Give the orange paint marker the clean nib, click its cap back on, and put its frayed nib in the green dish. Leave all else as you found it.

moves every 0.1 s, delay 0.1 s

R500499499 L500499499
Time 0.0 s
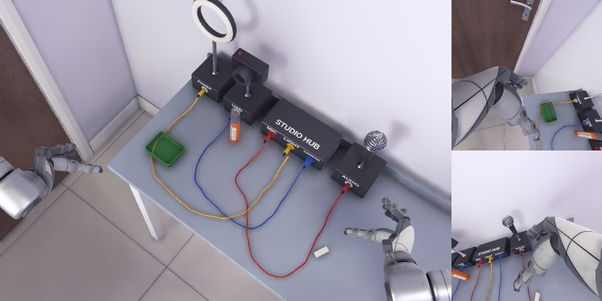C563 R583762337452561562584512554104t509490633i525612635m507613635r489613631e617779229 L414757373568560542572460443104t509510633i525388635m506387635r489387631e334759298

R500497499 L500497499
R500492499e500493500 L500491499e500491501
R501484499e499485500 L500483499e500483500
R501477498e500478500 L500477498e500477501
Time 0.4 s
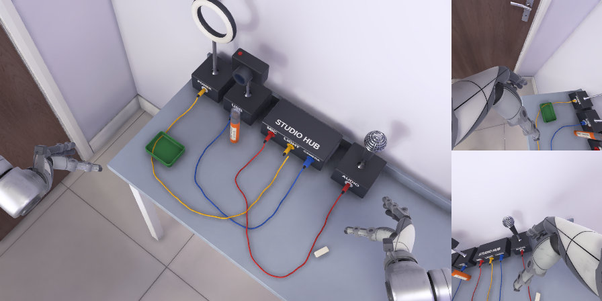C563 R583758337452561562584512554104t509490633i525612635m507613635r489613631e618776229 L414753373568560542572460443104t509510633i525388635m506387635r489387631e334755298

R500473498e501476502 L500473498e500475503
R500475499e500478502 L500475499e500476503
R500477499e500479501 L500477499e500477501
R500479499e500480500 L500479499e500479501
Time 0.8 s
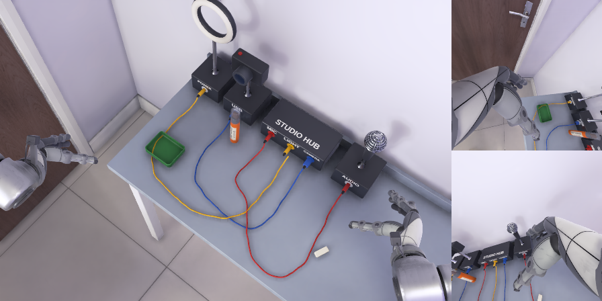C563 R583748337452562562584512553104t509490633i525612635m507613635r489613631e618766229 L414743373568560542572460443104t509510633i525388635m506387635r489387631e334745298

R500479499e500480501 L500478498e500479501
R500479499e500480501 L500478498e500479501
R500480499e499481500 L500480499e500479501
R500480498e499481500 L500480499e500479500
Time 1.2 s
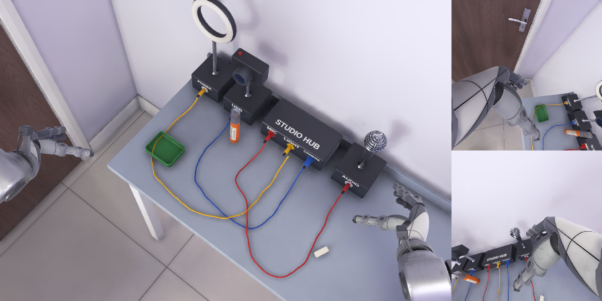C563 R583739337452562562584512554104t509490633i525612635m507613635r489613631e618757229 L414734373568560542572460443104t509510633i525388635m506387635r489387631e334737298

R500483498e499483499 L501483498e500481499
R500489499e499488498 L501489498e500487499
hold
hold
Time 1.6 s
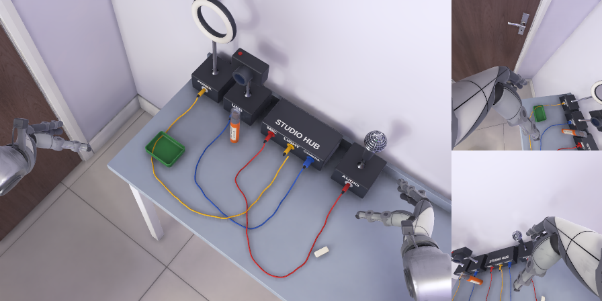C563 R583735337452561562584512554104t509490633i525612635m507613635r489613631e618752229 L414729373568560542571460443104t509510633i525388635m506387635r489387631e334731298

hold
hold
hold
B503499504
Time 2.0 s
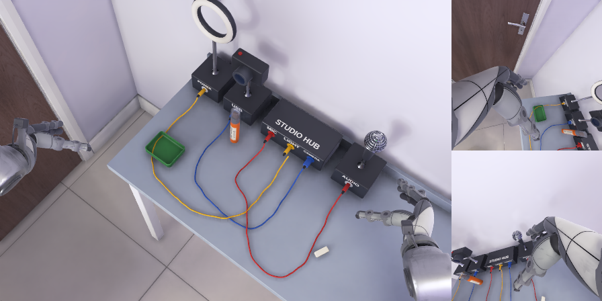C563 R583735337452561562584512554104t509490633i525612635m507613635r489613631e618752229 L414730373568560542572460443104t509510633i525388635m506387635r489387631e334731298

B513495517
L500499500 B527490534
B538485549
B544484556
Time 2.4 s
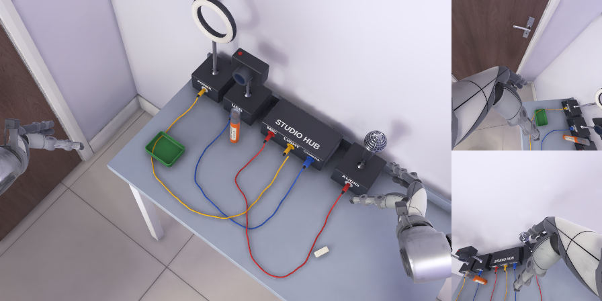C563 R580734350448561559580511559104t509490633i525612635m507613635r489613631e621752241 L408729374565560547575460448104t509510633i525388635m506387635r489387631e335731295

B543484555
R499498497 B536487546
B523491531
B509496513
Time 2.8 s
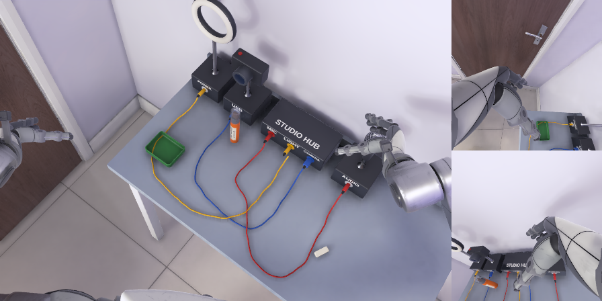C563 R572735381439562549569512571104t509490633i525612635m507613635r489613631e630752281 L400730378556561556583460460104t509510633i525388635m506387635r489387631e339732285

hold
hold
hold
hold
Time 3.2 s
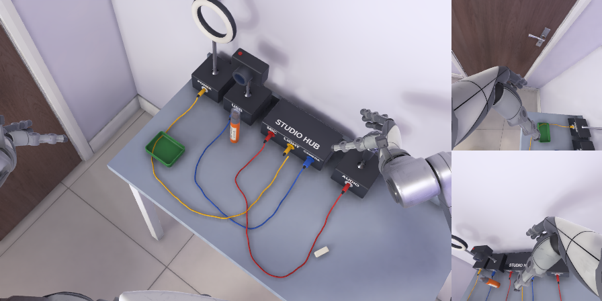C563 R571734379439561550569511571104t509490633i525612635m507613635r489613631e630752282 L398729376556560557583460460104t509510633i525388635m506387635r489387631e339732285

hold
hold
hold
hold
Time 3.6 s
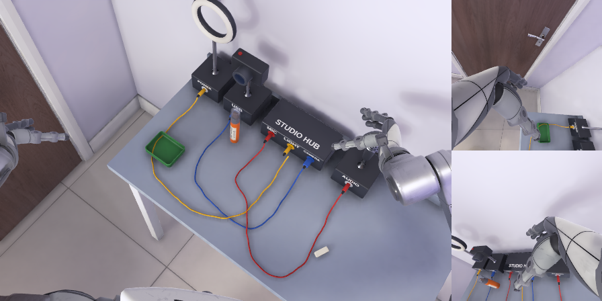C563 R572735380439561550569512571104t509490633i525612635m507613635r489613631e630752282 L399729376556560557583460460104t509510633i525388635m506387635r489387631e339732285

hold
hold
Rr500496501
Rr499475498
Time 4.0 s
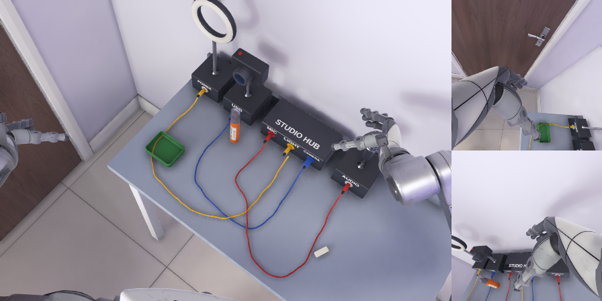C563 R572735380439562550569512571104t509490633i525612635m507613635r489613631e630752282 L399730377556560557583460460104t509510633i525388635m506387635r489387631e339731285

Ri501500500r499439478
Rr500436450
Rr502460445
Rr502489461
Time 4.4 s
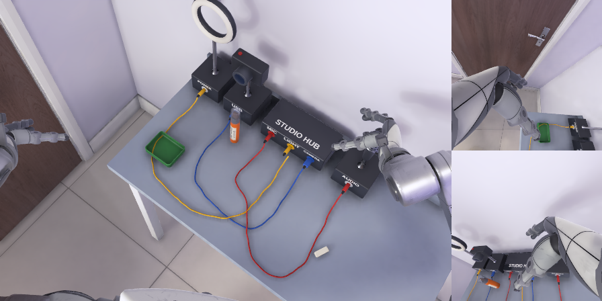C563 R572735380439562550569512571104t509490633i526612635m507613635r489543587e630752282 L399730377556560557583460460104t509510633i525388635m506387635r489387631e339731285

Rr501499488
Rr500500495
Rr500500498
Lr500504501
Lr499525499
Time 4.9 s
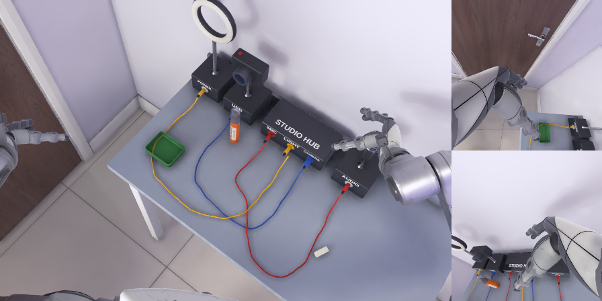C563 R572735380439562550569512571104t509490633i526612635m507613635r489543571e630752282 L399730377556560557583460460104t509510633i525388635m506387635r489387631e339731285

Li501500500r499561478
Lr500564450
Lr502541444
Lr502511461
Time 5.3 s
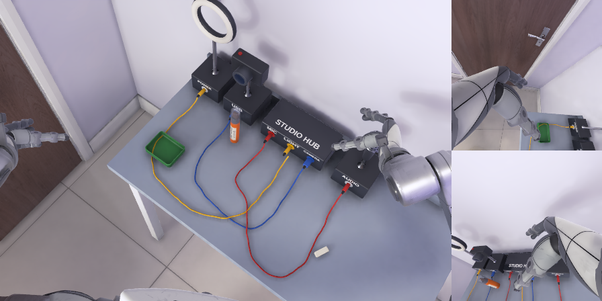C563 R572735380439562550569512571104t509490633i526612635m507613635r489543571e630752282 L399730377556560557583460460104t509510633i526388635m506387635r488457587e339731285

Lr501501488
Lr500499496
R496502498t501504501i500497501m500498500 L505502502500502501500t501496501i500503501m500502500
R484511496501499501500t501508501i500494501m500494500 L519511512501508505500t501492501i500507501m500506500
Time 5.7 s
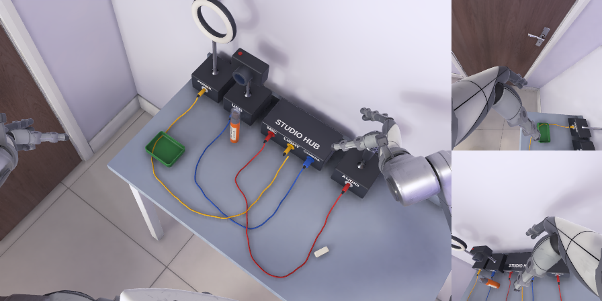C563 R571735380439561550569512571104t509491633i526612635m507612635r489543571e630752282 L399730377557561556582460460104t509509633i526388635m506388635r489456572e339731286

R473520495502498501500t502510500i500491500m500491500 L532520521501514508500t502490500i500510500m500509500r500500499
R469524496503498501500t502511500i500490500m500489500 L538523524501516509500t502489500i500510500m500511500
R469524496503498502500t502510500i500491499m500489500 L539523524501516508500t502490500i500509499m500511500
R470525497502498502500t502510500i500491500m500489500e483525503 L541521523502515508500t502490500i500509500m500511500e508477536
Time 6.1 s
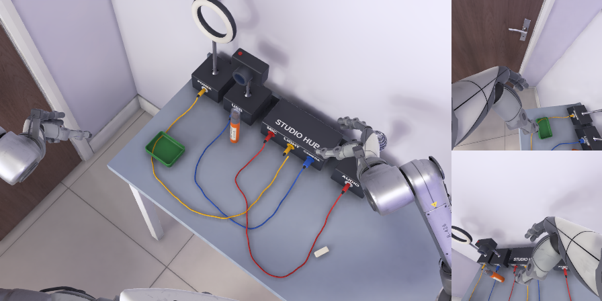C563 R560743379437559550568510573083t511502634i526601636m506602635r489543571e627758283 L413739385559566546577470444083t511498634i526399636m506398635r489456572e339724293

R472526500502498502500t502510500i500490500m500489500e481526502 L542518522502515508500t502490500i500510500m500511500e513490543
R475528506503498502500t501504500i500495500m500495500e482526499 L542516520501515508500t500498500i500501500m500501500e517509546
R478530510504497502500t501504500i500496500m500495500e482526497 L544515520501516508500t501486499i499507500m500507499r500500498
R481532514505496503500t500501500i500499500m500499500e483525493 L546514520502516508500t500499500i500502500m500502500r500501500
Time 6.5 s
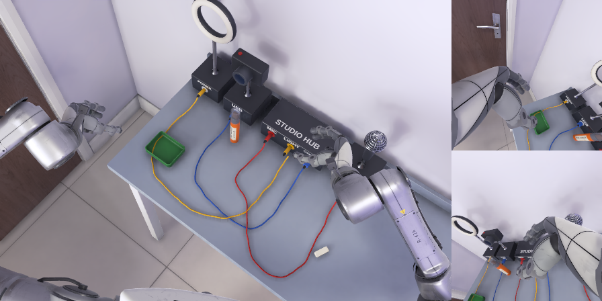C563 R547757382433555550564509576063t512512634i526591636m506591635r489543571e618771283 L433748395559574532564481426064t512488634i526408636m506408635r489456571e347723315

R484532516506496504500t501512499i499494500m500494499r500500498e484523491 L549513519502516508500t500498500i500505500m500505500r500500501
R488532518506496504500t500501500i500498500m500498500r500501500e485520492 L550513519502516508500r500500501
R490532520506496503500t500506500i500497500m500496500e486518494 L550513519502515508500i500501500
R491531522506496503500t499495501i500501500m500501501r500500501e486514498 L550512519501514508500
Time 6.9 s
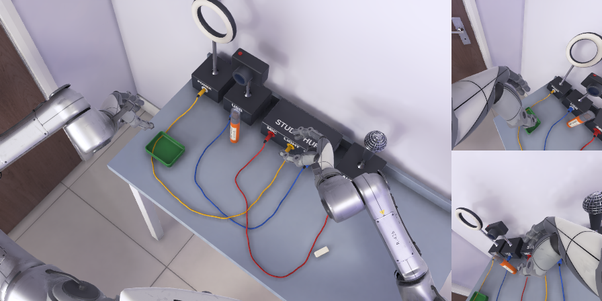C563 R540771390427548549559505581054t513517634i525587636m506587635r489544571e611780281 L453755404556581520547490413057t513486634i526412636m506412635r489457572e361733335

R492531523506496504500 L550512518501514508500
R492531523506496504500t499496500 L550512518502515508500
R490530523506497504500 L550512518502515508500
R486528522504498503500 L550513518502515508500
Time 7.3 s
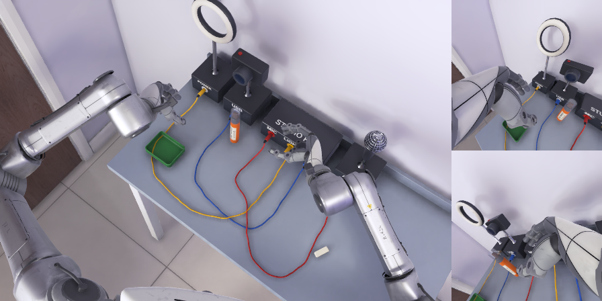C563 R536782399423541548554502584057t513514634i525588636m506587636r489543571e607783281 L472760410549586511531495405057t513486634i525412636m506412635r489457571e374737346

R483525520503499502500 L548514518502515508500
R482520517 L544516517502513507500e541509522
R481514514501500500500 L539517515501511505500e537510517
R482511511 L531516512501509504500e530508512
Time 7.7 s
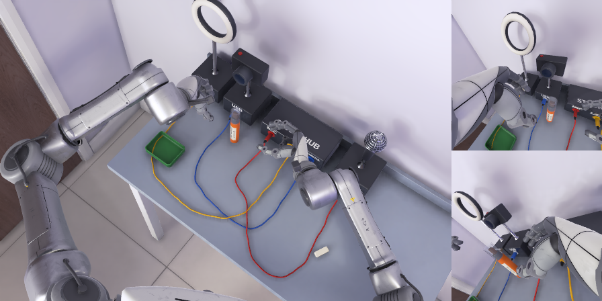C563 R529792408421537548552500586058t513514634i525588636m506588636r489543571e600785287 L491767418541591503511499401057t513486634i525412636m506412635r489457571e391740357

R486508508 L523513509502507503500
R493503503 L512507503
hold
R500499499 L500498498500500500500
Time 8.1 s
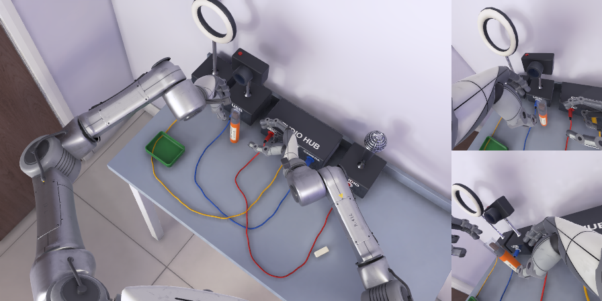C563 R524795411421537548552500586058t513514634i525588636m506588636r489543571e595787290 L499772421538593501503500400057t513486634i525412636m506412635r489457571e401742361

R500499499
hold
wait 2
R500498498
L500498498
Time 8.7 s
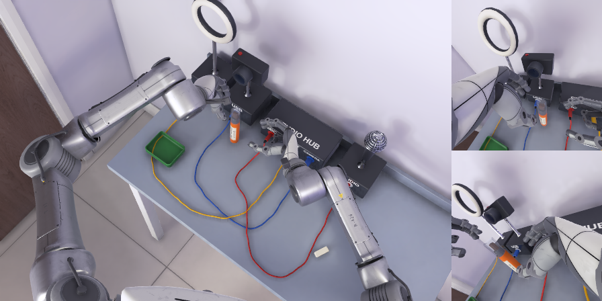C563 R524795411421537548552500585058t513514634i525588636m506588636r489543571e594787290 L499772421538593501503500400057t513486634i525412636m506412635r489457571e401742361

hold
hold
hold
R492503504t500503500i500498500m500497500 L503504499t500498500i500502500m500502500
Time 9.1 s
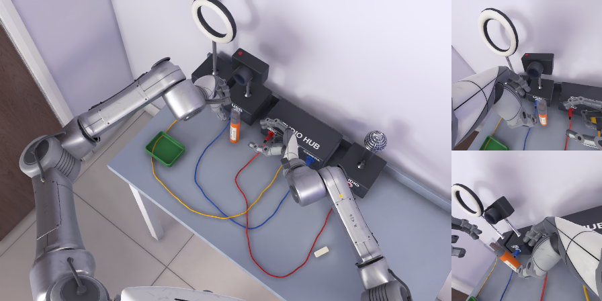C563 R524795411421537548552500585058t513514634i525588636m506588636r489543571e594787290 L499772421538593501503500400057t513486634i525412636m506412635r489457571e401742361

R483508508t501505500i500495500m500494500 L506509499t501495500i500505500m500505500
R479508510t501505500 L507512500
R479506510t501505500i500495500m500494500 L507512500501499500500t501496500i500505500m500505500
R480503510t501504500i500495500m500494500 L509513499t501496500i500505500m500505500
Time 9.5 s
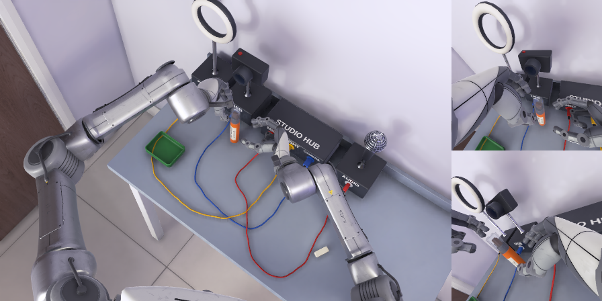C563 R517798415421537548552500586048t513518634i525583636m506582636r489543571e589788293 L501776421537593501503500400048t513481634i525417636m506417635r489457571e402743361

R482500509t501504500i500495500m500494500 L510514499i500505500m500505500
R485499507t501504500i500495500m500494500 L510514499t501496500i500506500m500505500
R488499506t501504500i500495500m500494500 L508511499t501496500i500505500m500505500
R492499504t501504500i500495500m500494500 L505506499i500506500m500505500
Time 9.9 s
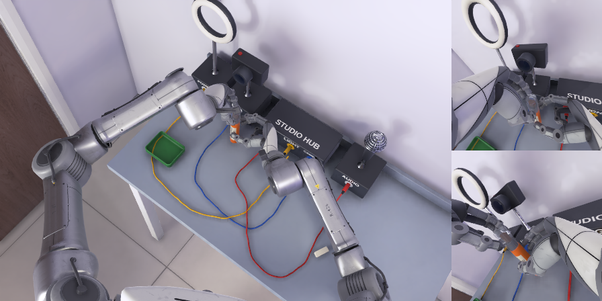C563 R510799419421537548552500586037t514523634i525577636m506575636r489543571e582789298 L505782421537593502504500400038t514477634i525423636m506423635r489457571e406746361

R496498502t501504500i501494500m500494500 L504503499t501496500i500506500m500505500
Rt501504500i501494500m500494500 L502501499t501496500i500506500m500505500
R500499499t501504500i500494500m500494499 Li500506500m501505500
Rt500501500i500494500m500499499 Lt501496500i500506500m501505500
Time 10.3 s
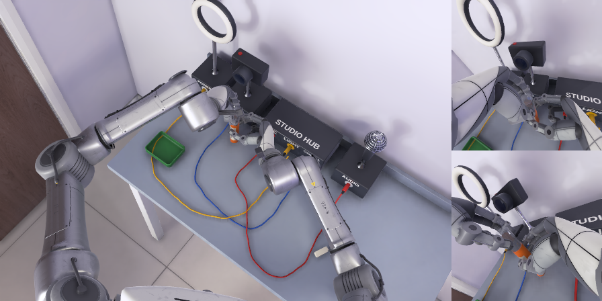C563 R508799420421537548552500585026t515527634i526570636m506568636r489543571e580789300 L506784421537593502504501400027t515473634i525430636m506429635r489457571e407748361

Rt500499500i500494500 Lt501496500i500506500m500505500
Ri500496500 Lt500501500i500506500m500501500
Rt501515497i499494498m500492498r500500499 Lt501493499i499504499m499503499
Rt503530491i497488495m500486495r500500497 Lt502478494i498509496m499509496r500500497
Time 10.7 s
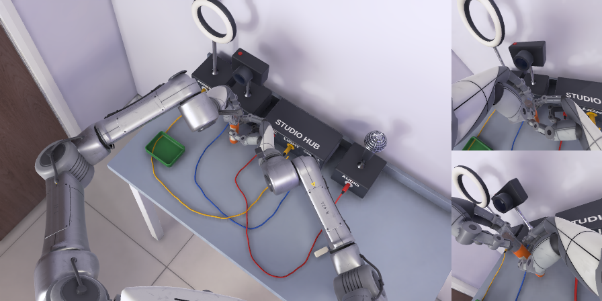C563 R508799420421537548552500585023t515527634i526566636m506567635r489543571e580789300 L506784421537593502504501400023t515473634i526436636m507433635r489457571e407748361

Rt505539485i497483493m499483492 Lt504466488i497513494m499514493
Rt504537485i497483493m499483492r500500497 Lt503474491i498512495m500511495r500500497
Rt504537485i497481492m499482491r500500497 Lt502474491i498514495m500513495r500500497
Rt504537485r500500497 L500498499t502474491i498515495r500500497
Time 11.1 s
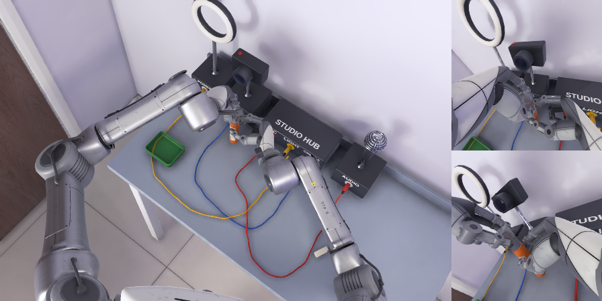C563 R508799420421537548552500585020t515530634i526566636m507566635r489544567e580789300 L506784421537593502504501400019t515470634i526435636m507433635r489456568e407748361

Rt504537485r500500497 L500497499t502473491r500500497
Rt504537485r500501497 L500496499t502472490m499514494r500499497
Rt504537485i497482493r500501497 L500495499t503471490i497515494r500499497
Rt504537485r500501497 Lt503469488i497516493m499515493r500499497
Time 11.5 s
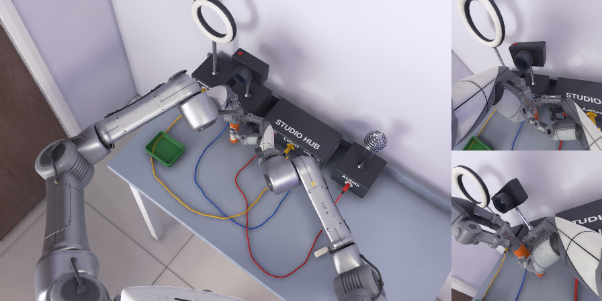C563 R508799420421537548552500585020t515529634i526566635m507566635r489544563e580789300 L506783421537593502504501400019t515470634i526436636m506434635r489456564e407747361

Rt504537485 Lt503466486i496518492m500516492r500499497
Rt504537485r500501498 Lt504464485m500517492
Rt504537485 Lt504464485r500499498
Rt504537485r500502499 Lt504464485r500499499
Rt504537485 L501494498499501500500t504464485
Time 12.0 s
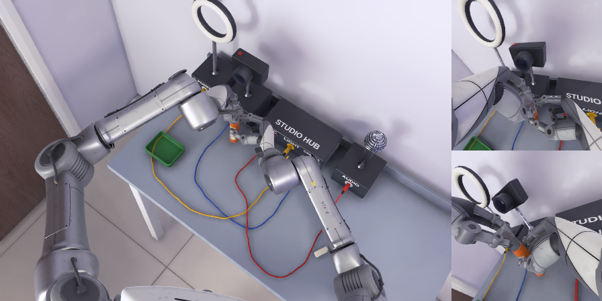C563 R508799420421537548552500585020t515529634i527566636m507566635r489545561e580789300 L506783421537593502504501400018t515470634i526437635m507434635r489455561e407747361

Rt505537485 L501492498t504464485r500499500
R500501498t505537485 L501491499t504464485
Rt505537485 L500491499t504463485
Rt505537485 L500494498t504464485
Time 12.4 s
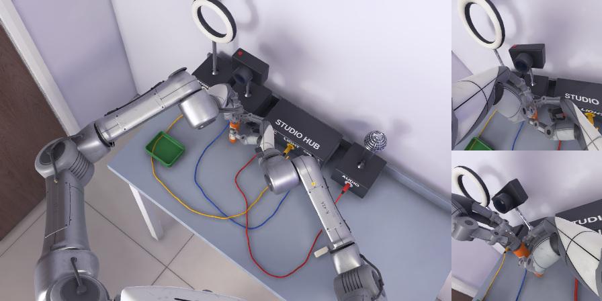C563 R508799420421537548552500585020t515530634i527566635m507566635r489547560e580789299 L506781421537593501503500400018t515470634i526436635m507434635r489453560e407746362

Rt505537485 L500495498t504464485
Rt505537485 L500495499t503464485
Rt505537485m498481491 L500495499t503464485
Rt505537485 L500494499t503464485e503502500
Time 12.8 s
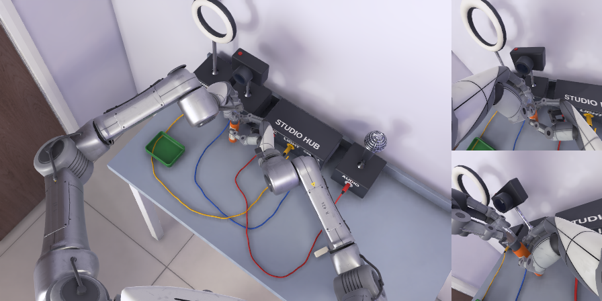C563 R508799420421537548552500585020t515530634i527565635m507566635r489547560e580789299 L506779421537593501503500400018t515470634i526436635m507434635r489453560e407745362

Rt505537485 L500492499t503464485
Rt505537485 L501489499t503464485
Rt505537485 L501485499t503464485
Rt505537485 L500479498t503464485
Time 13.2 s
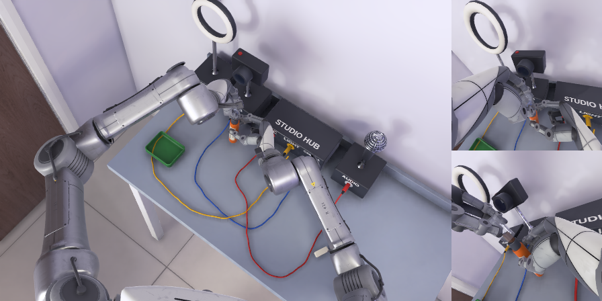C563 R508799420421537548552500585020t515529634i527565635m506566635r489547560e580789299 L506776421537593501503500400018t515470634i526436635m507434635r489453560e407744362

Rt505537485 L500476498t503464485
Rt505537485 L500483499t503464485
Rt505537485 L500493499t503464485
Rt505537485 Lt503464485
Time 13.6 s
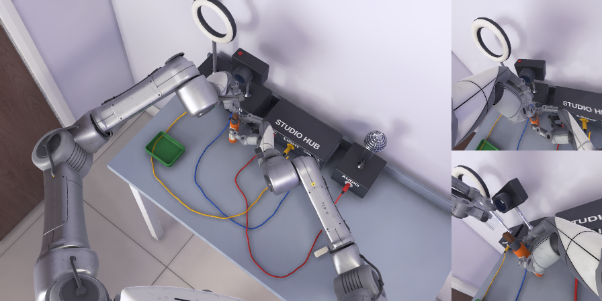C563 R508799420421537548552500585020t515529634i527565635m506566635r489547560e580789299 L506768421537593501503500400018t515470634i526436635m507434635r489453560e408740364

Rt505537485 Lt503464485
Rt505534487i496483493m500483492 L500499497500501500500t503467487i497516494m499515493
Rt504529490i497486495m500486494 L496498487500503500500t502472490i497514495m499513494
Rt503525492i497488496m499487495 L492498476500504499500t501475492i498512496m499511495
Rt503523493i498489496m498488495 L488502465500506499500t501478493i498511496m500510496
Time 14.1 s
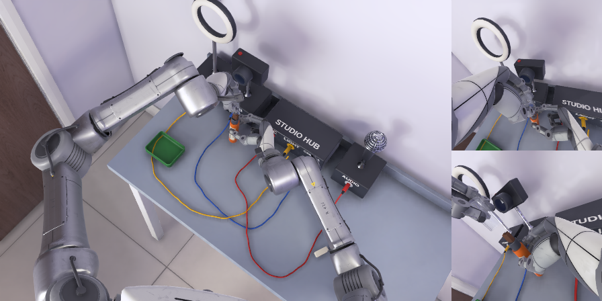C563 R508799420421537548552500585020t515529634i526566635m508566635r489547560e580789299 L505768419537593500501500400019t515470634i526436636m507434635r489453560e406740363

Rt503521494i498490497m499489496 L486506457500508500500t500480494i498510496m500509496e475511486
Rt503519495m500490496 L485510453500509500500t500482495
Rt503519495i498491497 L486515453500510500500t500483495i498509497m499508497
Rt503518495 L487524457499509500500t500483495
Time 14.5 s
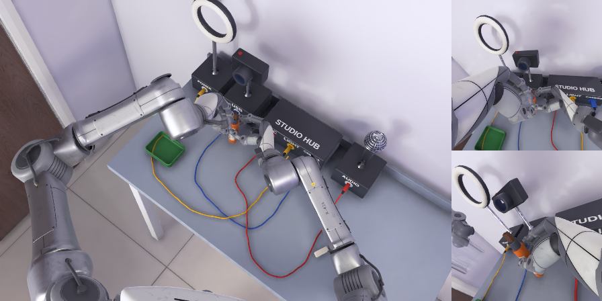C563 R508799420421537548552500585021t515529634i526566636m507566635r489547560e580789299 L499771400538592497489501401019t515470634i526436635m507434635r489453560e391744356

Rt503518495m500491496 L489534463499508500500t500483495i499508497m500507497
Ri499492497 L492543473499506501500t500484496i498508497
Rt503517496 L495548483499504500500t500484496
L498550489499503500500t500485496
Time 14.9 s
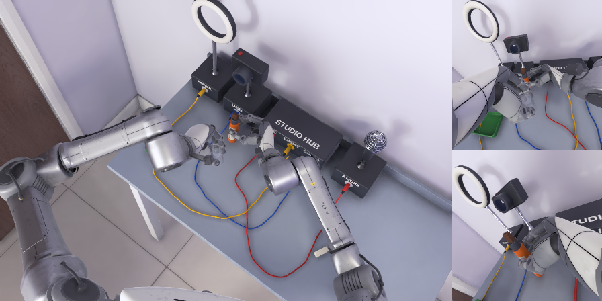C563 R508799420421537548552500585021t515529634i526566635m507566635r489547560e580789300 L494787386537593492479500402020t515470634i526436635m507433635r489453560e384752348

L499548492500502500500t500484496e498526484
Rt503517496 L499539494t500484496i499508498e500523486
Ri499493498m499492497 L499529497t500484496
L500522498500500500500t500484496
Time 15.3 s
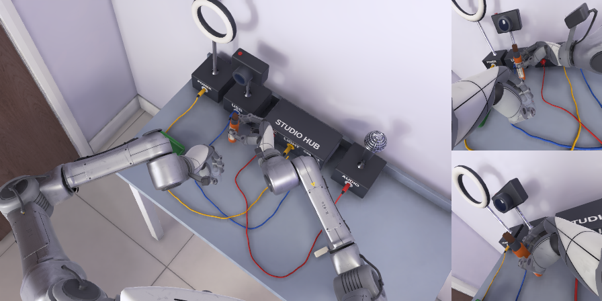C563 R508799420421537548552500585021t515528634i526565635m507566635r489547560e580789300 L493806384537593491477500403020t515470634i526436636m507434635r489453560e383761342

L501516499t500484496
L501508499t500484496
Lt500485496
L500499499t500485496
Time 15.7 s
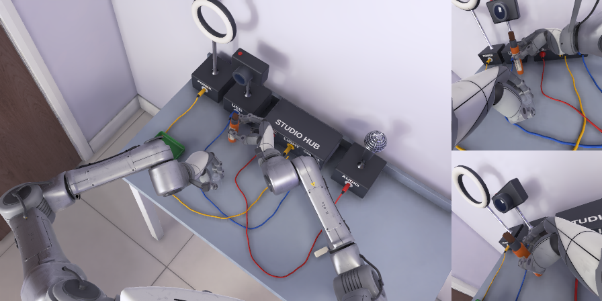C563 R508799420421537548552500585021t515528634i526566635m507566635r489547560e580789300 L493812384537592491477500403020t515470634i526436636m507434635r489453560e384763341

Lt500485496
Lt500488497i499506498m500505498
Lt500496499i499502499m500502499
L501500499t500501500i500499500m500499500
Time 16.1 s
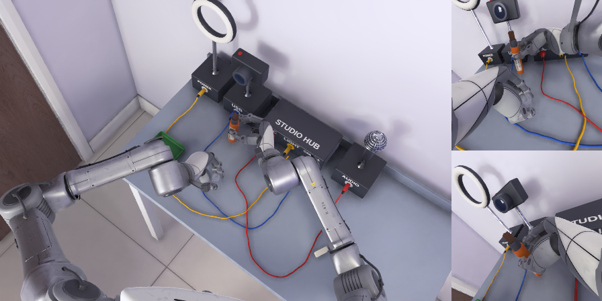C563 R508799420421537548552500585021t515528634i526566635m507566635r489547560e580789300 L493812384537593491477500403020t515471634i526436636m507434635r489453560e383763341

hold
Lt500501500i500499500m500499500
Li500499500m500499500
Lt500503500i500497500m500497500
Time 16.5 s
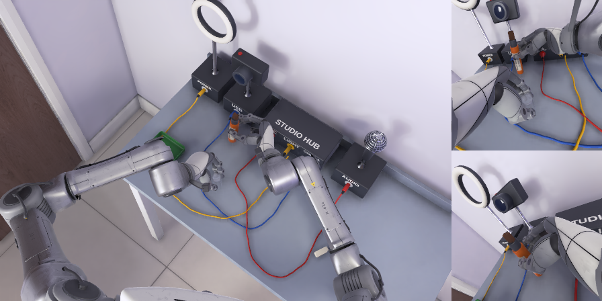C563 R508799420421537548552500585021t515528634i526566635m507566635r489547560e580789300 L493812384537593491477500403024t515473634i526434636m507432635r489453560e384763341

Lt499506500i500492500m500492500r500501503
L500497499t499508500i499487500m500490500r500501506
L500486499t499505500i499490500
L500473499t500501500r500501506
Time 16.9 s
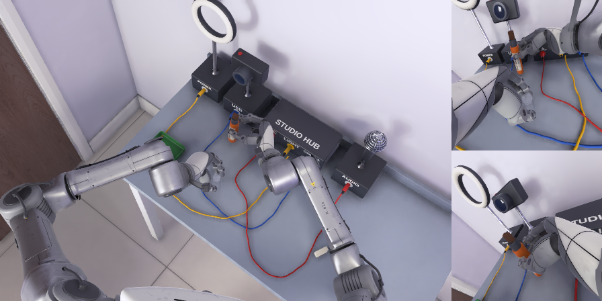C563 R508799420421537548552500585021t515528634i526566635m507566635r489547560e580789300 L493811384537593491477500403039t514479634i526424636m507423635r489454564e383762341

L501463500t500498500r500502505
L502457503500501501500r500502504
L504455512501505503500t500498500r500501503
L508456524502509505500e512473523
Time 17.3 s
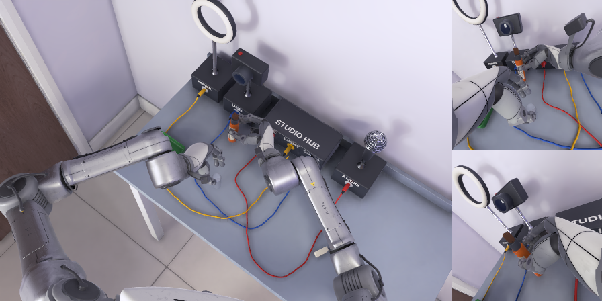C563 R508799420421537548552500585021t515528634i526566635m507566635r489547560e580789300 L493798384537593491476500403041t514478634i525421636m507421635r489456570e383756345

L510460533503512506500
L512464538503514506500
L513466540503515506500
Ri498493498m499491496 L512468541503515506500
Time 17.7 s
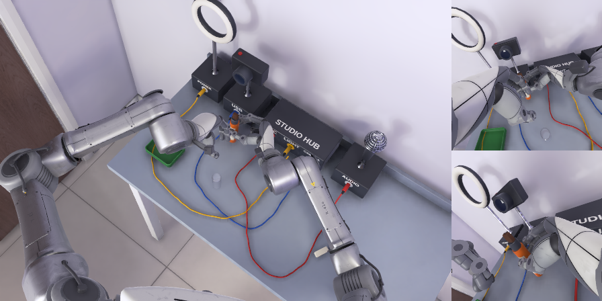C563 R508799420421537548552500585021t515528634i526566635m507566635r489547560e580789300 L497781398527596490460501408040t514477634i525421636m507421635r489456571e389743355

L511476541503513506500
L511486539503510505500
R500499499 L510499534503507503500
L508509528502504502500
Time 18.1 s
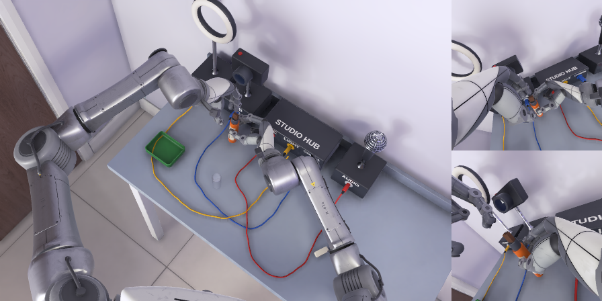C563 R508799420421537548552500585021t515528634i525566636m506566635r489547560e580789299 L502771417516598488442500419040t514477634i525421636m507421635r489456571e404734364

L505509515
L502504504501500500500
L499501499
hold
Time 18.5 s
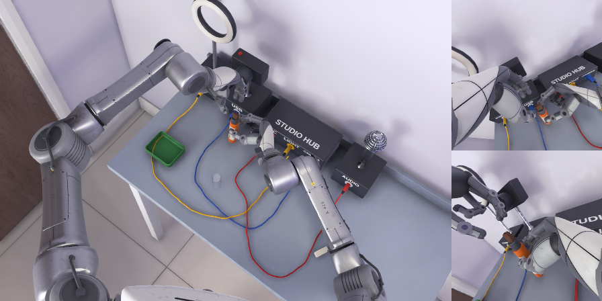C563 R508799420421537548552500585021t515528634i525566636m506566635r489547560e580789299 L504774423514598489440499420040t514477634i525421636m507421635r489456571e407735365

hold
hold
L502504497501501500500t501496500i500505500m500504500
L503509495t501495500i500507500m500505500
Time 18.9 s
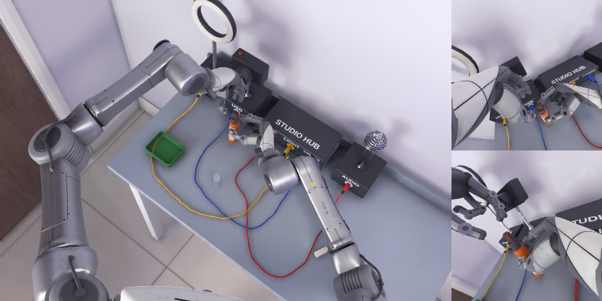C563 R508799420421537548552500585021t515528634i525566636m506566635r489547560e580789299 L504774423514598489440500420040t514477634i525421636m507421635r489456571e407735365

L504513494t501495500i500507500m500505500e504512498
L505513494500501500500t501495500i500507500m500506500
L505512495t501496500i500507500m500505500
L504509496t501496500i500507500m500506500
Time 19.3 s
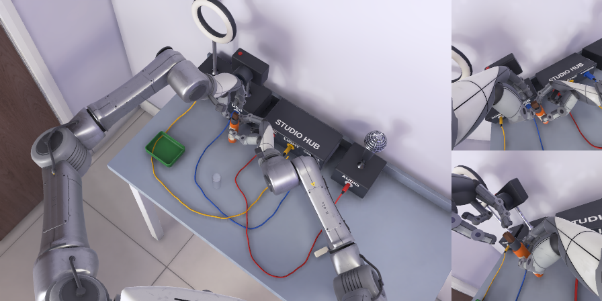C563 R508799420421537548552500585021t515528634i525566636m506566635r489547560e580789299 L505779422514598489439500421028t515472634i525429636m507427636r489456571e408739364

L503506497t501496500i500507499m500506500
L502503497t501496500i500507499m500506500
L501501498t501496500i500506500m500506500
Lt501495500i500505500m500506500
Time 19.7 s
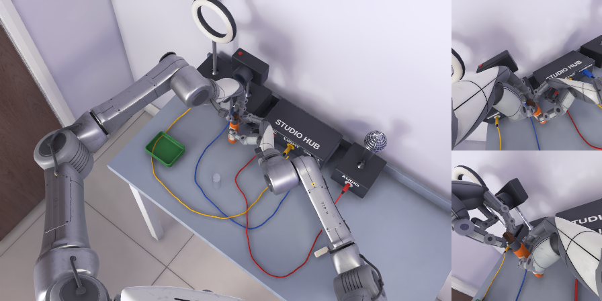C563 R508799420421537548552500585021t515528634i525566636m506566635r489547560e580789299 L507782421514598489438500421013t516466634i526439635m507435636r489456571e408740364

Lt501495500i500505500m500506500
Lt501495500i500502499m500506499
Lt500499499i500502499m500501499
Lt500494498i499504498m499502498r500500499
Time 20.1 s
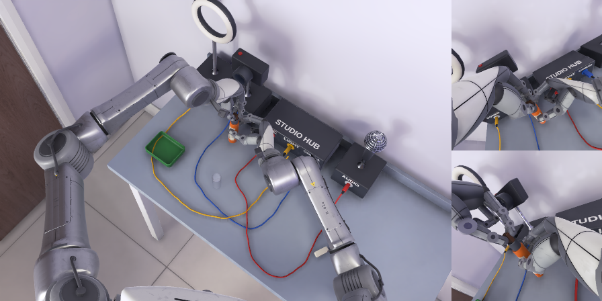C563 R508799420421537548552500585021t515528634i525566636m506566635r489547560e580789299 L507783421514598489438500421005t516463635i526442636m507441636r489456571e408741364

Lt501490497i498506498m499504498r500500497
L500498499t501488497i498507498m499505498
L500495499t501489497r500500497
L500491499t501489497r500500497
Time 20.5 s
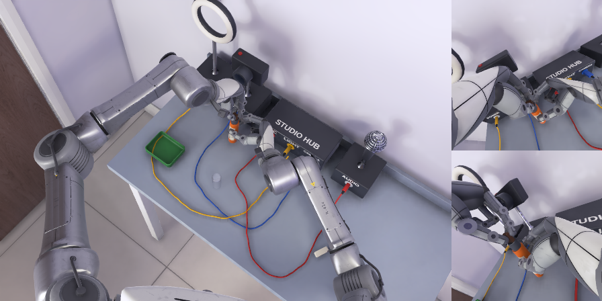C563 R508799420421537548552500585021t515528634i525566636m506566635r489547560e580789299 L507783421514598489438500421004t517462634i526442636m506441635r489456569e408740364

L500487498t501489497i498508497r500500497
L500483498t500493498i499506498m500503499r500500497
L501480499t500493498r500499497
L501480499t500493498r500499497
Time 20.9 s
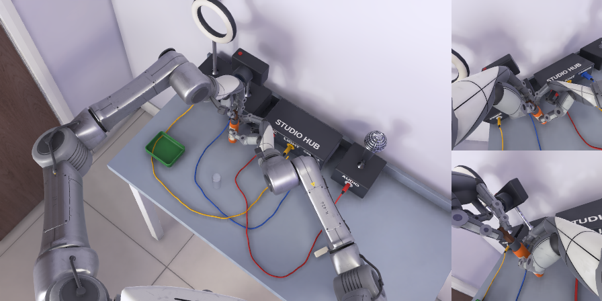C563 R508799420421537548552500585021t515528634i525566636m506566635r489547560e580789299 L506777421514598490438501421004t517462634i526442636m506441635r489456565e408737365

L500487499t500492497r500499497
Lt500492497
Lt500492497r500499498
Lt500492498
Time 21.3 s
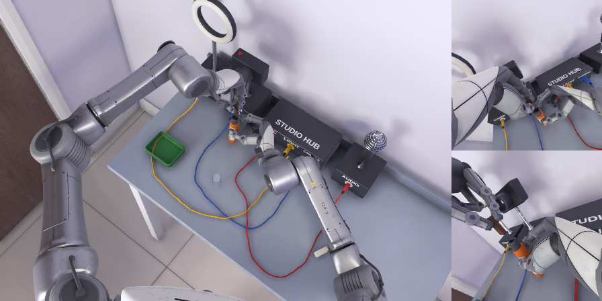C563 R508799420421537548552500585021t515528634i525566636m506566635r489547560e580789299 L506772421514598490438500421004t517462634i526443636m506441635r489455562e408735365

Rt502513497i499495499m500493497 L498499498500499500500t500492498r500499499
Rt501504499i500498499m500498499 L485496495503495500500t500492498
Rt500499500i500501500m500501500 L471493492505490500500t500492498
L466495490506489500500t500492498
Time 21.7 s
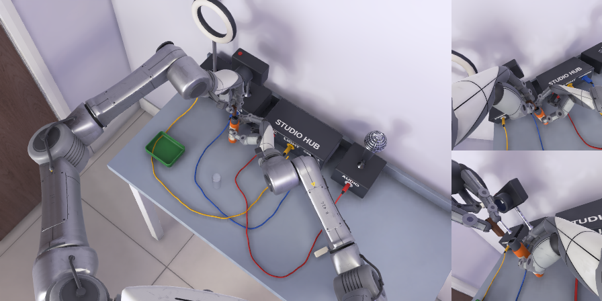C563 R508799420421537548552500585022t515528634i525566636m506566635r489547560e580789300 L504772420514599492441502419004t516462634i526443636m506441635r489454561e405735364

Rt500499500i500501500m500501500 L469500491505489500500t500490497i498506498m500504498e474501488
Ri500501500m500501500 L477503494505488501500t500489497e481503490
Rt500497500i500503500m500503500 L484504495505488501500t500489496i498507497
Rt499495500i500508500m500508500r500499503 L487504495506488501500t500489496
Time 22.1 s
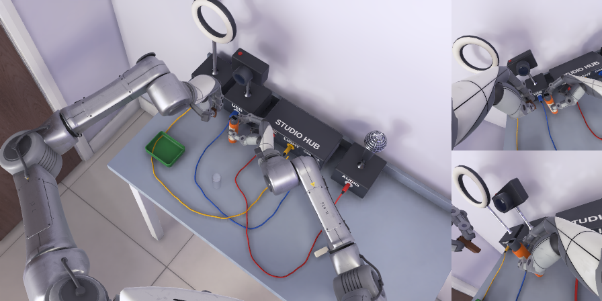C563 R508799420421537548552500585026t514526635i526568636m506568635r489547560e580789300 L490772418515599504458510410004t517462634i526443636m507441635r489454561e391734359

R502498498t499493500i500511500m500511500r500497506 L486505494506488501500t500489497
R507496494t499492500i500512500m500512500r500497507 L486505494505487501500t500489497
R514494489499500500500t499496500r500498507 L485506495505487501500t500489497
R521492484t500499500r500499505 L485507495506488501500t500489497
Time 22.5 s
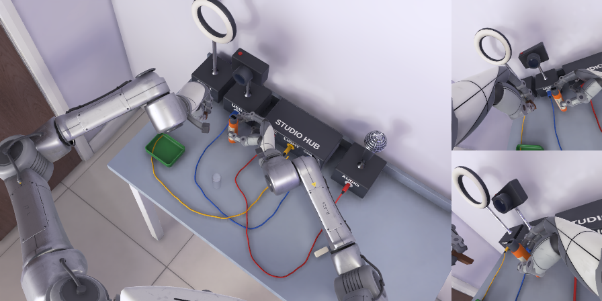C563 R510798419421537548552500585046t513518635i526580636m506580635r489544567e582789298 L483775417513598515476518405003t517462634i526443635m507441635r489454561e387735356

R524491480500498499500 L485506494506488501500t500489497
R519490477503493498500r500500502 L485506494506487501500t500489497
R511490477506488498500 L485507495505487501500t500489497
R506491476507484498500 L486507495505487501500t500489496
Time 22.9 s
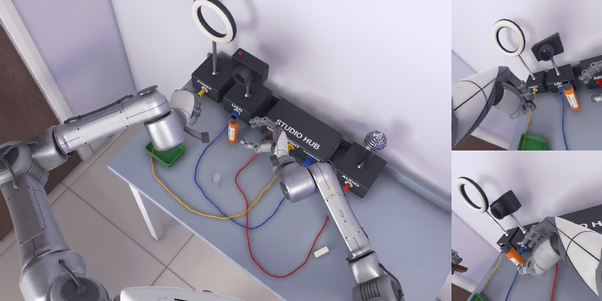C563 R518795410419538544547497588048t513518635i526583636m506582635r489543571e597784293 L476777415509596526494526404003t517462634i526443636m507441635r489454561e385738354

R507492473507483497500 L486508495506487501500t500489496
R514493468505484495500 L486508495506488501500t500489496
R521494463503484492500 L487507495506488501500t499489497
R527496461500486490500 L489508494505487501500t499489497e507494507
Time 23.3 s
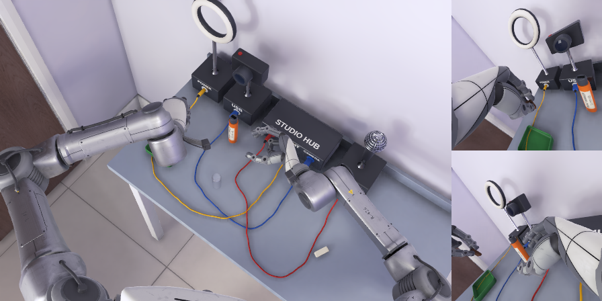C563 R520792399413540531528487595048t513518635i526583636m506582635r489543571e613769294 L470781414504594534509533406003t517461634i526443636m507441635r489454561e384741353

R532496461498487488500 L489509495505487501500t499489497e511472516
R533497460498488488500 L487509496505488502500t499489497e512463518
R535497460498489488500 L485511496505489501500t499489496e514466516
R534497460498489489500 L482519494504490501500t499489496e514471514
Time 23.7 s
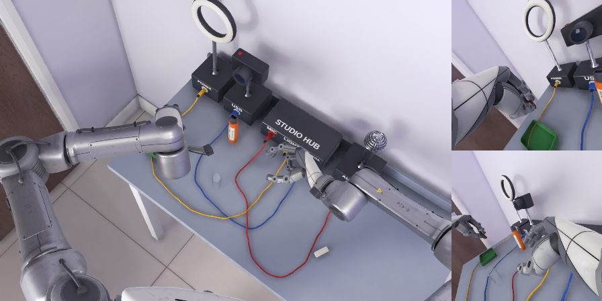C563 R533792382417554515508485599048t513518635i526583636m506582635r489543571e630735295 L465785413497591541526541412003t517462634i526443635m507441635r489454561e387733357

R534497460498489489500 L479526494503491501500t499489496e517475513
R533498460497489488500 L482528495502492501500t499489497e518483512
R533498461497489488500 L487526496502493501500t499489497e520492511
R533498461498489488500 L493523496t499489497e518497509
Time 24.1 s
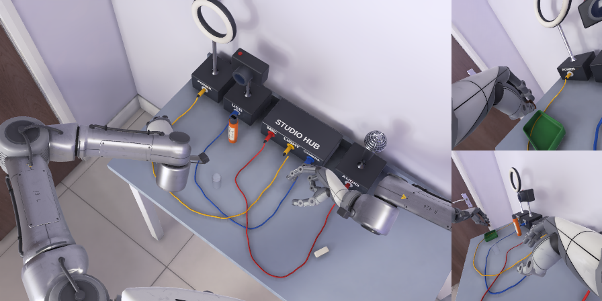C563 R549792363427568501490488599048t513518635i526583636m506582635r489543571e634702292 L456796411490588546538546420003t517462634i526443635m507441635r489454561e395722363

R533498461498489488500 L497519498t499489496e513501506
R532498460497489488500 L499515498t499489496e512501505
R530498463497490488500 L499512499t499491497i498506498m500503498r500499499e511502504
R519499477498493492500 L499506499t499492498m500503499e506502502
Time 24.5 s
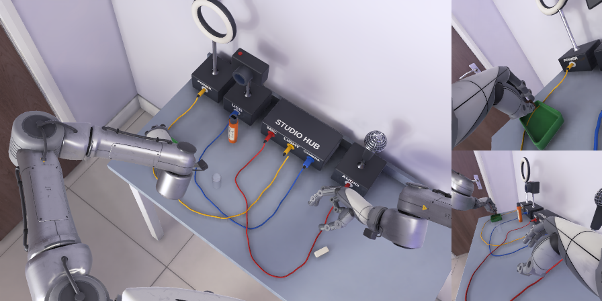C563 R564792345439579489475494597048t513518635i526583636m506582635r489543571e633684286 L455804411489588547539547421003t517462634i526443635m507441635r489454561e400722365

R507499492 Lt499493498i498505498e503501501
Lt499493498r500500501
L500500500t499492498
Lt499492497
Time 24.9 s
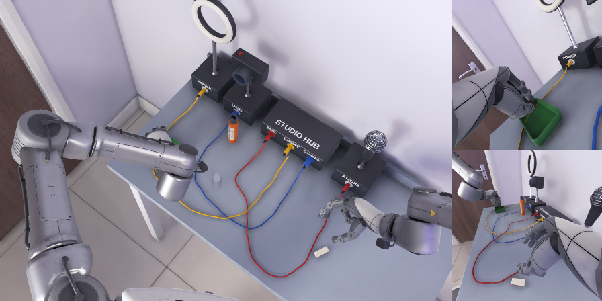C563 R567792341444581486470496595048t513518635i526583636m506582635r489543571e632682287 L455805411489588547539547421004t516462634i525443635m507441636r489453560e400722365

Lt499492497
R499500498 Lt498492497
R498500499 Lt498492498
Lt498492498
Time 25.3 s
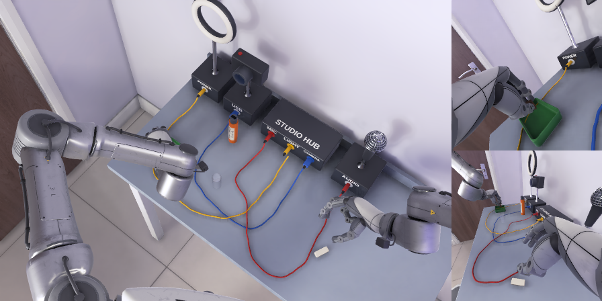C563 R567792341444581485470497595048t513518635i526583636m506582635r489543571e632682287 L455806411489588546539547421004t516462634i525443635m507441636r489453561e400722365

L499499499t498492498
R500499499 Lt498492498
Lt498492498
Ri500501500 Lt498492498
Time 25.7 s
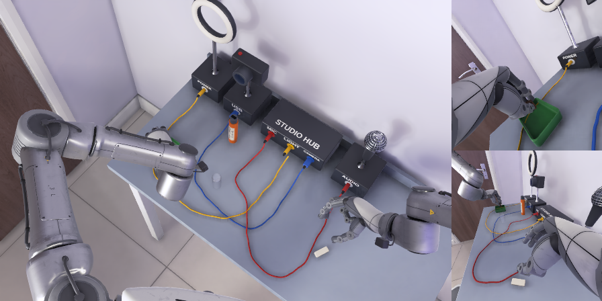C563 R567792341444581485470497595048t513518635i526583636m506582635r489543571e632682287 L455806411489588546539547421004t516462634i525443635m507441636r489453561e400722365

Rt499494501i498509502m500489494 Lt498492498
Rt497483501i495519501m499475479 Lt498492497
Rt496476499i493524499m500467459 Lt498492497
Rt497478498i494520497m501476455 Lt498492497
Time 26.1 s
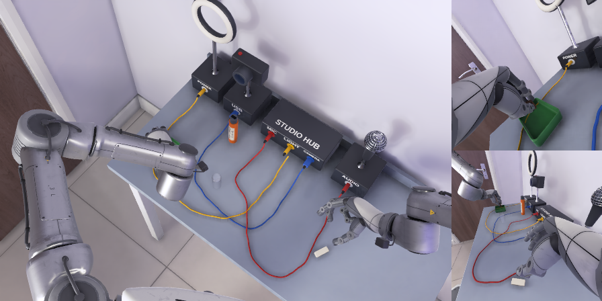C563 R567792341444581485470497595059t511503636i521601637m505557614r489543571e632682287 L455806411489588546539547421004t516462634i525443635m507441636r489453561e400722365

Ri495511497m501490471 Lt498492498
Rm501497488 Lt498492498
Rm500500494 Lt498492498
Rt500499500i500501500 Lt498492498
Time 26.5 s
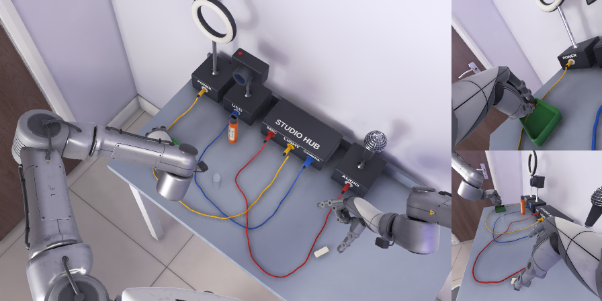C563 R567792341444581485470497595072t509491633i516611634m507546585r489543571e632682287 L455806411489588546539547421004t516462634i525443635m507441636r489453561e400722365

Lt498492498
Lt498492498i499504499
Lt497492497
R500500498t501505501i500497501 L500503499t499496499i500502499m500501499
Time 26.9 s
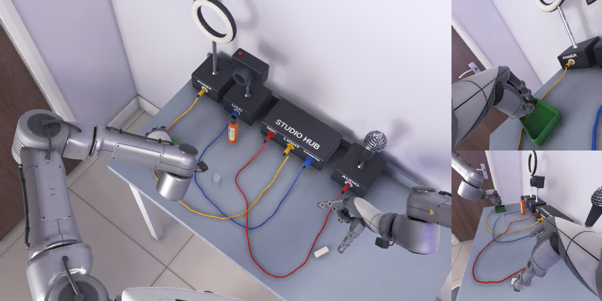C563 R567792341444581485470497595074t509490633i517612634m507547580r489543571e632682287 L455806411489588546539547421004t516462634i525443636m507441636r489453561e400722365

R501503497501499499500t502509501i500493501 L500509499t500501500i500501500m500501500e508502503
R502504497501498498500t502511501i500490501 L499511499i500500499m500499500e509503503
R503505497500497498500t502510500i500490500 L499506499t500501500i500499500e507502502
R502505497500497498500t502510499i500490500 L499502499t500501500m500499500
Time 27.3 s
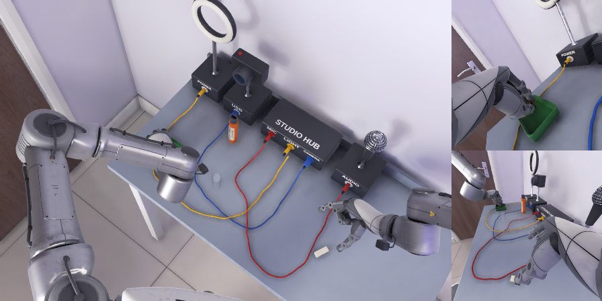C563 R568794340446583484468497595057t511501634i517602636m507547580r489543571e632682288 L455809411489588546539547421007t516464634i526442635m507440636r489453561e403723366

R502505496500498498500t502509496i500490497 Li500498500m500498500
R502504496500498499500t502510493i499489494 Lt499504500i499495500m500495500
R503504496500497499500t503510490i500490490 Lt499507500i500489500m500490500r500502505
R503505496500497498500t502510492i500490491 L500494498t498510500i500486500m500488500r500503507e504494502
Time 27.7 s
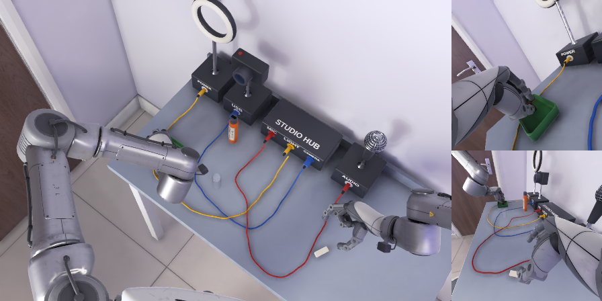C563 R570796339448584482464497593036t513515627i516587629m507547580r489543571e631683289 L455809411489588546539547421015t516467635i525437635m507435636r489454562e403723366

R502505497500498498500t502510495i501490494 L500484496t498511500i500486500m500488500r500503507e502486502
R502505497500498498500t502508498i501490498 L500473494t498511500i500488500m500489500r500501505e498479501
R502504496500498498500i501494499 L501464493t498511500i500489500m500489500r500500504
R502505496501498498500i500495500 L502466496499502498500i500492500m500491500
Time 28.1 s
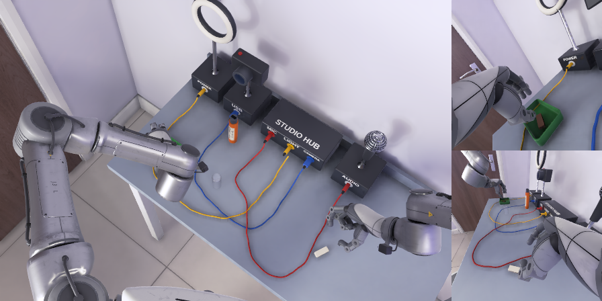C563 R571798338451585481461499592021t515524622i517576624m507547580r489543571e631683290 L455802409489588547539547421041t514479635i525422636m507422636r489456569e403717366

R502505497501498498500t500502500i500497500 L504475502497507494500t499503500i500495500
R502505498500498498500t500503500 L505484506495511490500
R501505498500497498500t500498499i501496499 L505490508494512488500
R500505497t500502499i501493498m500500497r500500498 L505493510494513487500
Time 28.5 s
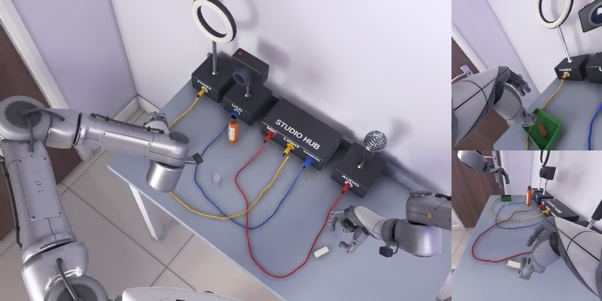C563 R572801337453586480458499591017t516527622i517573624m507547580r489543571e631684291 L458792410503591542534539414053t513484635i525416635m507415636r489456571e396707364

R501505497500499499500t500501500i500499500m500501500r499500500 L506495511495514487500
R501505498t500505500i500498500m500500499r500500499 L507496512494514487500
R501505498t500502501i499504501m500500502r500500501 L507497513494514486500
R501505498 L507497513494514486500
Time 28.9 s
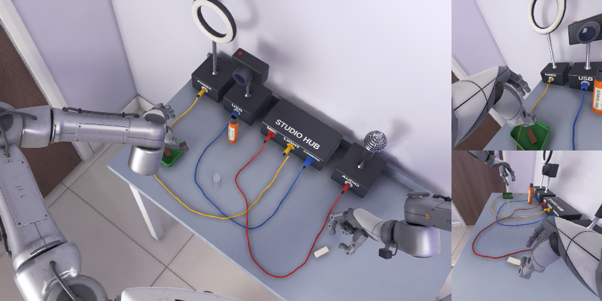C563 R573804336455587479457500590013t516529622i518570623m507547579r489543571e631686292 L463790416530591529520524405052t513484635i525416635m507415636r489456571e383702357

R501505499 L507498513494514487500
R500505499 L507497513494514487500
R500505499 L507497513494514486500
R500504499 L507498513494514486500
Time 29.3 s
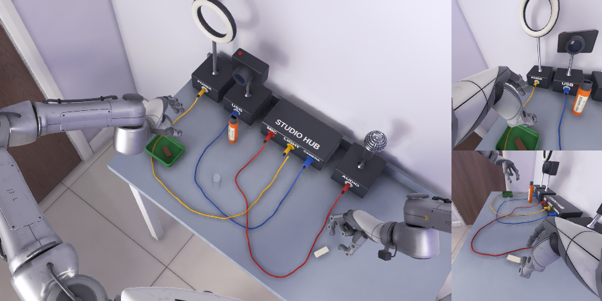C563 R573806336455587479457500590015t516529623i518573624m507547580r489543571e631688292 L467790420548587515506513401052t513484635i525416635m507415636r489456571e380701354

R500504499 L507498513494514487500
R500504499 L508497514495514487500
R501504499 L508497515495513486500
R500504499 L508498514494513487500
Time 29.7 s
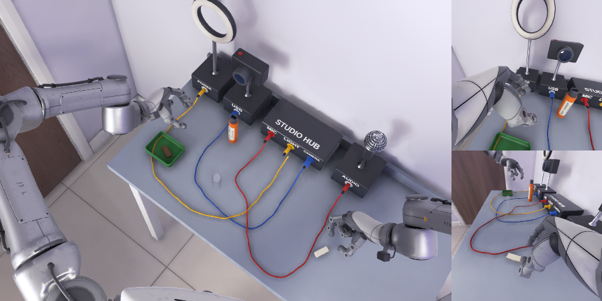C563 R573808336455587479457500590015t516529623i518573624m507547580r489543571e631690293 L471789425564576496487505401052t513484635i525416635m507415636r489456571e386696357

R499503499 L508498513494514488500e532508518
R500503499 L508499512494514488500
R500503499 L508501510494513488500
R499503499 L508501509495513487500
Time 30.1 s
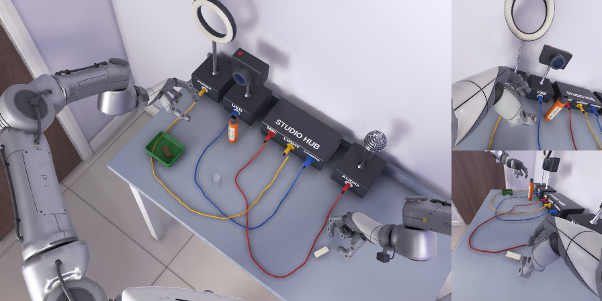C563 R573810336455587479457500590015t516529623i518573624m507547580r489543571e632692293 L475788430574562474467500405052t513484635i525416635m507415636r489456571e399698364

R499503499 L509501509495513487500
R500502499 L509502508494513487500
R500502499 L509503507494513487500e541553508
R499502499 L515508502495510490500e547550506
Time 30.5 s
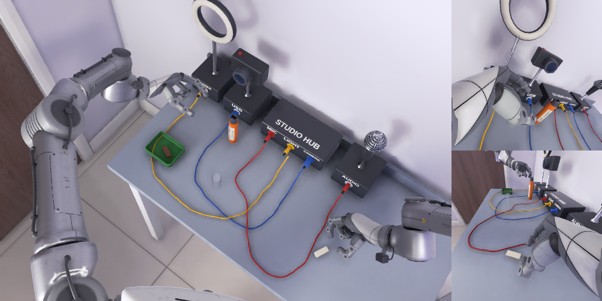C563 R573811336455587479457500590015t516529623i518573624m507547580r489543571e632693293 L480788433577545454449499414052t513484635i525416635m507415636r489456571e410713369

R499503499 L528514497498505494500
R500503499 L534518491
R500502499 L529520486
R499501499 L519515487
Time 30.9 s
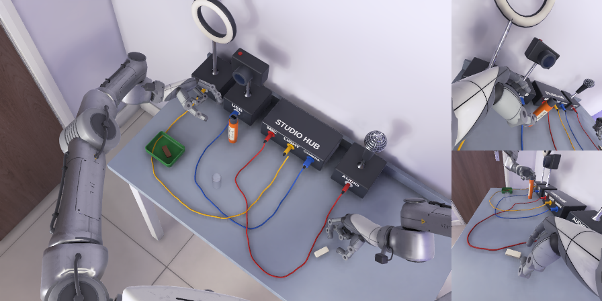C563 R573813336455587479457500590015t516529623i518573624m507547580r489543571e632695294 L492796431576538447443500418052t513484635i525416635m507415636r489456571e425729370

L508507492
L501501497500500500500
hold
hold
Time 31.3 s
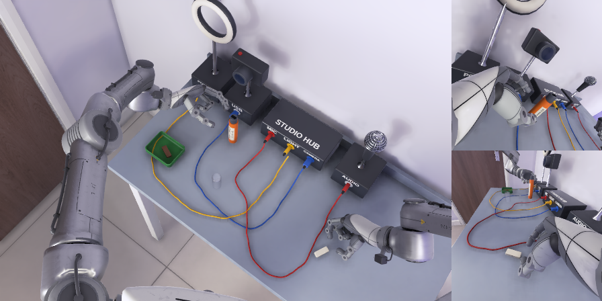C563 R573813336455587479457500590015t516529623i518573624m507547580r489543571e632695294 L494798429576537447443500418052t513484635i525416635m507415636r489456571e426729370

R497504497500499500500 L505501495t501494500i500504500m500504500
R493509496 L511503490t501492500i500505500m500506500
R492511495 L516503487i500505500
R492509495 L517501487500500501500t501494500i500505500m500506500
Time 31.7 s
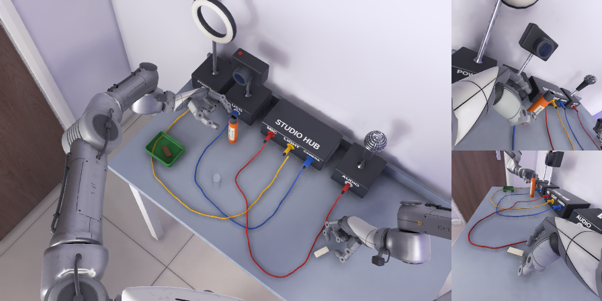C563 R571817335455587478456500590015t516529623i518573624m507547580r489543571e632699295 L499799426576537447443500418041t514477635i525420635m507420636r489456571e426728370

R493508495e496508509 L515499488t501494500i500505500m500506500
R494506497500500499500e494505511 L511498490i500505500m500506500
R495504498e497505506 L507499493t501495500i500505500m500506500
R496502498e500505501 L504499496t501494500i500505500m500506500
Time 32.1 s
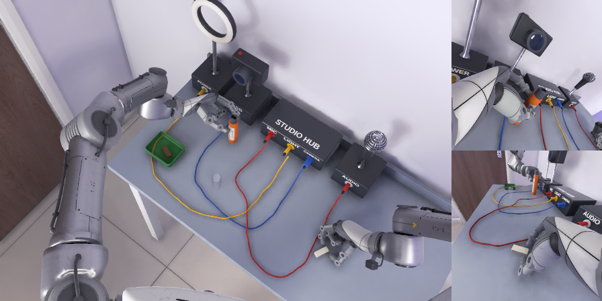C563 R569820334456587478456500590014t516529622i518573623m507547580r489543571e631701297 L504799422576538447443500418030t515472635i525425636m507426636r489456571e426726371

L502498498i500505500m500506500
Lt500497500i500505500m500503500
Lt501495499i500502500m500503499
Lt501487496i500504498m499506497r500500498
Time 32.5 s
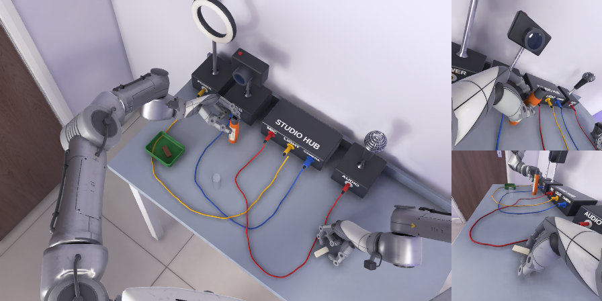C563 R568820334456587478456500590014t516530622i518572623m507547580r489543571e632701296 L504799422576538447443500418024t515470635i526430636m507430636r489456571e426725371

Rt500501500i500499500 Lt502480494i499507497m499509496r500500497
Rt501504500i501496500 Lt502479493i499509497m499510496r500500497
Lt502480494r500500497
Ri500496501 Lt502480494r500500497
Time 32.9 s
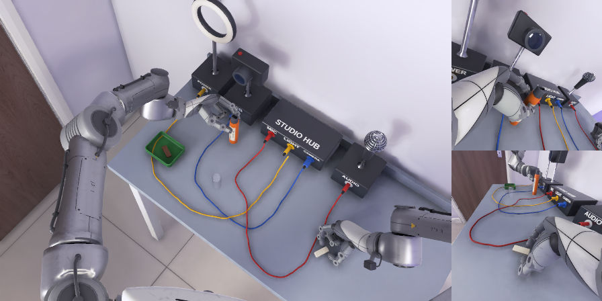C563 R568820334456587478456500590010t517532622i518570623m507547580r489543571e632701296 L504799422576538447443500418021t516467634i526430635m507431636r489456568e426725371

Rt501503501i500496501 Lt502481494r500500497
Rt501503501i500496501 Lt502481494r500499497
R500500498t500504500i500495500 Lt502480494r500499497
Rt501504500i501495500 Lt502480494r500499497
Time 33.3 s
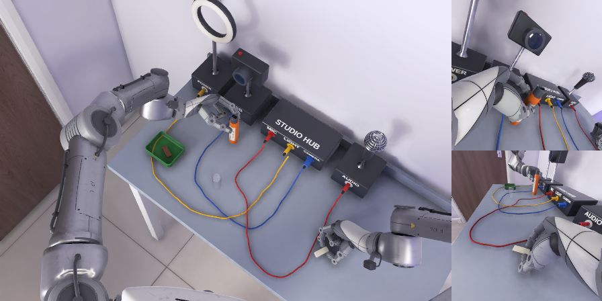C563 R568820334456587478456500590004t517536622i519565624m507547580r489543571e632701296 L504799422576538447443500418021t516467634i526430635m507431636r489455564e426725371

Rt500501500i500498500 Lt502481494r500499497
Rt500502499i500498499m500500499r500500499 Lt501481494
Rt500504499i500496498m500500497r500500497 Lt501481494r500499498
R500496499t500504499m500500496 Lt501480494r500499499
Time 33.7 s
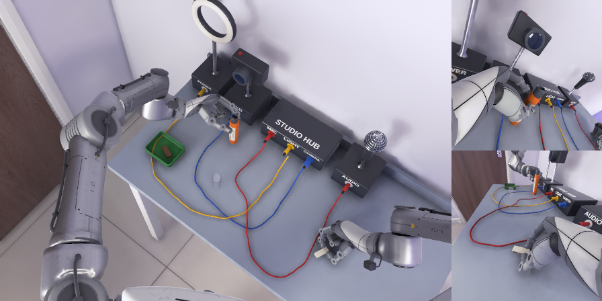C563 R568820333456587478456500590003t517536622i519564624m507547580r489543571e632701296 L504799422576538447443500418021t516468634i526430635m507431636r489454561e426725371

R500491499t500504499r500500497 Lt501480494
R499486499500500501500m500500497r500500497 Lt501481494
R498482499t500503499i500498499m500500497r500500497 Lt501481494
R495475503501499499500m500500497r500501498 Lt501481494
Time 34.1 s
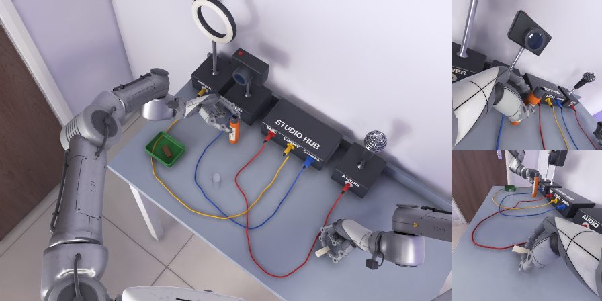C563 R568816333455587478456500590002t517537622i519564623m507547575r489543567e632699295 L505799422576538447442500418021t516468634i526430635m507431636r489453560e426725371

R491469509503498496500 Lt501480494
R483469517507497492500 Lt501480494
R477472525510496488500 Lt501481494
R474474529512496486500i500497499 Lt501481494
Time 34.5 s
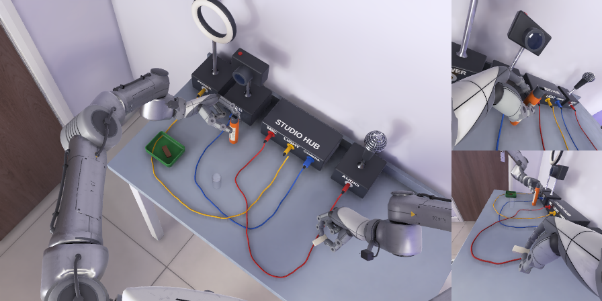C563 R564804339463591483453497588003t517537622i519564623m507547573r489544565e629688296 L504799422576538447442500418021t516468634i526430635m507431636r489453560e426725371

R473475529512496485500 Lt501481494
R473475529512496485500e483487518 Lt501481494i498510498m500510496
R473475530513496486500t500503499 Lt501481494
R473477529512496486500t500503499 L500499498t501480494
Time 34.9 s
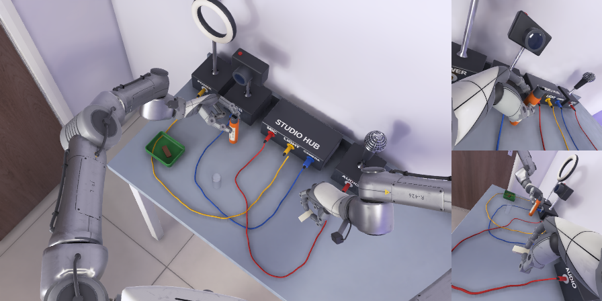C563 R552793355488599500446493584003t517537622i519564623m507547573r489544565e621679304 L504799422576538447442500418021t516468634i525430636m507431636r489453560e426725371

R473478529512496486500t500503499 Lt501480494
R472479531513496486500t500503499 Lt501480494
R472480532513496486500t500504499i501496499m500501499r500501499 Lt501480494
R472482532513496486500t500504499 Lt501480494
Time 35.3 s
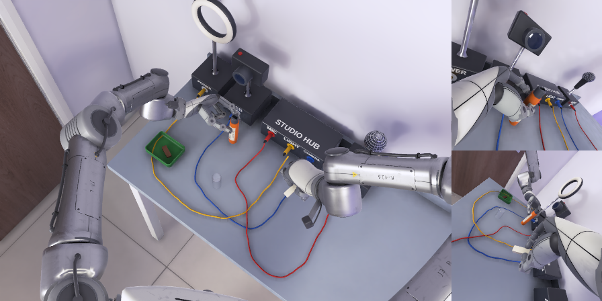C563 R542784370508598517439491579003t517537622i519564624m507547573r489545565e609675315 L504799422576538447443500418021t516468635i525430636m507431636r489453560e426725371

R472484532513496486500t500504499m500501498r500501498 Lt501480494
R472487532513496485500t500504499e454492528 Lt501480494
R471488534513496485500i500496498 Lt501480494
R470490534513496486500 Lt501480494
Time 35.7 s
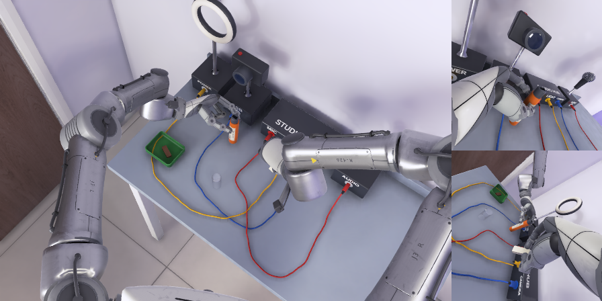C563 R532778383525591533433492574003t517537622i519564624m507548571r489546563e596672323 L504799422576538447443500418021t516468635i525430636m507431636r489453560e426725371

R471491535513495486500 Lt501480494
R471492535513495486500 Lt500480494
R471493535513496485500 Lt500480494
R472494535513496485500 Lt500480494
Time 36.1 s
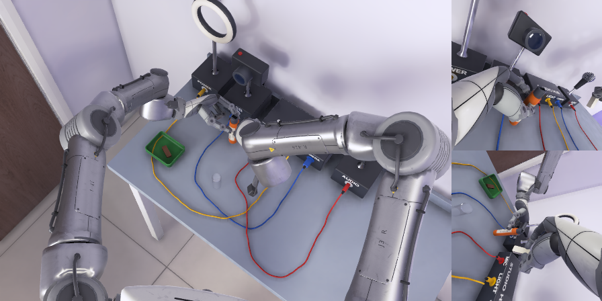C563 R519774401543574552427495568003t517537622i519564624m507548571r489546563e570672335 L504799422576538447443500418021t516468635i525430636m507431636r489453560e426725371

R472495534513496486500 Lt500480494
R475501531512496488500 Lt500480494
R479508527510496490500 Lt500480494
R484513522507497493500 Lt500480494
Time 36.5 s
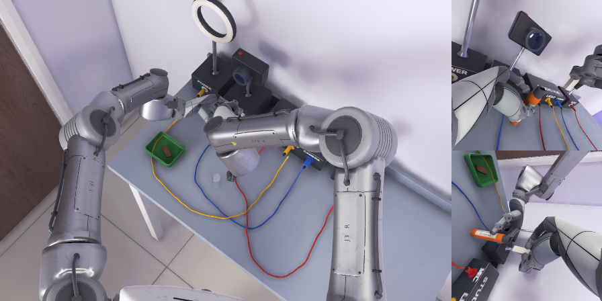C563 R509773415551558564423498564003t517537622i519564624m507548571r489546563e555675339 L504799422576538447443500418021t516468635i525430636m507431636r489453560e426725371

R489514516505498495500 Lt500481494
R495509508 Lt500481494
Lt500480494
Rt500504499 Lt500480494
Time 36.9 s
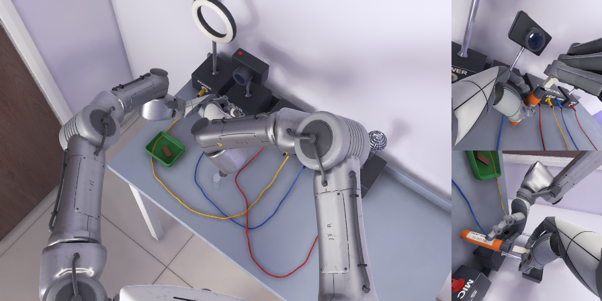C563 R505777421554550568422500562003t517537622i519564624m507548571r489546563e546683341 L504799422576538447443500418021t516468635i525430636m507431636r489453560e426725371

Rt500503499i501497499m500500501r500500501 Lt500480494
Rt500503499 Lt500481494i499510497
Rt500503499m500499502r500499502 Lt500481494
Rt500503499i500497499 Lt500481494
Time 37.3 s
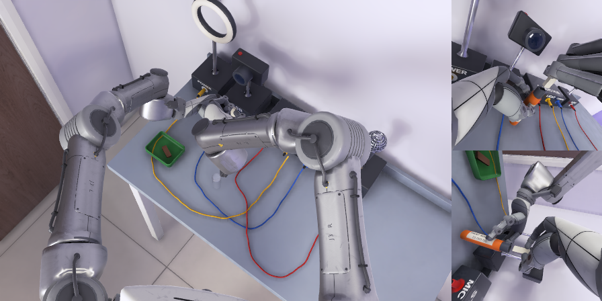C563 R505777421553551568421500562003t517537622i519564624m507548572r489545564e546683341 L504799422576538447443500418021t516468635i525430636m507431636r489453560e426725371

R502499499 Lt500480494m499509497
Lt500480494
Lt500480494
R501499499 Lt500480494
Lt500480494m500509496
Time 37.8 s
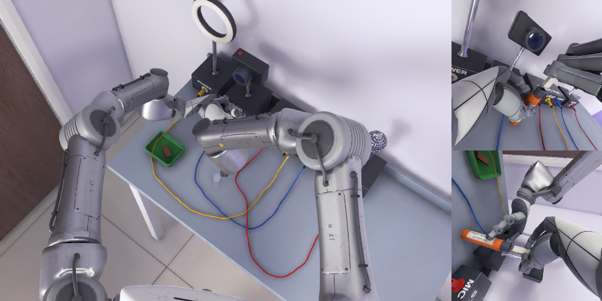C563 R506778421553551568421500562002t517537622i519564624m507547573r489545565e547683341 L504799422576538447443500418021t516468635i526430636m507431636r489453560e426725371

R502500499501499501500 Lt500480494
R503501498502498503500 Lt500480494
R503501498 Lt500480494
R502502499 Lt500480494
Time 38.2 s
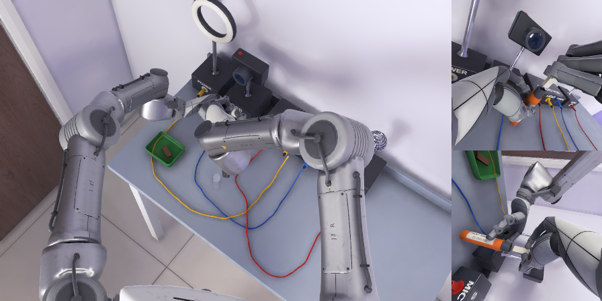C563 R506778421551551570420497560002t517537622i519564624m507547573r489545565e549684342 L504799422576538447443500418021t515468635i526430636m507431636r489453560e426725371

R500502499 Lt500480494
R500502498 Lt500480494
Lt500480494
Lt500480494
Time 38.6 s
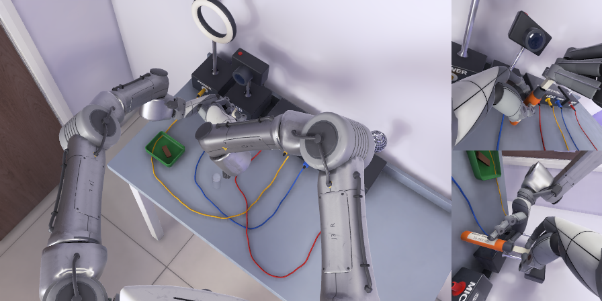C563 R506779421551551570420497560002t517537622i519564624m507547573r489545565e549685342 L504799422576538447443500418021t515468635i526430636m507431636r489453560e426725371

R501499499501500501500 Lt500480494
Lt500480494
R501499499500500500500 Lt499480494
Lt499480494
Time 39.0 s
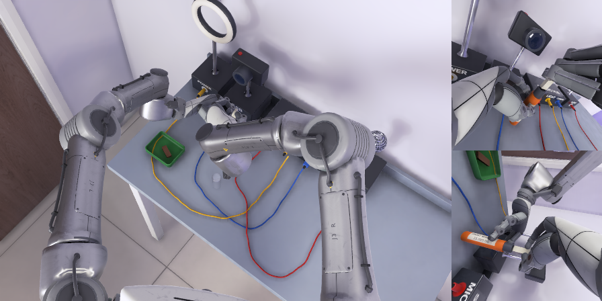C563 R506779421550551570420496560002t517537622i519564624m507547573r489545565e549685342 L504799422576538447443500418021t515468635i526430636m507431636r489453560e426725371

R500499498 Lt499480494
R500500498 Lt499480494
Lt499480494
R501500499 Lt499480494
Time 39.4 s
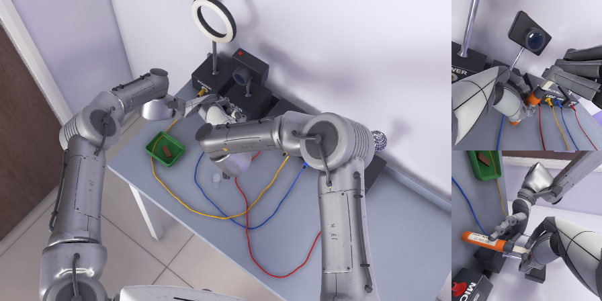C563 R506779421551551570420496560002t517537622i519564624m507547573r489545565e549685342 L504799422576538447443500418021t515468635i526430636m507431636r489453560e426725371

R501502499 Lt499480494
R501503498 Lt499480494m500508497
R501504498 Lt499480494
R501505499 Lt499480494
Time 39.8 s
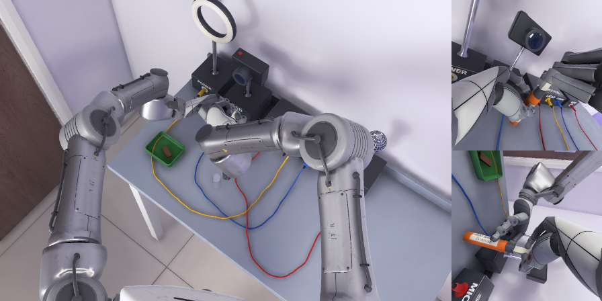C563 R506781421551551570420496560002t517537622i519564624m507547573r489545565e549687342 L504799422576538447443500418021t515468635i526430636m507431636r489453560e426725371

R501506499 Lt499480494
R500506499 Lt499480494
R500505499 Lt499480494
R501503498 Lt499480494
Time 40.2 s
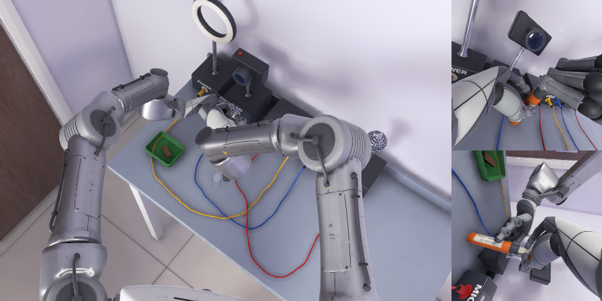C563 R506784421551551570420496560002t517537622i519564624m507547573r489545565e548689343 L504799422576538447443500418021t515468635i526430636m508431636r489453560e426725371

R501500498 Lt499480494
Lt499480494
Lt499480494
Lt499480494
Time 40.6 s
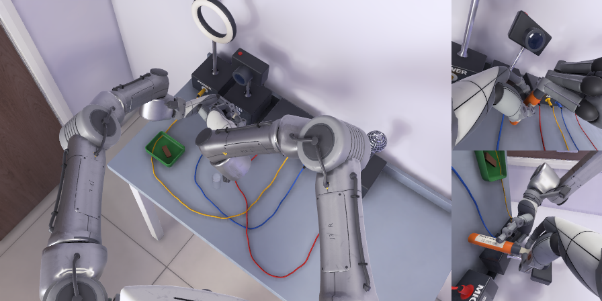C563 R506784421551551570420496560002t517537622i519564624m507547573r489545565e548689343 L504799422576538447443500418021t515468635i526430636m508431636r489453560e426725371

Rt500501500i501498499 Lt499480494
R501500499t500499500i500499500 Lt499480494
Ri500501500 Lt499480494
Lt499480494
Rt500499500i500502500 Lt499480494
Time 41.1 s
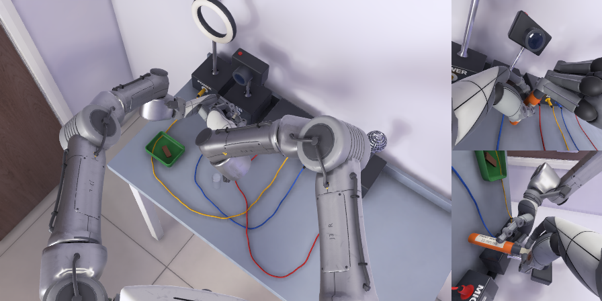C563 R506784421551551570420496560004t517535622i519564624m507547573r489545565e548689343 L504799422576538447443500418021t515468635i526430636m508431636r489453560e426725371

Lt499480494
Rt499495500i499505500 Lt499480494
Rt499494500i499507500m500500503r500499503 Lt500480494
R498497496m500500505r500499504 Lt500480494
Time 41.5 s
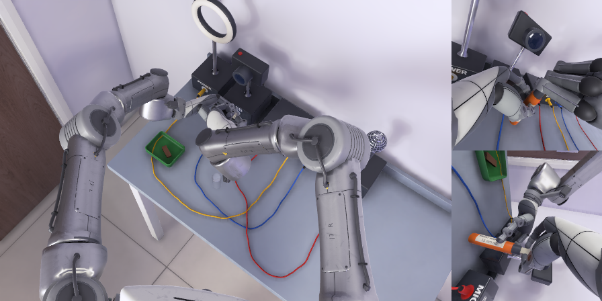C563 R506785421551551570420496560009t517533622i518568624m507547573r489545565e548690343 L504799422576538447443500418021t515468635i526430636m508431636r489453560e426725371

R495493490i500503500m500500506r500499505 Lt500480494
R491489485 Lt500480494
R489488481r500500502 Lt500480494
R486486477m500500501 Lt500480494
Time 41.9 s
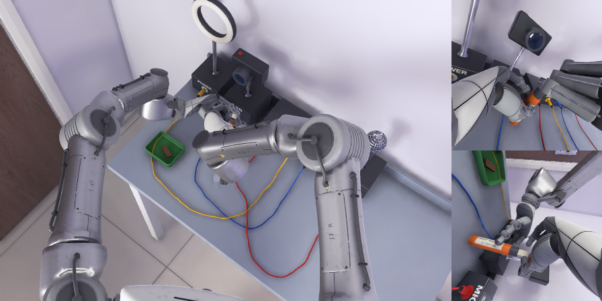C563 R504782418550551570420496560014t516529622i518573624m507547579r489543570e547687342 L504799422576538447442500418021t515468635i526430636m508431636r489453560e426725371

R483482474 Lt500480494
R486484477 Lt500480494
R493491488 Lt500480494
Lt500480494
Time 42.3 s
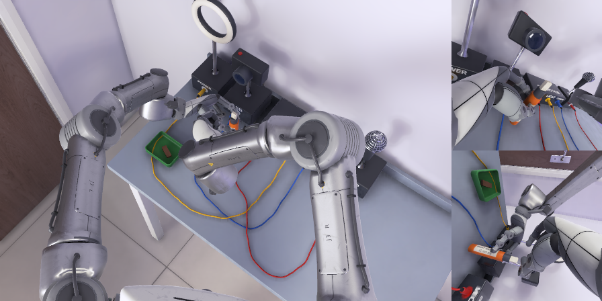C563 R497776408550551570420496560015t516529622i518573624m507547580r489543571e543681341 L504799422576538447442500418021t515468635i526430636m508431636r489453560e426725371

Lt500480494
Lt500480494
Rt500499501i500501501m500500501 Lt500480494
Rt498493507i500510508m499501513 Lt500481494
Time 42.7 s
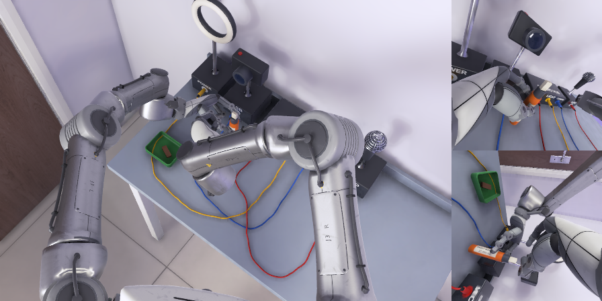C563 R497776408551551570420496560015t516529622i518573624m507547580r489543571e543680341 L504799422576538447442500418021t515468635i526430636m508431636r489453560e426725371

Rt496480512i502525512m498514536 Lt500481494
Rt494468510i505533509m499546551 Lt500480494
Rt495470504i505525503m501561541 Lt500480494m499508497
Ri506512500m502547519 Lt500480493
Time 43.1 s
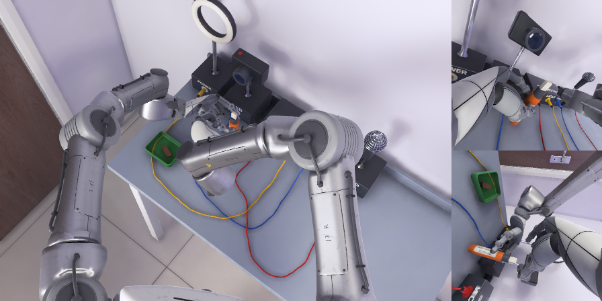C563 R497776408551551570420496560051t512511634i520597636m505560616r489543571e543680341 L504799422576538447443500418021t515468635i526430636m508431636r489453560e426725371

Rt499492499i504506499m501527503 Lt500481493
Rt499496499 Lt500481494
Lt500481494i498510496
R501499497500502504500t501505500i500497500m500494499 Lt500481494
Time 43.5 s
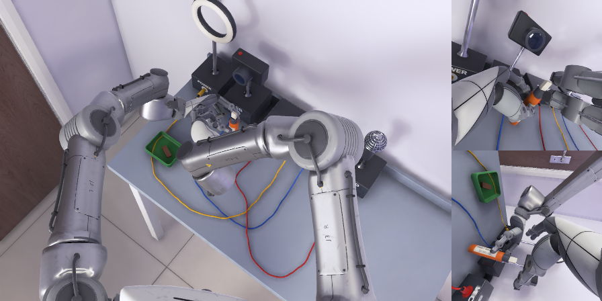C563 R497776408551551570420496560104t509491633i526612635m507612636r489543571e543680341 L504799422576538447443500418021t516468634i526430636m507431636r489453560e426725371

R501498494498507509500t501509501i500493501m500489500 Lt500481494
R502497492497511513500t502511500i500491500m500489499 Lt500481494i499510497
R502497492497513515500t502510500i500490500m500490500 Lt500481494
R501498492497513515500t502510500i500490500m500490500 Lt500481494
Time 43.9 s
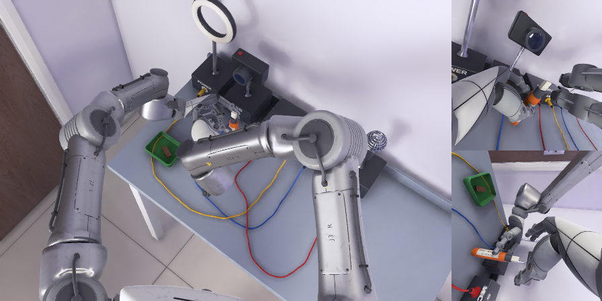C563 R497775405550560562429487569085t510501634i526603636m506601635r489543571e547682341 L504799422576538447443500418021t516468634i525430635m507431636r489453560e426725371

R502498493497512515500t502510500i500490500m500489500 Lt500481494
R503498492497512515500t502511500i500489500m500489500 Lt500481494
R502498491497512514500t502510500i500490500m500495500 Lt499481494
R502498492498512514500t501504500i500496500m500495500 Lt499481494
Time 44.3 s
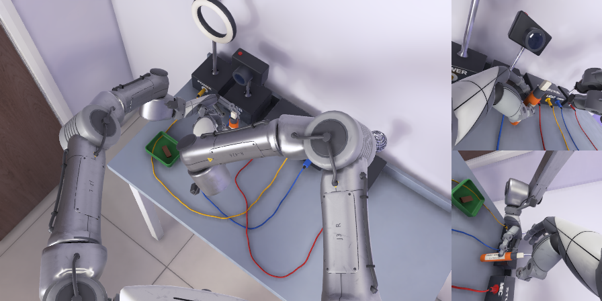C563 R497776402546573550448476582060t512513634i526590636m506588635r489543571e551684342 L504799422576538447443500418021t516468634i526430635m507431636r489453560e426725371

R502498492497512515500t500503500i500496500m500497500 Lt499481494
R503499492497512515500i500498500m500498500 Lt499481494
R503499492497512514500t500505500i500496500m500497500r500500498 Lt499481494
R503500492497512514500t500501500i500498500m500499500r500500501 Lt499481494
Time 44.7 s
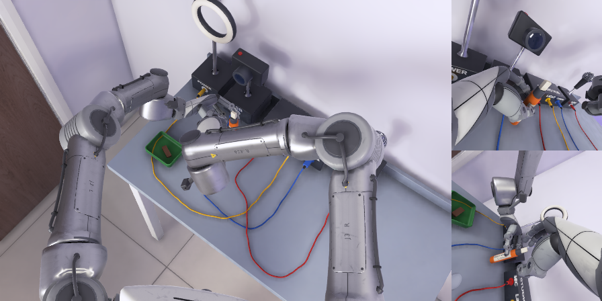C563 R497775399538583541466471590052t513517634i525585636m506585635r489543571e555687342 L504799422576538447443500418021t516468634i526430635m507431636r489453560e426725371

R503499492497512514500t500503500i500497500m500498500r500501500 Lt499481494
R503500492497512515500t500499500i500500499m500501500r500500501 Lt499481494
R503501492497512515500t500499500 Lt499481494
R503502492497512515500i500501500 Lt499481494
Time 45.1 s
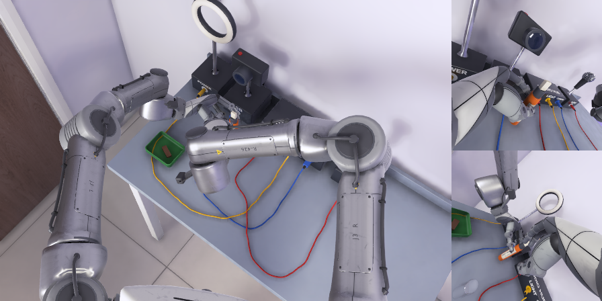C563 R498776395523592531493470595047t513519634i525583635m506583635r489544571e562691342 L504799422576538447443500418021t516468634i526430635m507431636r489453560e426725371

R504503492497512514500 Lt499481494
R504504490497512514500 Lt499481494
R504506487497512515500 Lt499481494
R504509486498512515500 Lt499481494
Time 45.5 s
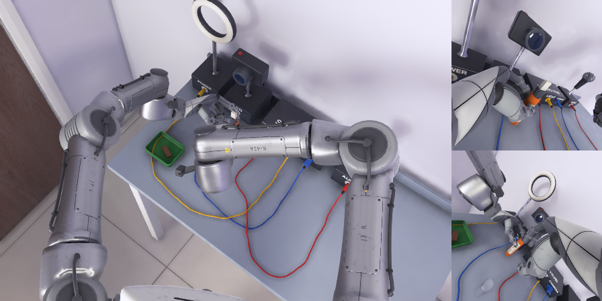C563 R498778392509596525513474596049t513518634i526584636m506584635r489544571e567695342 L504799422576538447443500418021t516468634i526430635m507431636r489453560e426725371

R504511486498512515500 Lt499481494
R504513487497512515500 Lt499481494
R505513487497512515500 Lt499481494
R505514487498512515500 Lt499481494
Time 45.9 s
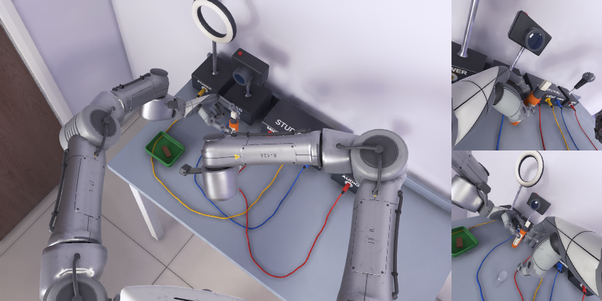C563 R499783386491597521535483592049t513518634i526584636m506584635r489544571e573703342 L504799422576538447443500418021t516468634i526430635m507431636r489453560e426725371

R504514487498512515500 Lt499481494
R503516488498511513500 Lt499481494
R503521489498509511500 Lt499481494
R502525492499505507500 Lt499481494
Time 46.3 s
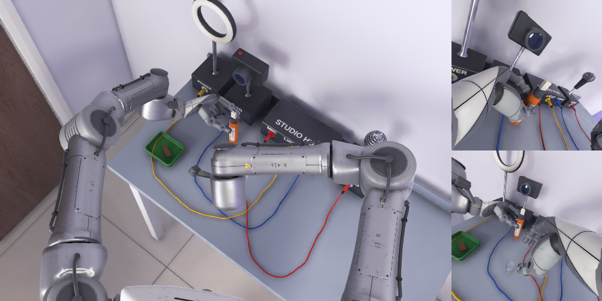C563 R500789381474594522554495584049t513518634i525583636m506584635r489544571e579713340 L504799422576538447443500418021t516468634i526430635m507431636r489453560e426725371

R501528496500502503500 Lt499481494
R501522498 Lt499481494
R501510498 Lt499481494
R500501498500500500500 Lt499481494
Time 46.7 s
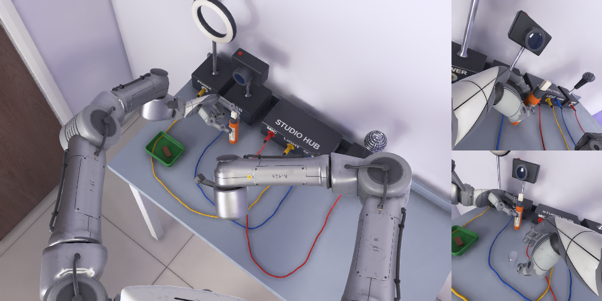C563 R500800379469593522558500582049t513518634i525583636m506584635r489544571e580722339 L504799422576538447443500418021t516468634i526430635m507431636r489453560e426725371

Lt499481494
Lt499481494
Lt499481494
R500500499t500502500i500498500m500499500 Lt499481494
R497505501t501505500i500495500m500495500 Lt499481494
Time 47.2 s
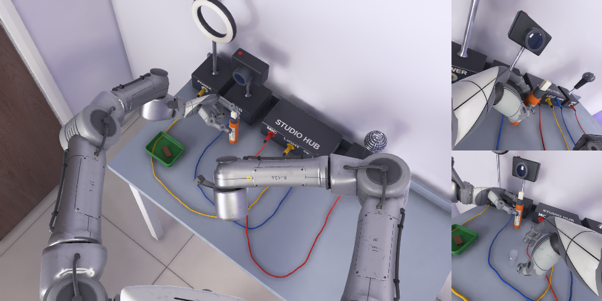C563 R500801379469593522558500582049t513518634i525583636m506584635r489544571e580722339 L504799422576538447443500418021t516468634i526430635m507431636r489453560e426725371

R494510502i500495500 Lt499481494
R492514503t501504500i500495500m500495500 Lt499481494
R492516504t501504500i500495500m500495500 Lt499481494
R493514504i500495500m500495500 Lt499481494
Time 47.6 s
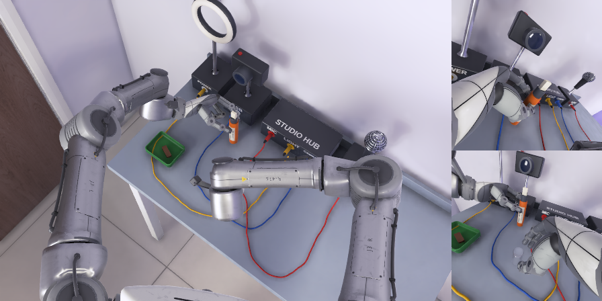C563 R497806381469593522558500582039t514523634i525578636m506579635r489544571e577726340 L504799422576538447443500418021t516468634i526430635m507431636r489453560e426725371

R494510503t501503500i500495500m500495500 Lt499481494
R496507501t501503500i500495500m501495500 Lt499481494
R498504501t501503500i500495500m501495500 Lt499481494
Rt501503500i500494500m500495500 Lt499481494
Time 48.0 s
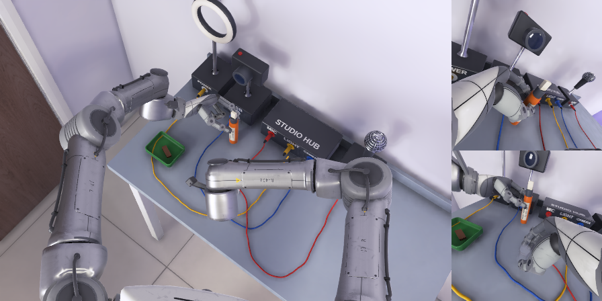C563 R494811382469593522558500582029t515527634i525571636m507572635r489544571e573729340 L504799422576538447443500418021t516468634i526430635m507431636r489453560e426725371

Rt501504500i500494500m500495500 Lt499481494
Ri500494500m500495500 Lt499481494
Rt500499500i500499500m500495500 Lt499481494
Rt501511498i499494498m500496498r500500499 Lt499481494
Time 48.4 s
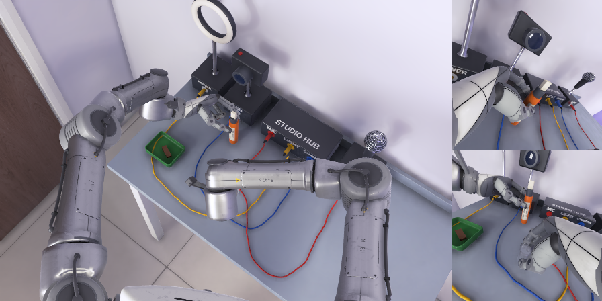C563 R494811383469593522558500582022t515528634i526566636m507567636r489544571e573730340 L504799422576538447443500418021t516468634i526430635m507431636r489453560e426725371

Rt502523493i498489496m499492496r500500497 Lt499481494
Rt503529490i498488495m499490494 Lt499481494
Rt502522493i498490496m499492496r500500497 Lt499481494
Rt502522493i498487496m500490496r500500497 Lt499481494
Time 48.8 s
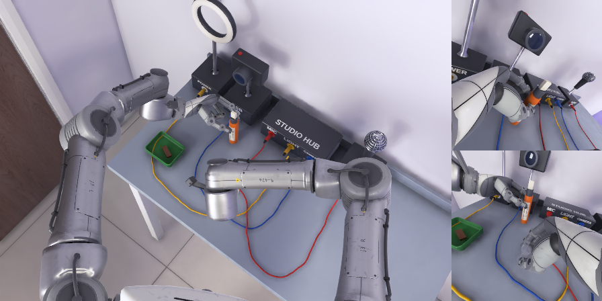C563 R494811383469593522558500582019t515531633i526566635m506567635r489544568e573730340 L504799422576538447443500418021t516468634i526430635m507431636r489453560e426725371

Rt502522494m500489496r500500497 Lt499481494
R501498499t502523493i498486496m500488496r500500497 Lt499481494
R501488499t502524492i497486495m499488495r500501497 Lt499481494
R500476499t502525492r500501497 Lt499481494m500509497
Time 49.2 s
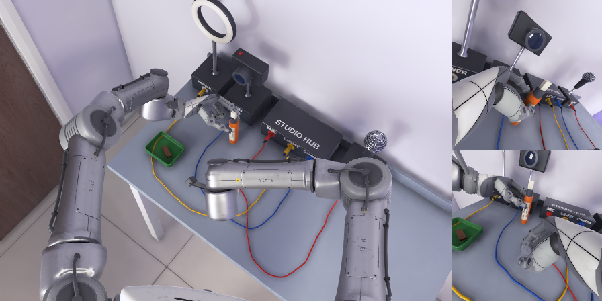C563 R494809383469593522558500582019t515531634i526565636m507566635r489544564e573728340 L504799422576538447443500418021t516468634i526430635m507431636r489453560e426725371

R500466498t502526491r500501497e504481502 Lt499481494
R501459500t502526491i497486495r500501498e507479501 Lt499481494
R502455505499501500500t503528490i497485494m500487494r500501498 Lt499481494
R504455512499504500500t503531488i497483493m499486493r500502499 Lt499481494
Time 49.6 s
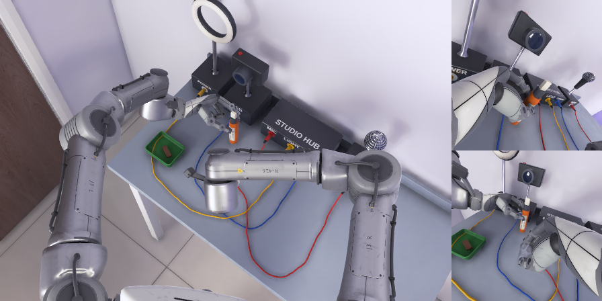C563 R494793384469593522559500581019t515531634i526565636m507566635r489545561e576719341 L504799422576538447442500418021t516468634i526430635m508431636r489453560e426725371

R506460519500510500500t503531488 Lt499481494
R508466525500515499500t503531489 Lt499481494
R509471529500517500500t503530489 Lt499481494
R509473533500518500500t503530489 Lt499481494
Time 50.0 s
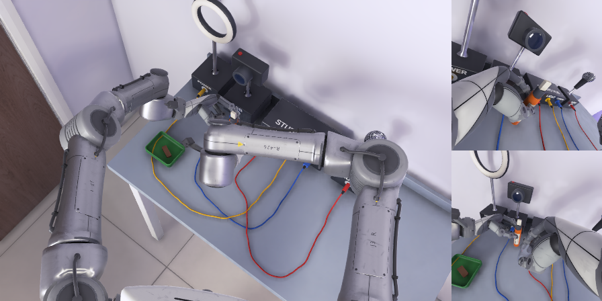C563 R497779392474593526571500571018t515531634i526565636m506566635r489547560e574712342 L504799422576538447443500418021t516468634i526430635m508431636r489453560e426725371

R510474534500518500500t503530488 Lt499481494
R511477534501517500500t503531488m501487494 Lt499481494
R511485534501514500500t502531488 Lt499481494
R511494534501511499500t502530488 Lt499481494
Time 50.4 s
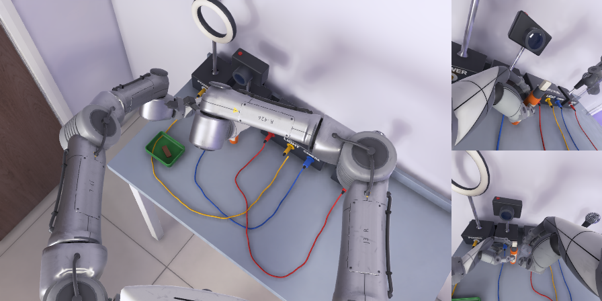C563 R502769408481593532586501550018t515531634i526565636m507566635r489547560e567707343 L504799422576538447443500418021t516468634i526430635m508431636r489453560e426725371

R510502530501507500500t502530489 Lt499481494
R509505524501504500500t502530489 Lt499481494
R506504513t502530489 Lt499481494
Rt502530489 Lt499481494
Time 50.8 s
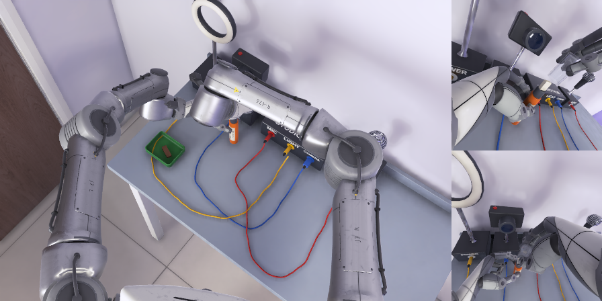C563 R506770420485593533591500542018t515531634i526565636m508566635r489547560e561708344 L504799422576538447443500418021t516468634i526430635m508431636r489453560e426725371

Rt502531489 Lt499481494
Rt502531489 Lt499481494
Rt503531489 Lt499481494
R500500500498500499500t503531488 Lt499481494
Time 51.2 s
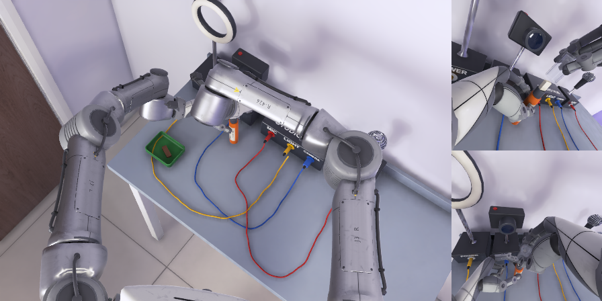C563 R506770420485593534591500542018t515531634i526565636m508566635r489547560e561708344 L504799422576538447443500418021t516468634i526430635m508431636r489453560e426725371

R499501500496500497500t503531488 Lt499481494
R498502500496500497500t503531488 Lt499481494
R499502500497500497500t503531488 Lt499481494
R500504499499500497500t503531488 Lt499481494
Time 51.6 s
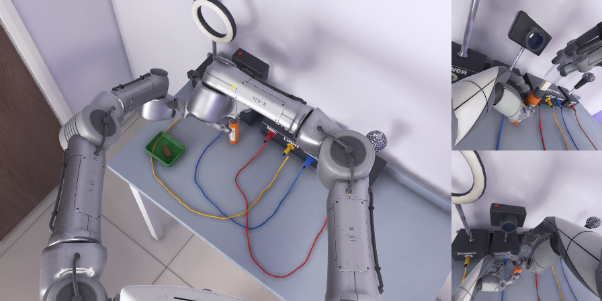C563 R506772421488595528591499542018t515531634i526565636m508566635r489547560e557708345 L504799422576538447443500418021t516468634i526430635m508431636r489453560e426725371

R499506496503500496500t503531488 Lt499481494
R499508495506500495500t503531488 Lt499481494
R498508495508500494500t503531488 Lt499481494
R498507495507500495500t503531488 Lt499481494m499509496
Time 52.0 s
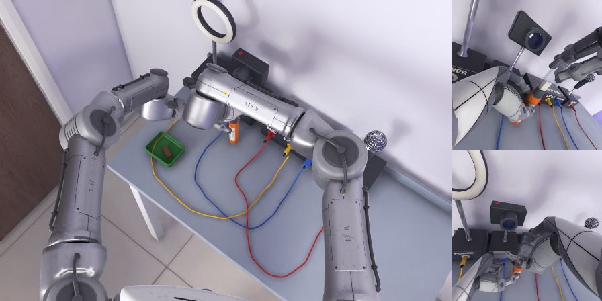C563 R505775420495594535590489541018t515531634i526565636m508566635r489547560e554709345 L504799422576538447443500418021t516468634i526430635m508431636r489453560e426725371

R498505496505500497500t503531488 Lt499481494
R500502497t503531488 Lt499481494
Rt503531488 Lt499481494
Rt503531488 Lt499481495
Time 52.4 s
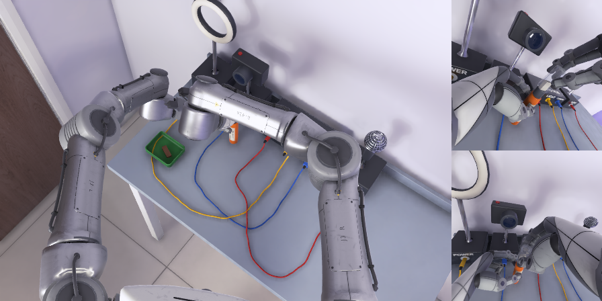C563 R505777419498592539590485541018t515531634i526565636m508566635r489547560e553710345 L504799422576538447443500418021t515468634i526431635m507431635r489453560e426725371

Rt503531488 Lt499481495
Rt503531488 Lt499481494
R501500498t503531488 Lt499480494i498509498
R502502497t503531488 Lt499480494
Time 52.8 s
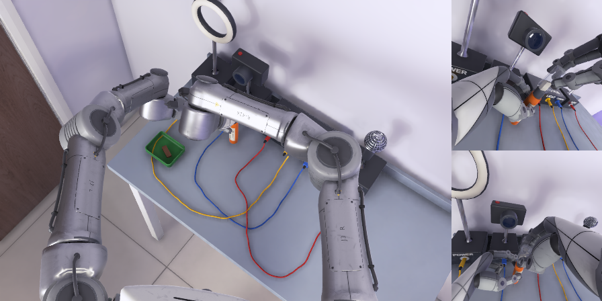C563 R505777419498592539590485541018t515531634i526565636m508566635r489547560e553710345 L504799422576538447442500418021t515468635i526431635m507431635r489453560e426725371

R502503497t503531488 Lt499480494
R501502498t503531488 Lt499480494i499509497
R501501500t503531488 Lt499480494
R502501501t503531488 Lt499480494
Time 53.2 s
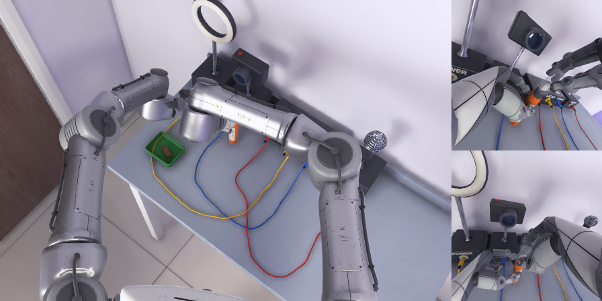C563 R505778419498592539590485541018t515531634i526565636m508566635r489547560e553711345 L504799422576538447443500418021t515468635i525431635m507431635r489453560e426725371

R503501501499500501500t503531488 Lt499480494
R503501501497500503500t503531488 Lt499480494
R503501502495500505500t503531488 Lt499480494
R503502502493500506500t503531488 Lt499480494
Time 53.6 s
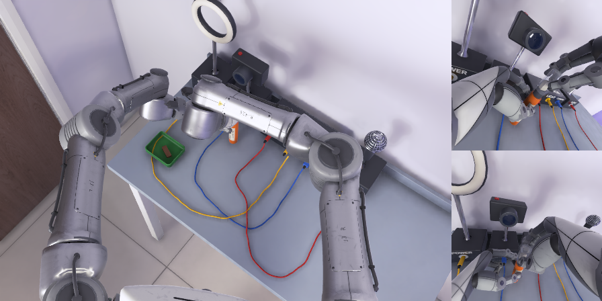C563 R506779420495593536590489541018t515531634i526565636m508566635r489547560e554711345 L504799422576538447443500418021t515468635i525431635m507431635r489453560e426725371

R503502501493500505500t503531488 Lt499480494
R502502500495500504500t503531488 Lt499480494
R501503499t503531488e499509500 Lt499480494
R501505499t503531488e498511500 Lt499480494
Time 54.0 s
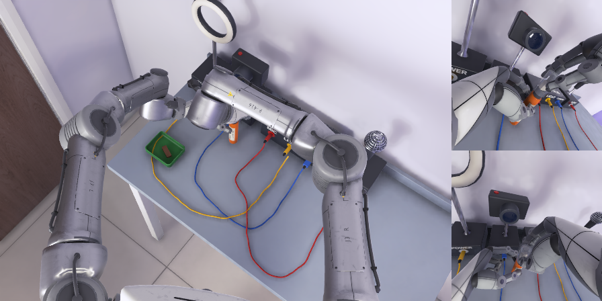C563 R506781421489596527591499541018t515531634i526565636m508566635r489547560e556713345 L504799422576538447443500418021t515468635i525431635m507431635r489453560e426725371

R501506498t503531488e498507500 Lt499480494m499508497
R501504498t503531488e498506500 Lt499480494
R501504499t503531488e497504500 Lt499480494
R501506499t503531488m498487494e496506500 Lt499480494
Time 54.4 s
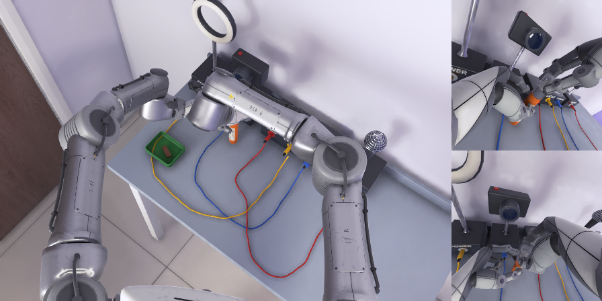C563 R506783421489595528591499542018t515531634i526565635m508566635r489547560e556715345 L504799422576538447443500418021t515468635i525431635m507431635r489453560e426725371

R501508499t503531488 Lt499480494
R501508499t503531489 Lt499481494m500509497
Rt503531489 Lt499481494
R500506499t503531488 Lt499481494
R500503499t503531488 Lt499481494
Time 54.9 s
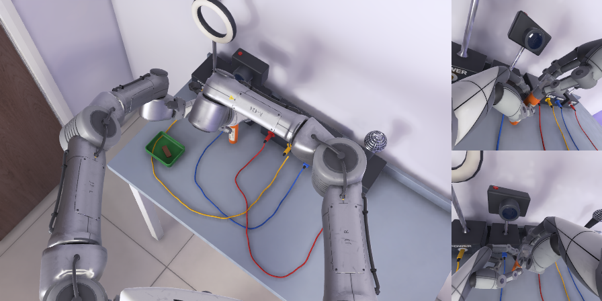C563 R506783420489595528591499542018t515531634i526564635m506566634r489547560e556716345 L504799422576538447443500418021t515468635i525430635m507431636r489453560e426725371

R500501499t503531488 Lt499481494
R501499499t503531488m500487495 Lt499481494
R501497499t503531488 Lt499481494
Rt503531488 Lt499481494
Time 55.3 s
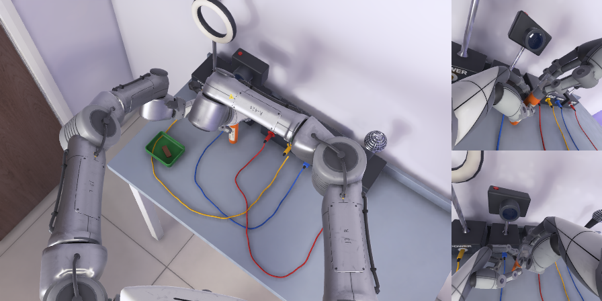C563 R506783421489595528591499542018t515531634i526565635m506566635r489547560e556715345 L504799422576538447442500418021t515468635i525430635m507431636r489453560e426725371

R500499498t503531488 Lt499481494
R500500498t503531488 Lt499481494
Rt503531488 Lt499481494
Rt503531488 Lt499481494
Rt503531488 Lt499481494
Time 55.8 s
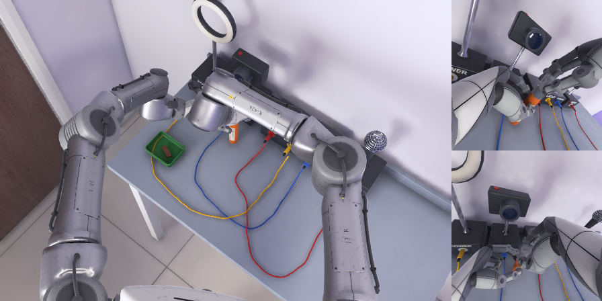C563 R506783421489595528591498542018t515531634i527565635m507566635r489547560e556715345 L504799422576538447443500418021t515468634i525430635m507431636r489453560e426725371

Rt503529489i497484494m500488494 Lt499482494m499508497
Rt501515496i498492498m500494498 Lt499491498i499504499m500504499
R501501499t500499500i499500500m499500500 L501500499t500501500i500499500m501500500
Ri500501500m499500500 Lm500499500
Rm500501500 Li500499500
Rt500500499i500501500 Lt500500499i500499500m500499500
Rt500499500i500501500m500502500 Lt500501500i500498500m500498500
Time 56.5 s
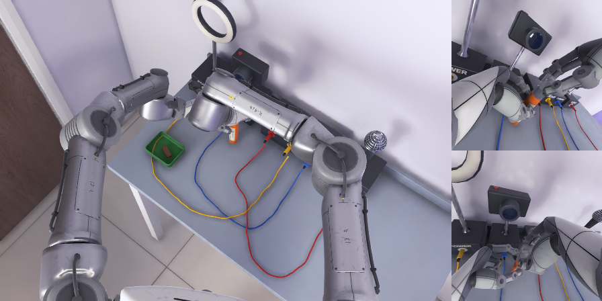C563 R506783421489595528591499542022t515529634i527567636m506568635r489547560e556715345 L504800422576538447442500418025t515470635i525429635m507430636r489453560e426725371

Rt499496500i500506500m500506500r500499501 Lt499505500i500495500m500494500r500501501
Rt499492500i499511499m500511499r500498505 Lt499509499i500491500m500492499r500502505
Rt499491500i499513500m500512500r500499506 L500498498t498510499i500489500m500490499r500501506
Rt499492500i499511500m500510500r500499506 Lr500501506
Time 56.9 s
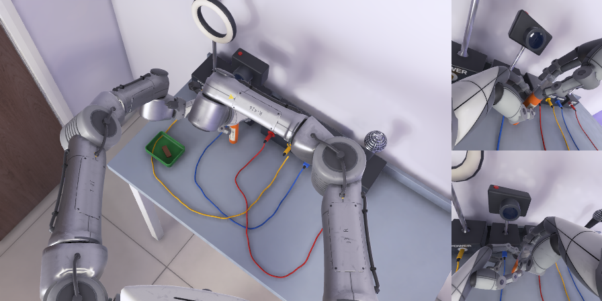C563 R506783421489596527591499542031t514525634i526572636m506573635r489546562e556715345 L504800422576538447443500418034t514474634i525424635m507424636r489455562e426725371

R501493498t499497500i500506500r500499505 L496498501i500497500m499496500r500501506
R501483498m500502500r500498505 L490497506
R501473498 L483495510r500501503
R501468497 L478494513
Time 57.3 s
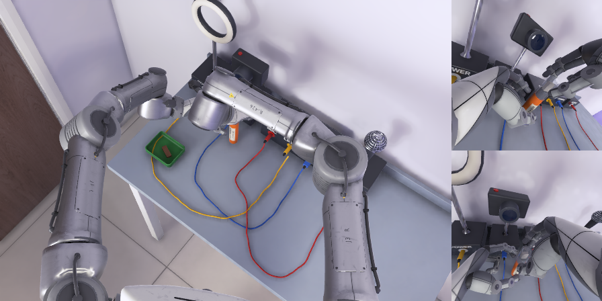C563 R506779420489595528591499542048t513518634i526583635m506583635r489544570e557712345 L501799424576538447443500418048t513481634i525417635m507418635r489456570e426726370

R505465489 L473489516r500500501
R510465476 L470482518
R515467467 L470476519
R517471462e530486494 L470472519
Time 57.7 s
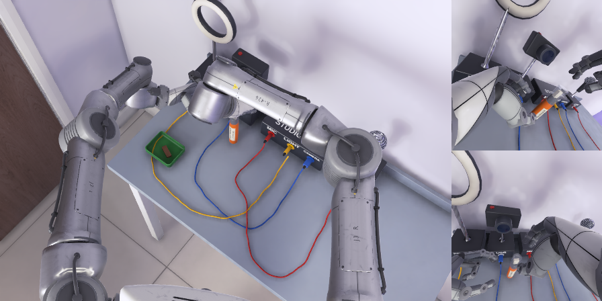C563 R508766416489595528591498542048t513519634i526583635m506583635r489543571e562704344 L491795431576538447443500418048t513482634i525417635m507418635r489456571e425728370

R513480470 L478478513
R507492485 L491489503
hold
hold
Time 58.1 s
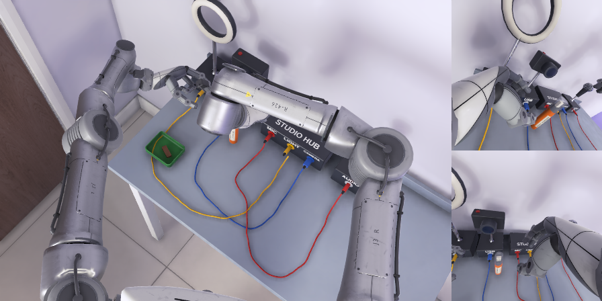C563 R513758404489595528591498542048t513519634i526583635m506583635r489543571e571699342 L482787438576538447443500418048t513482634i525417635m507418635r489456571e426729370

hold
hold
R501498498
R501498498
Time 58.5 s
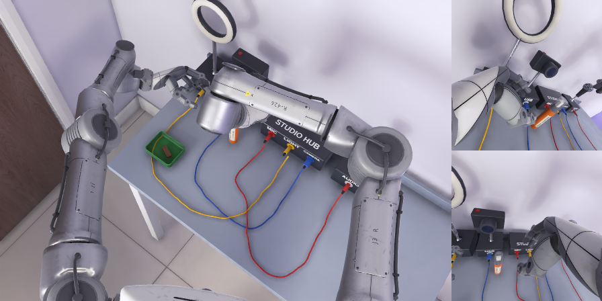C563 R513758404489595528591499542048t513519634i526583635m506583635r489543571e571699342 L482787438576538447443500418048t513482634i525417635m507418635r489456571e426729370

L501498497
hold
hold
hold
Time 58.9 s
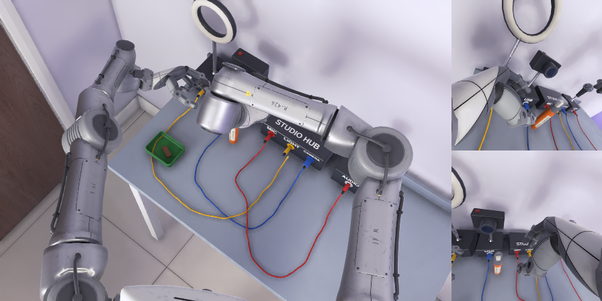C563 R513758404489595528591499542048t513519634i526583635m506583635r489543571e571699342 L482787438576538447443500418048t513482634i525417635m507418635r489456571e426729370

hold
hold
hold
hold
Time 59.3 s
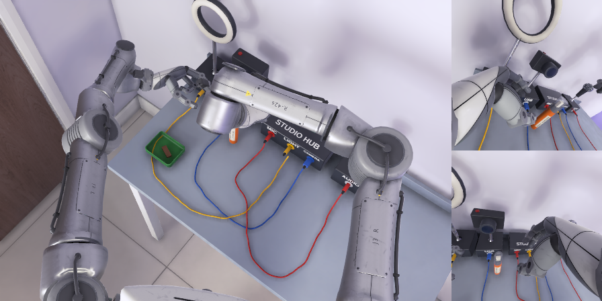C563 R513758404489595528591499542048t513519634i526583635m506583635r489543571e571699342 L482787438576538447443500418048t513482634i525417635m507418635r489456571e426729370

hold
hold
hold
hold
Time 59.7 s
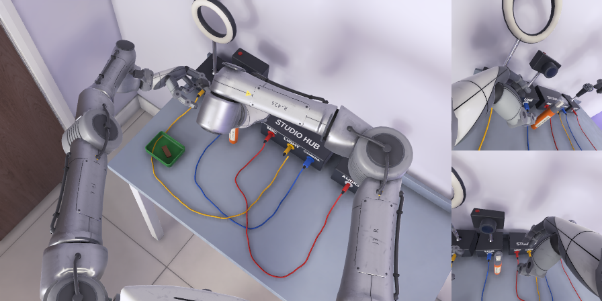C563 R513758404489595528591499542048t513519634i526583635m506583635r489543571e571699342 L482787438576538447443500418048t513482634i525417635m507418635r489456571e426729370

done
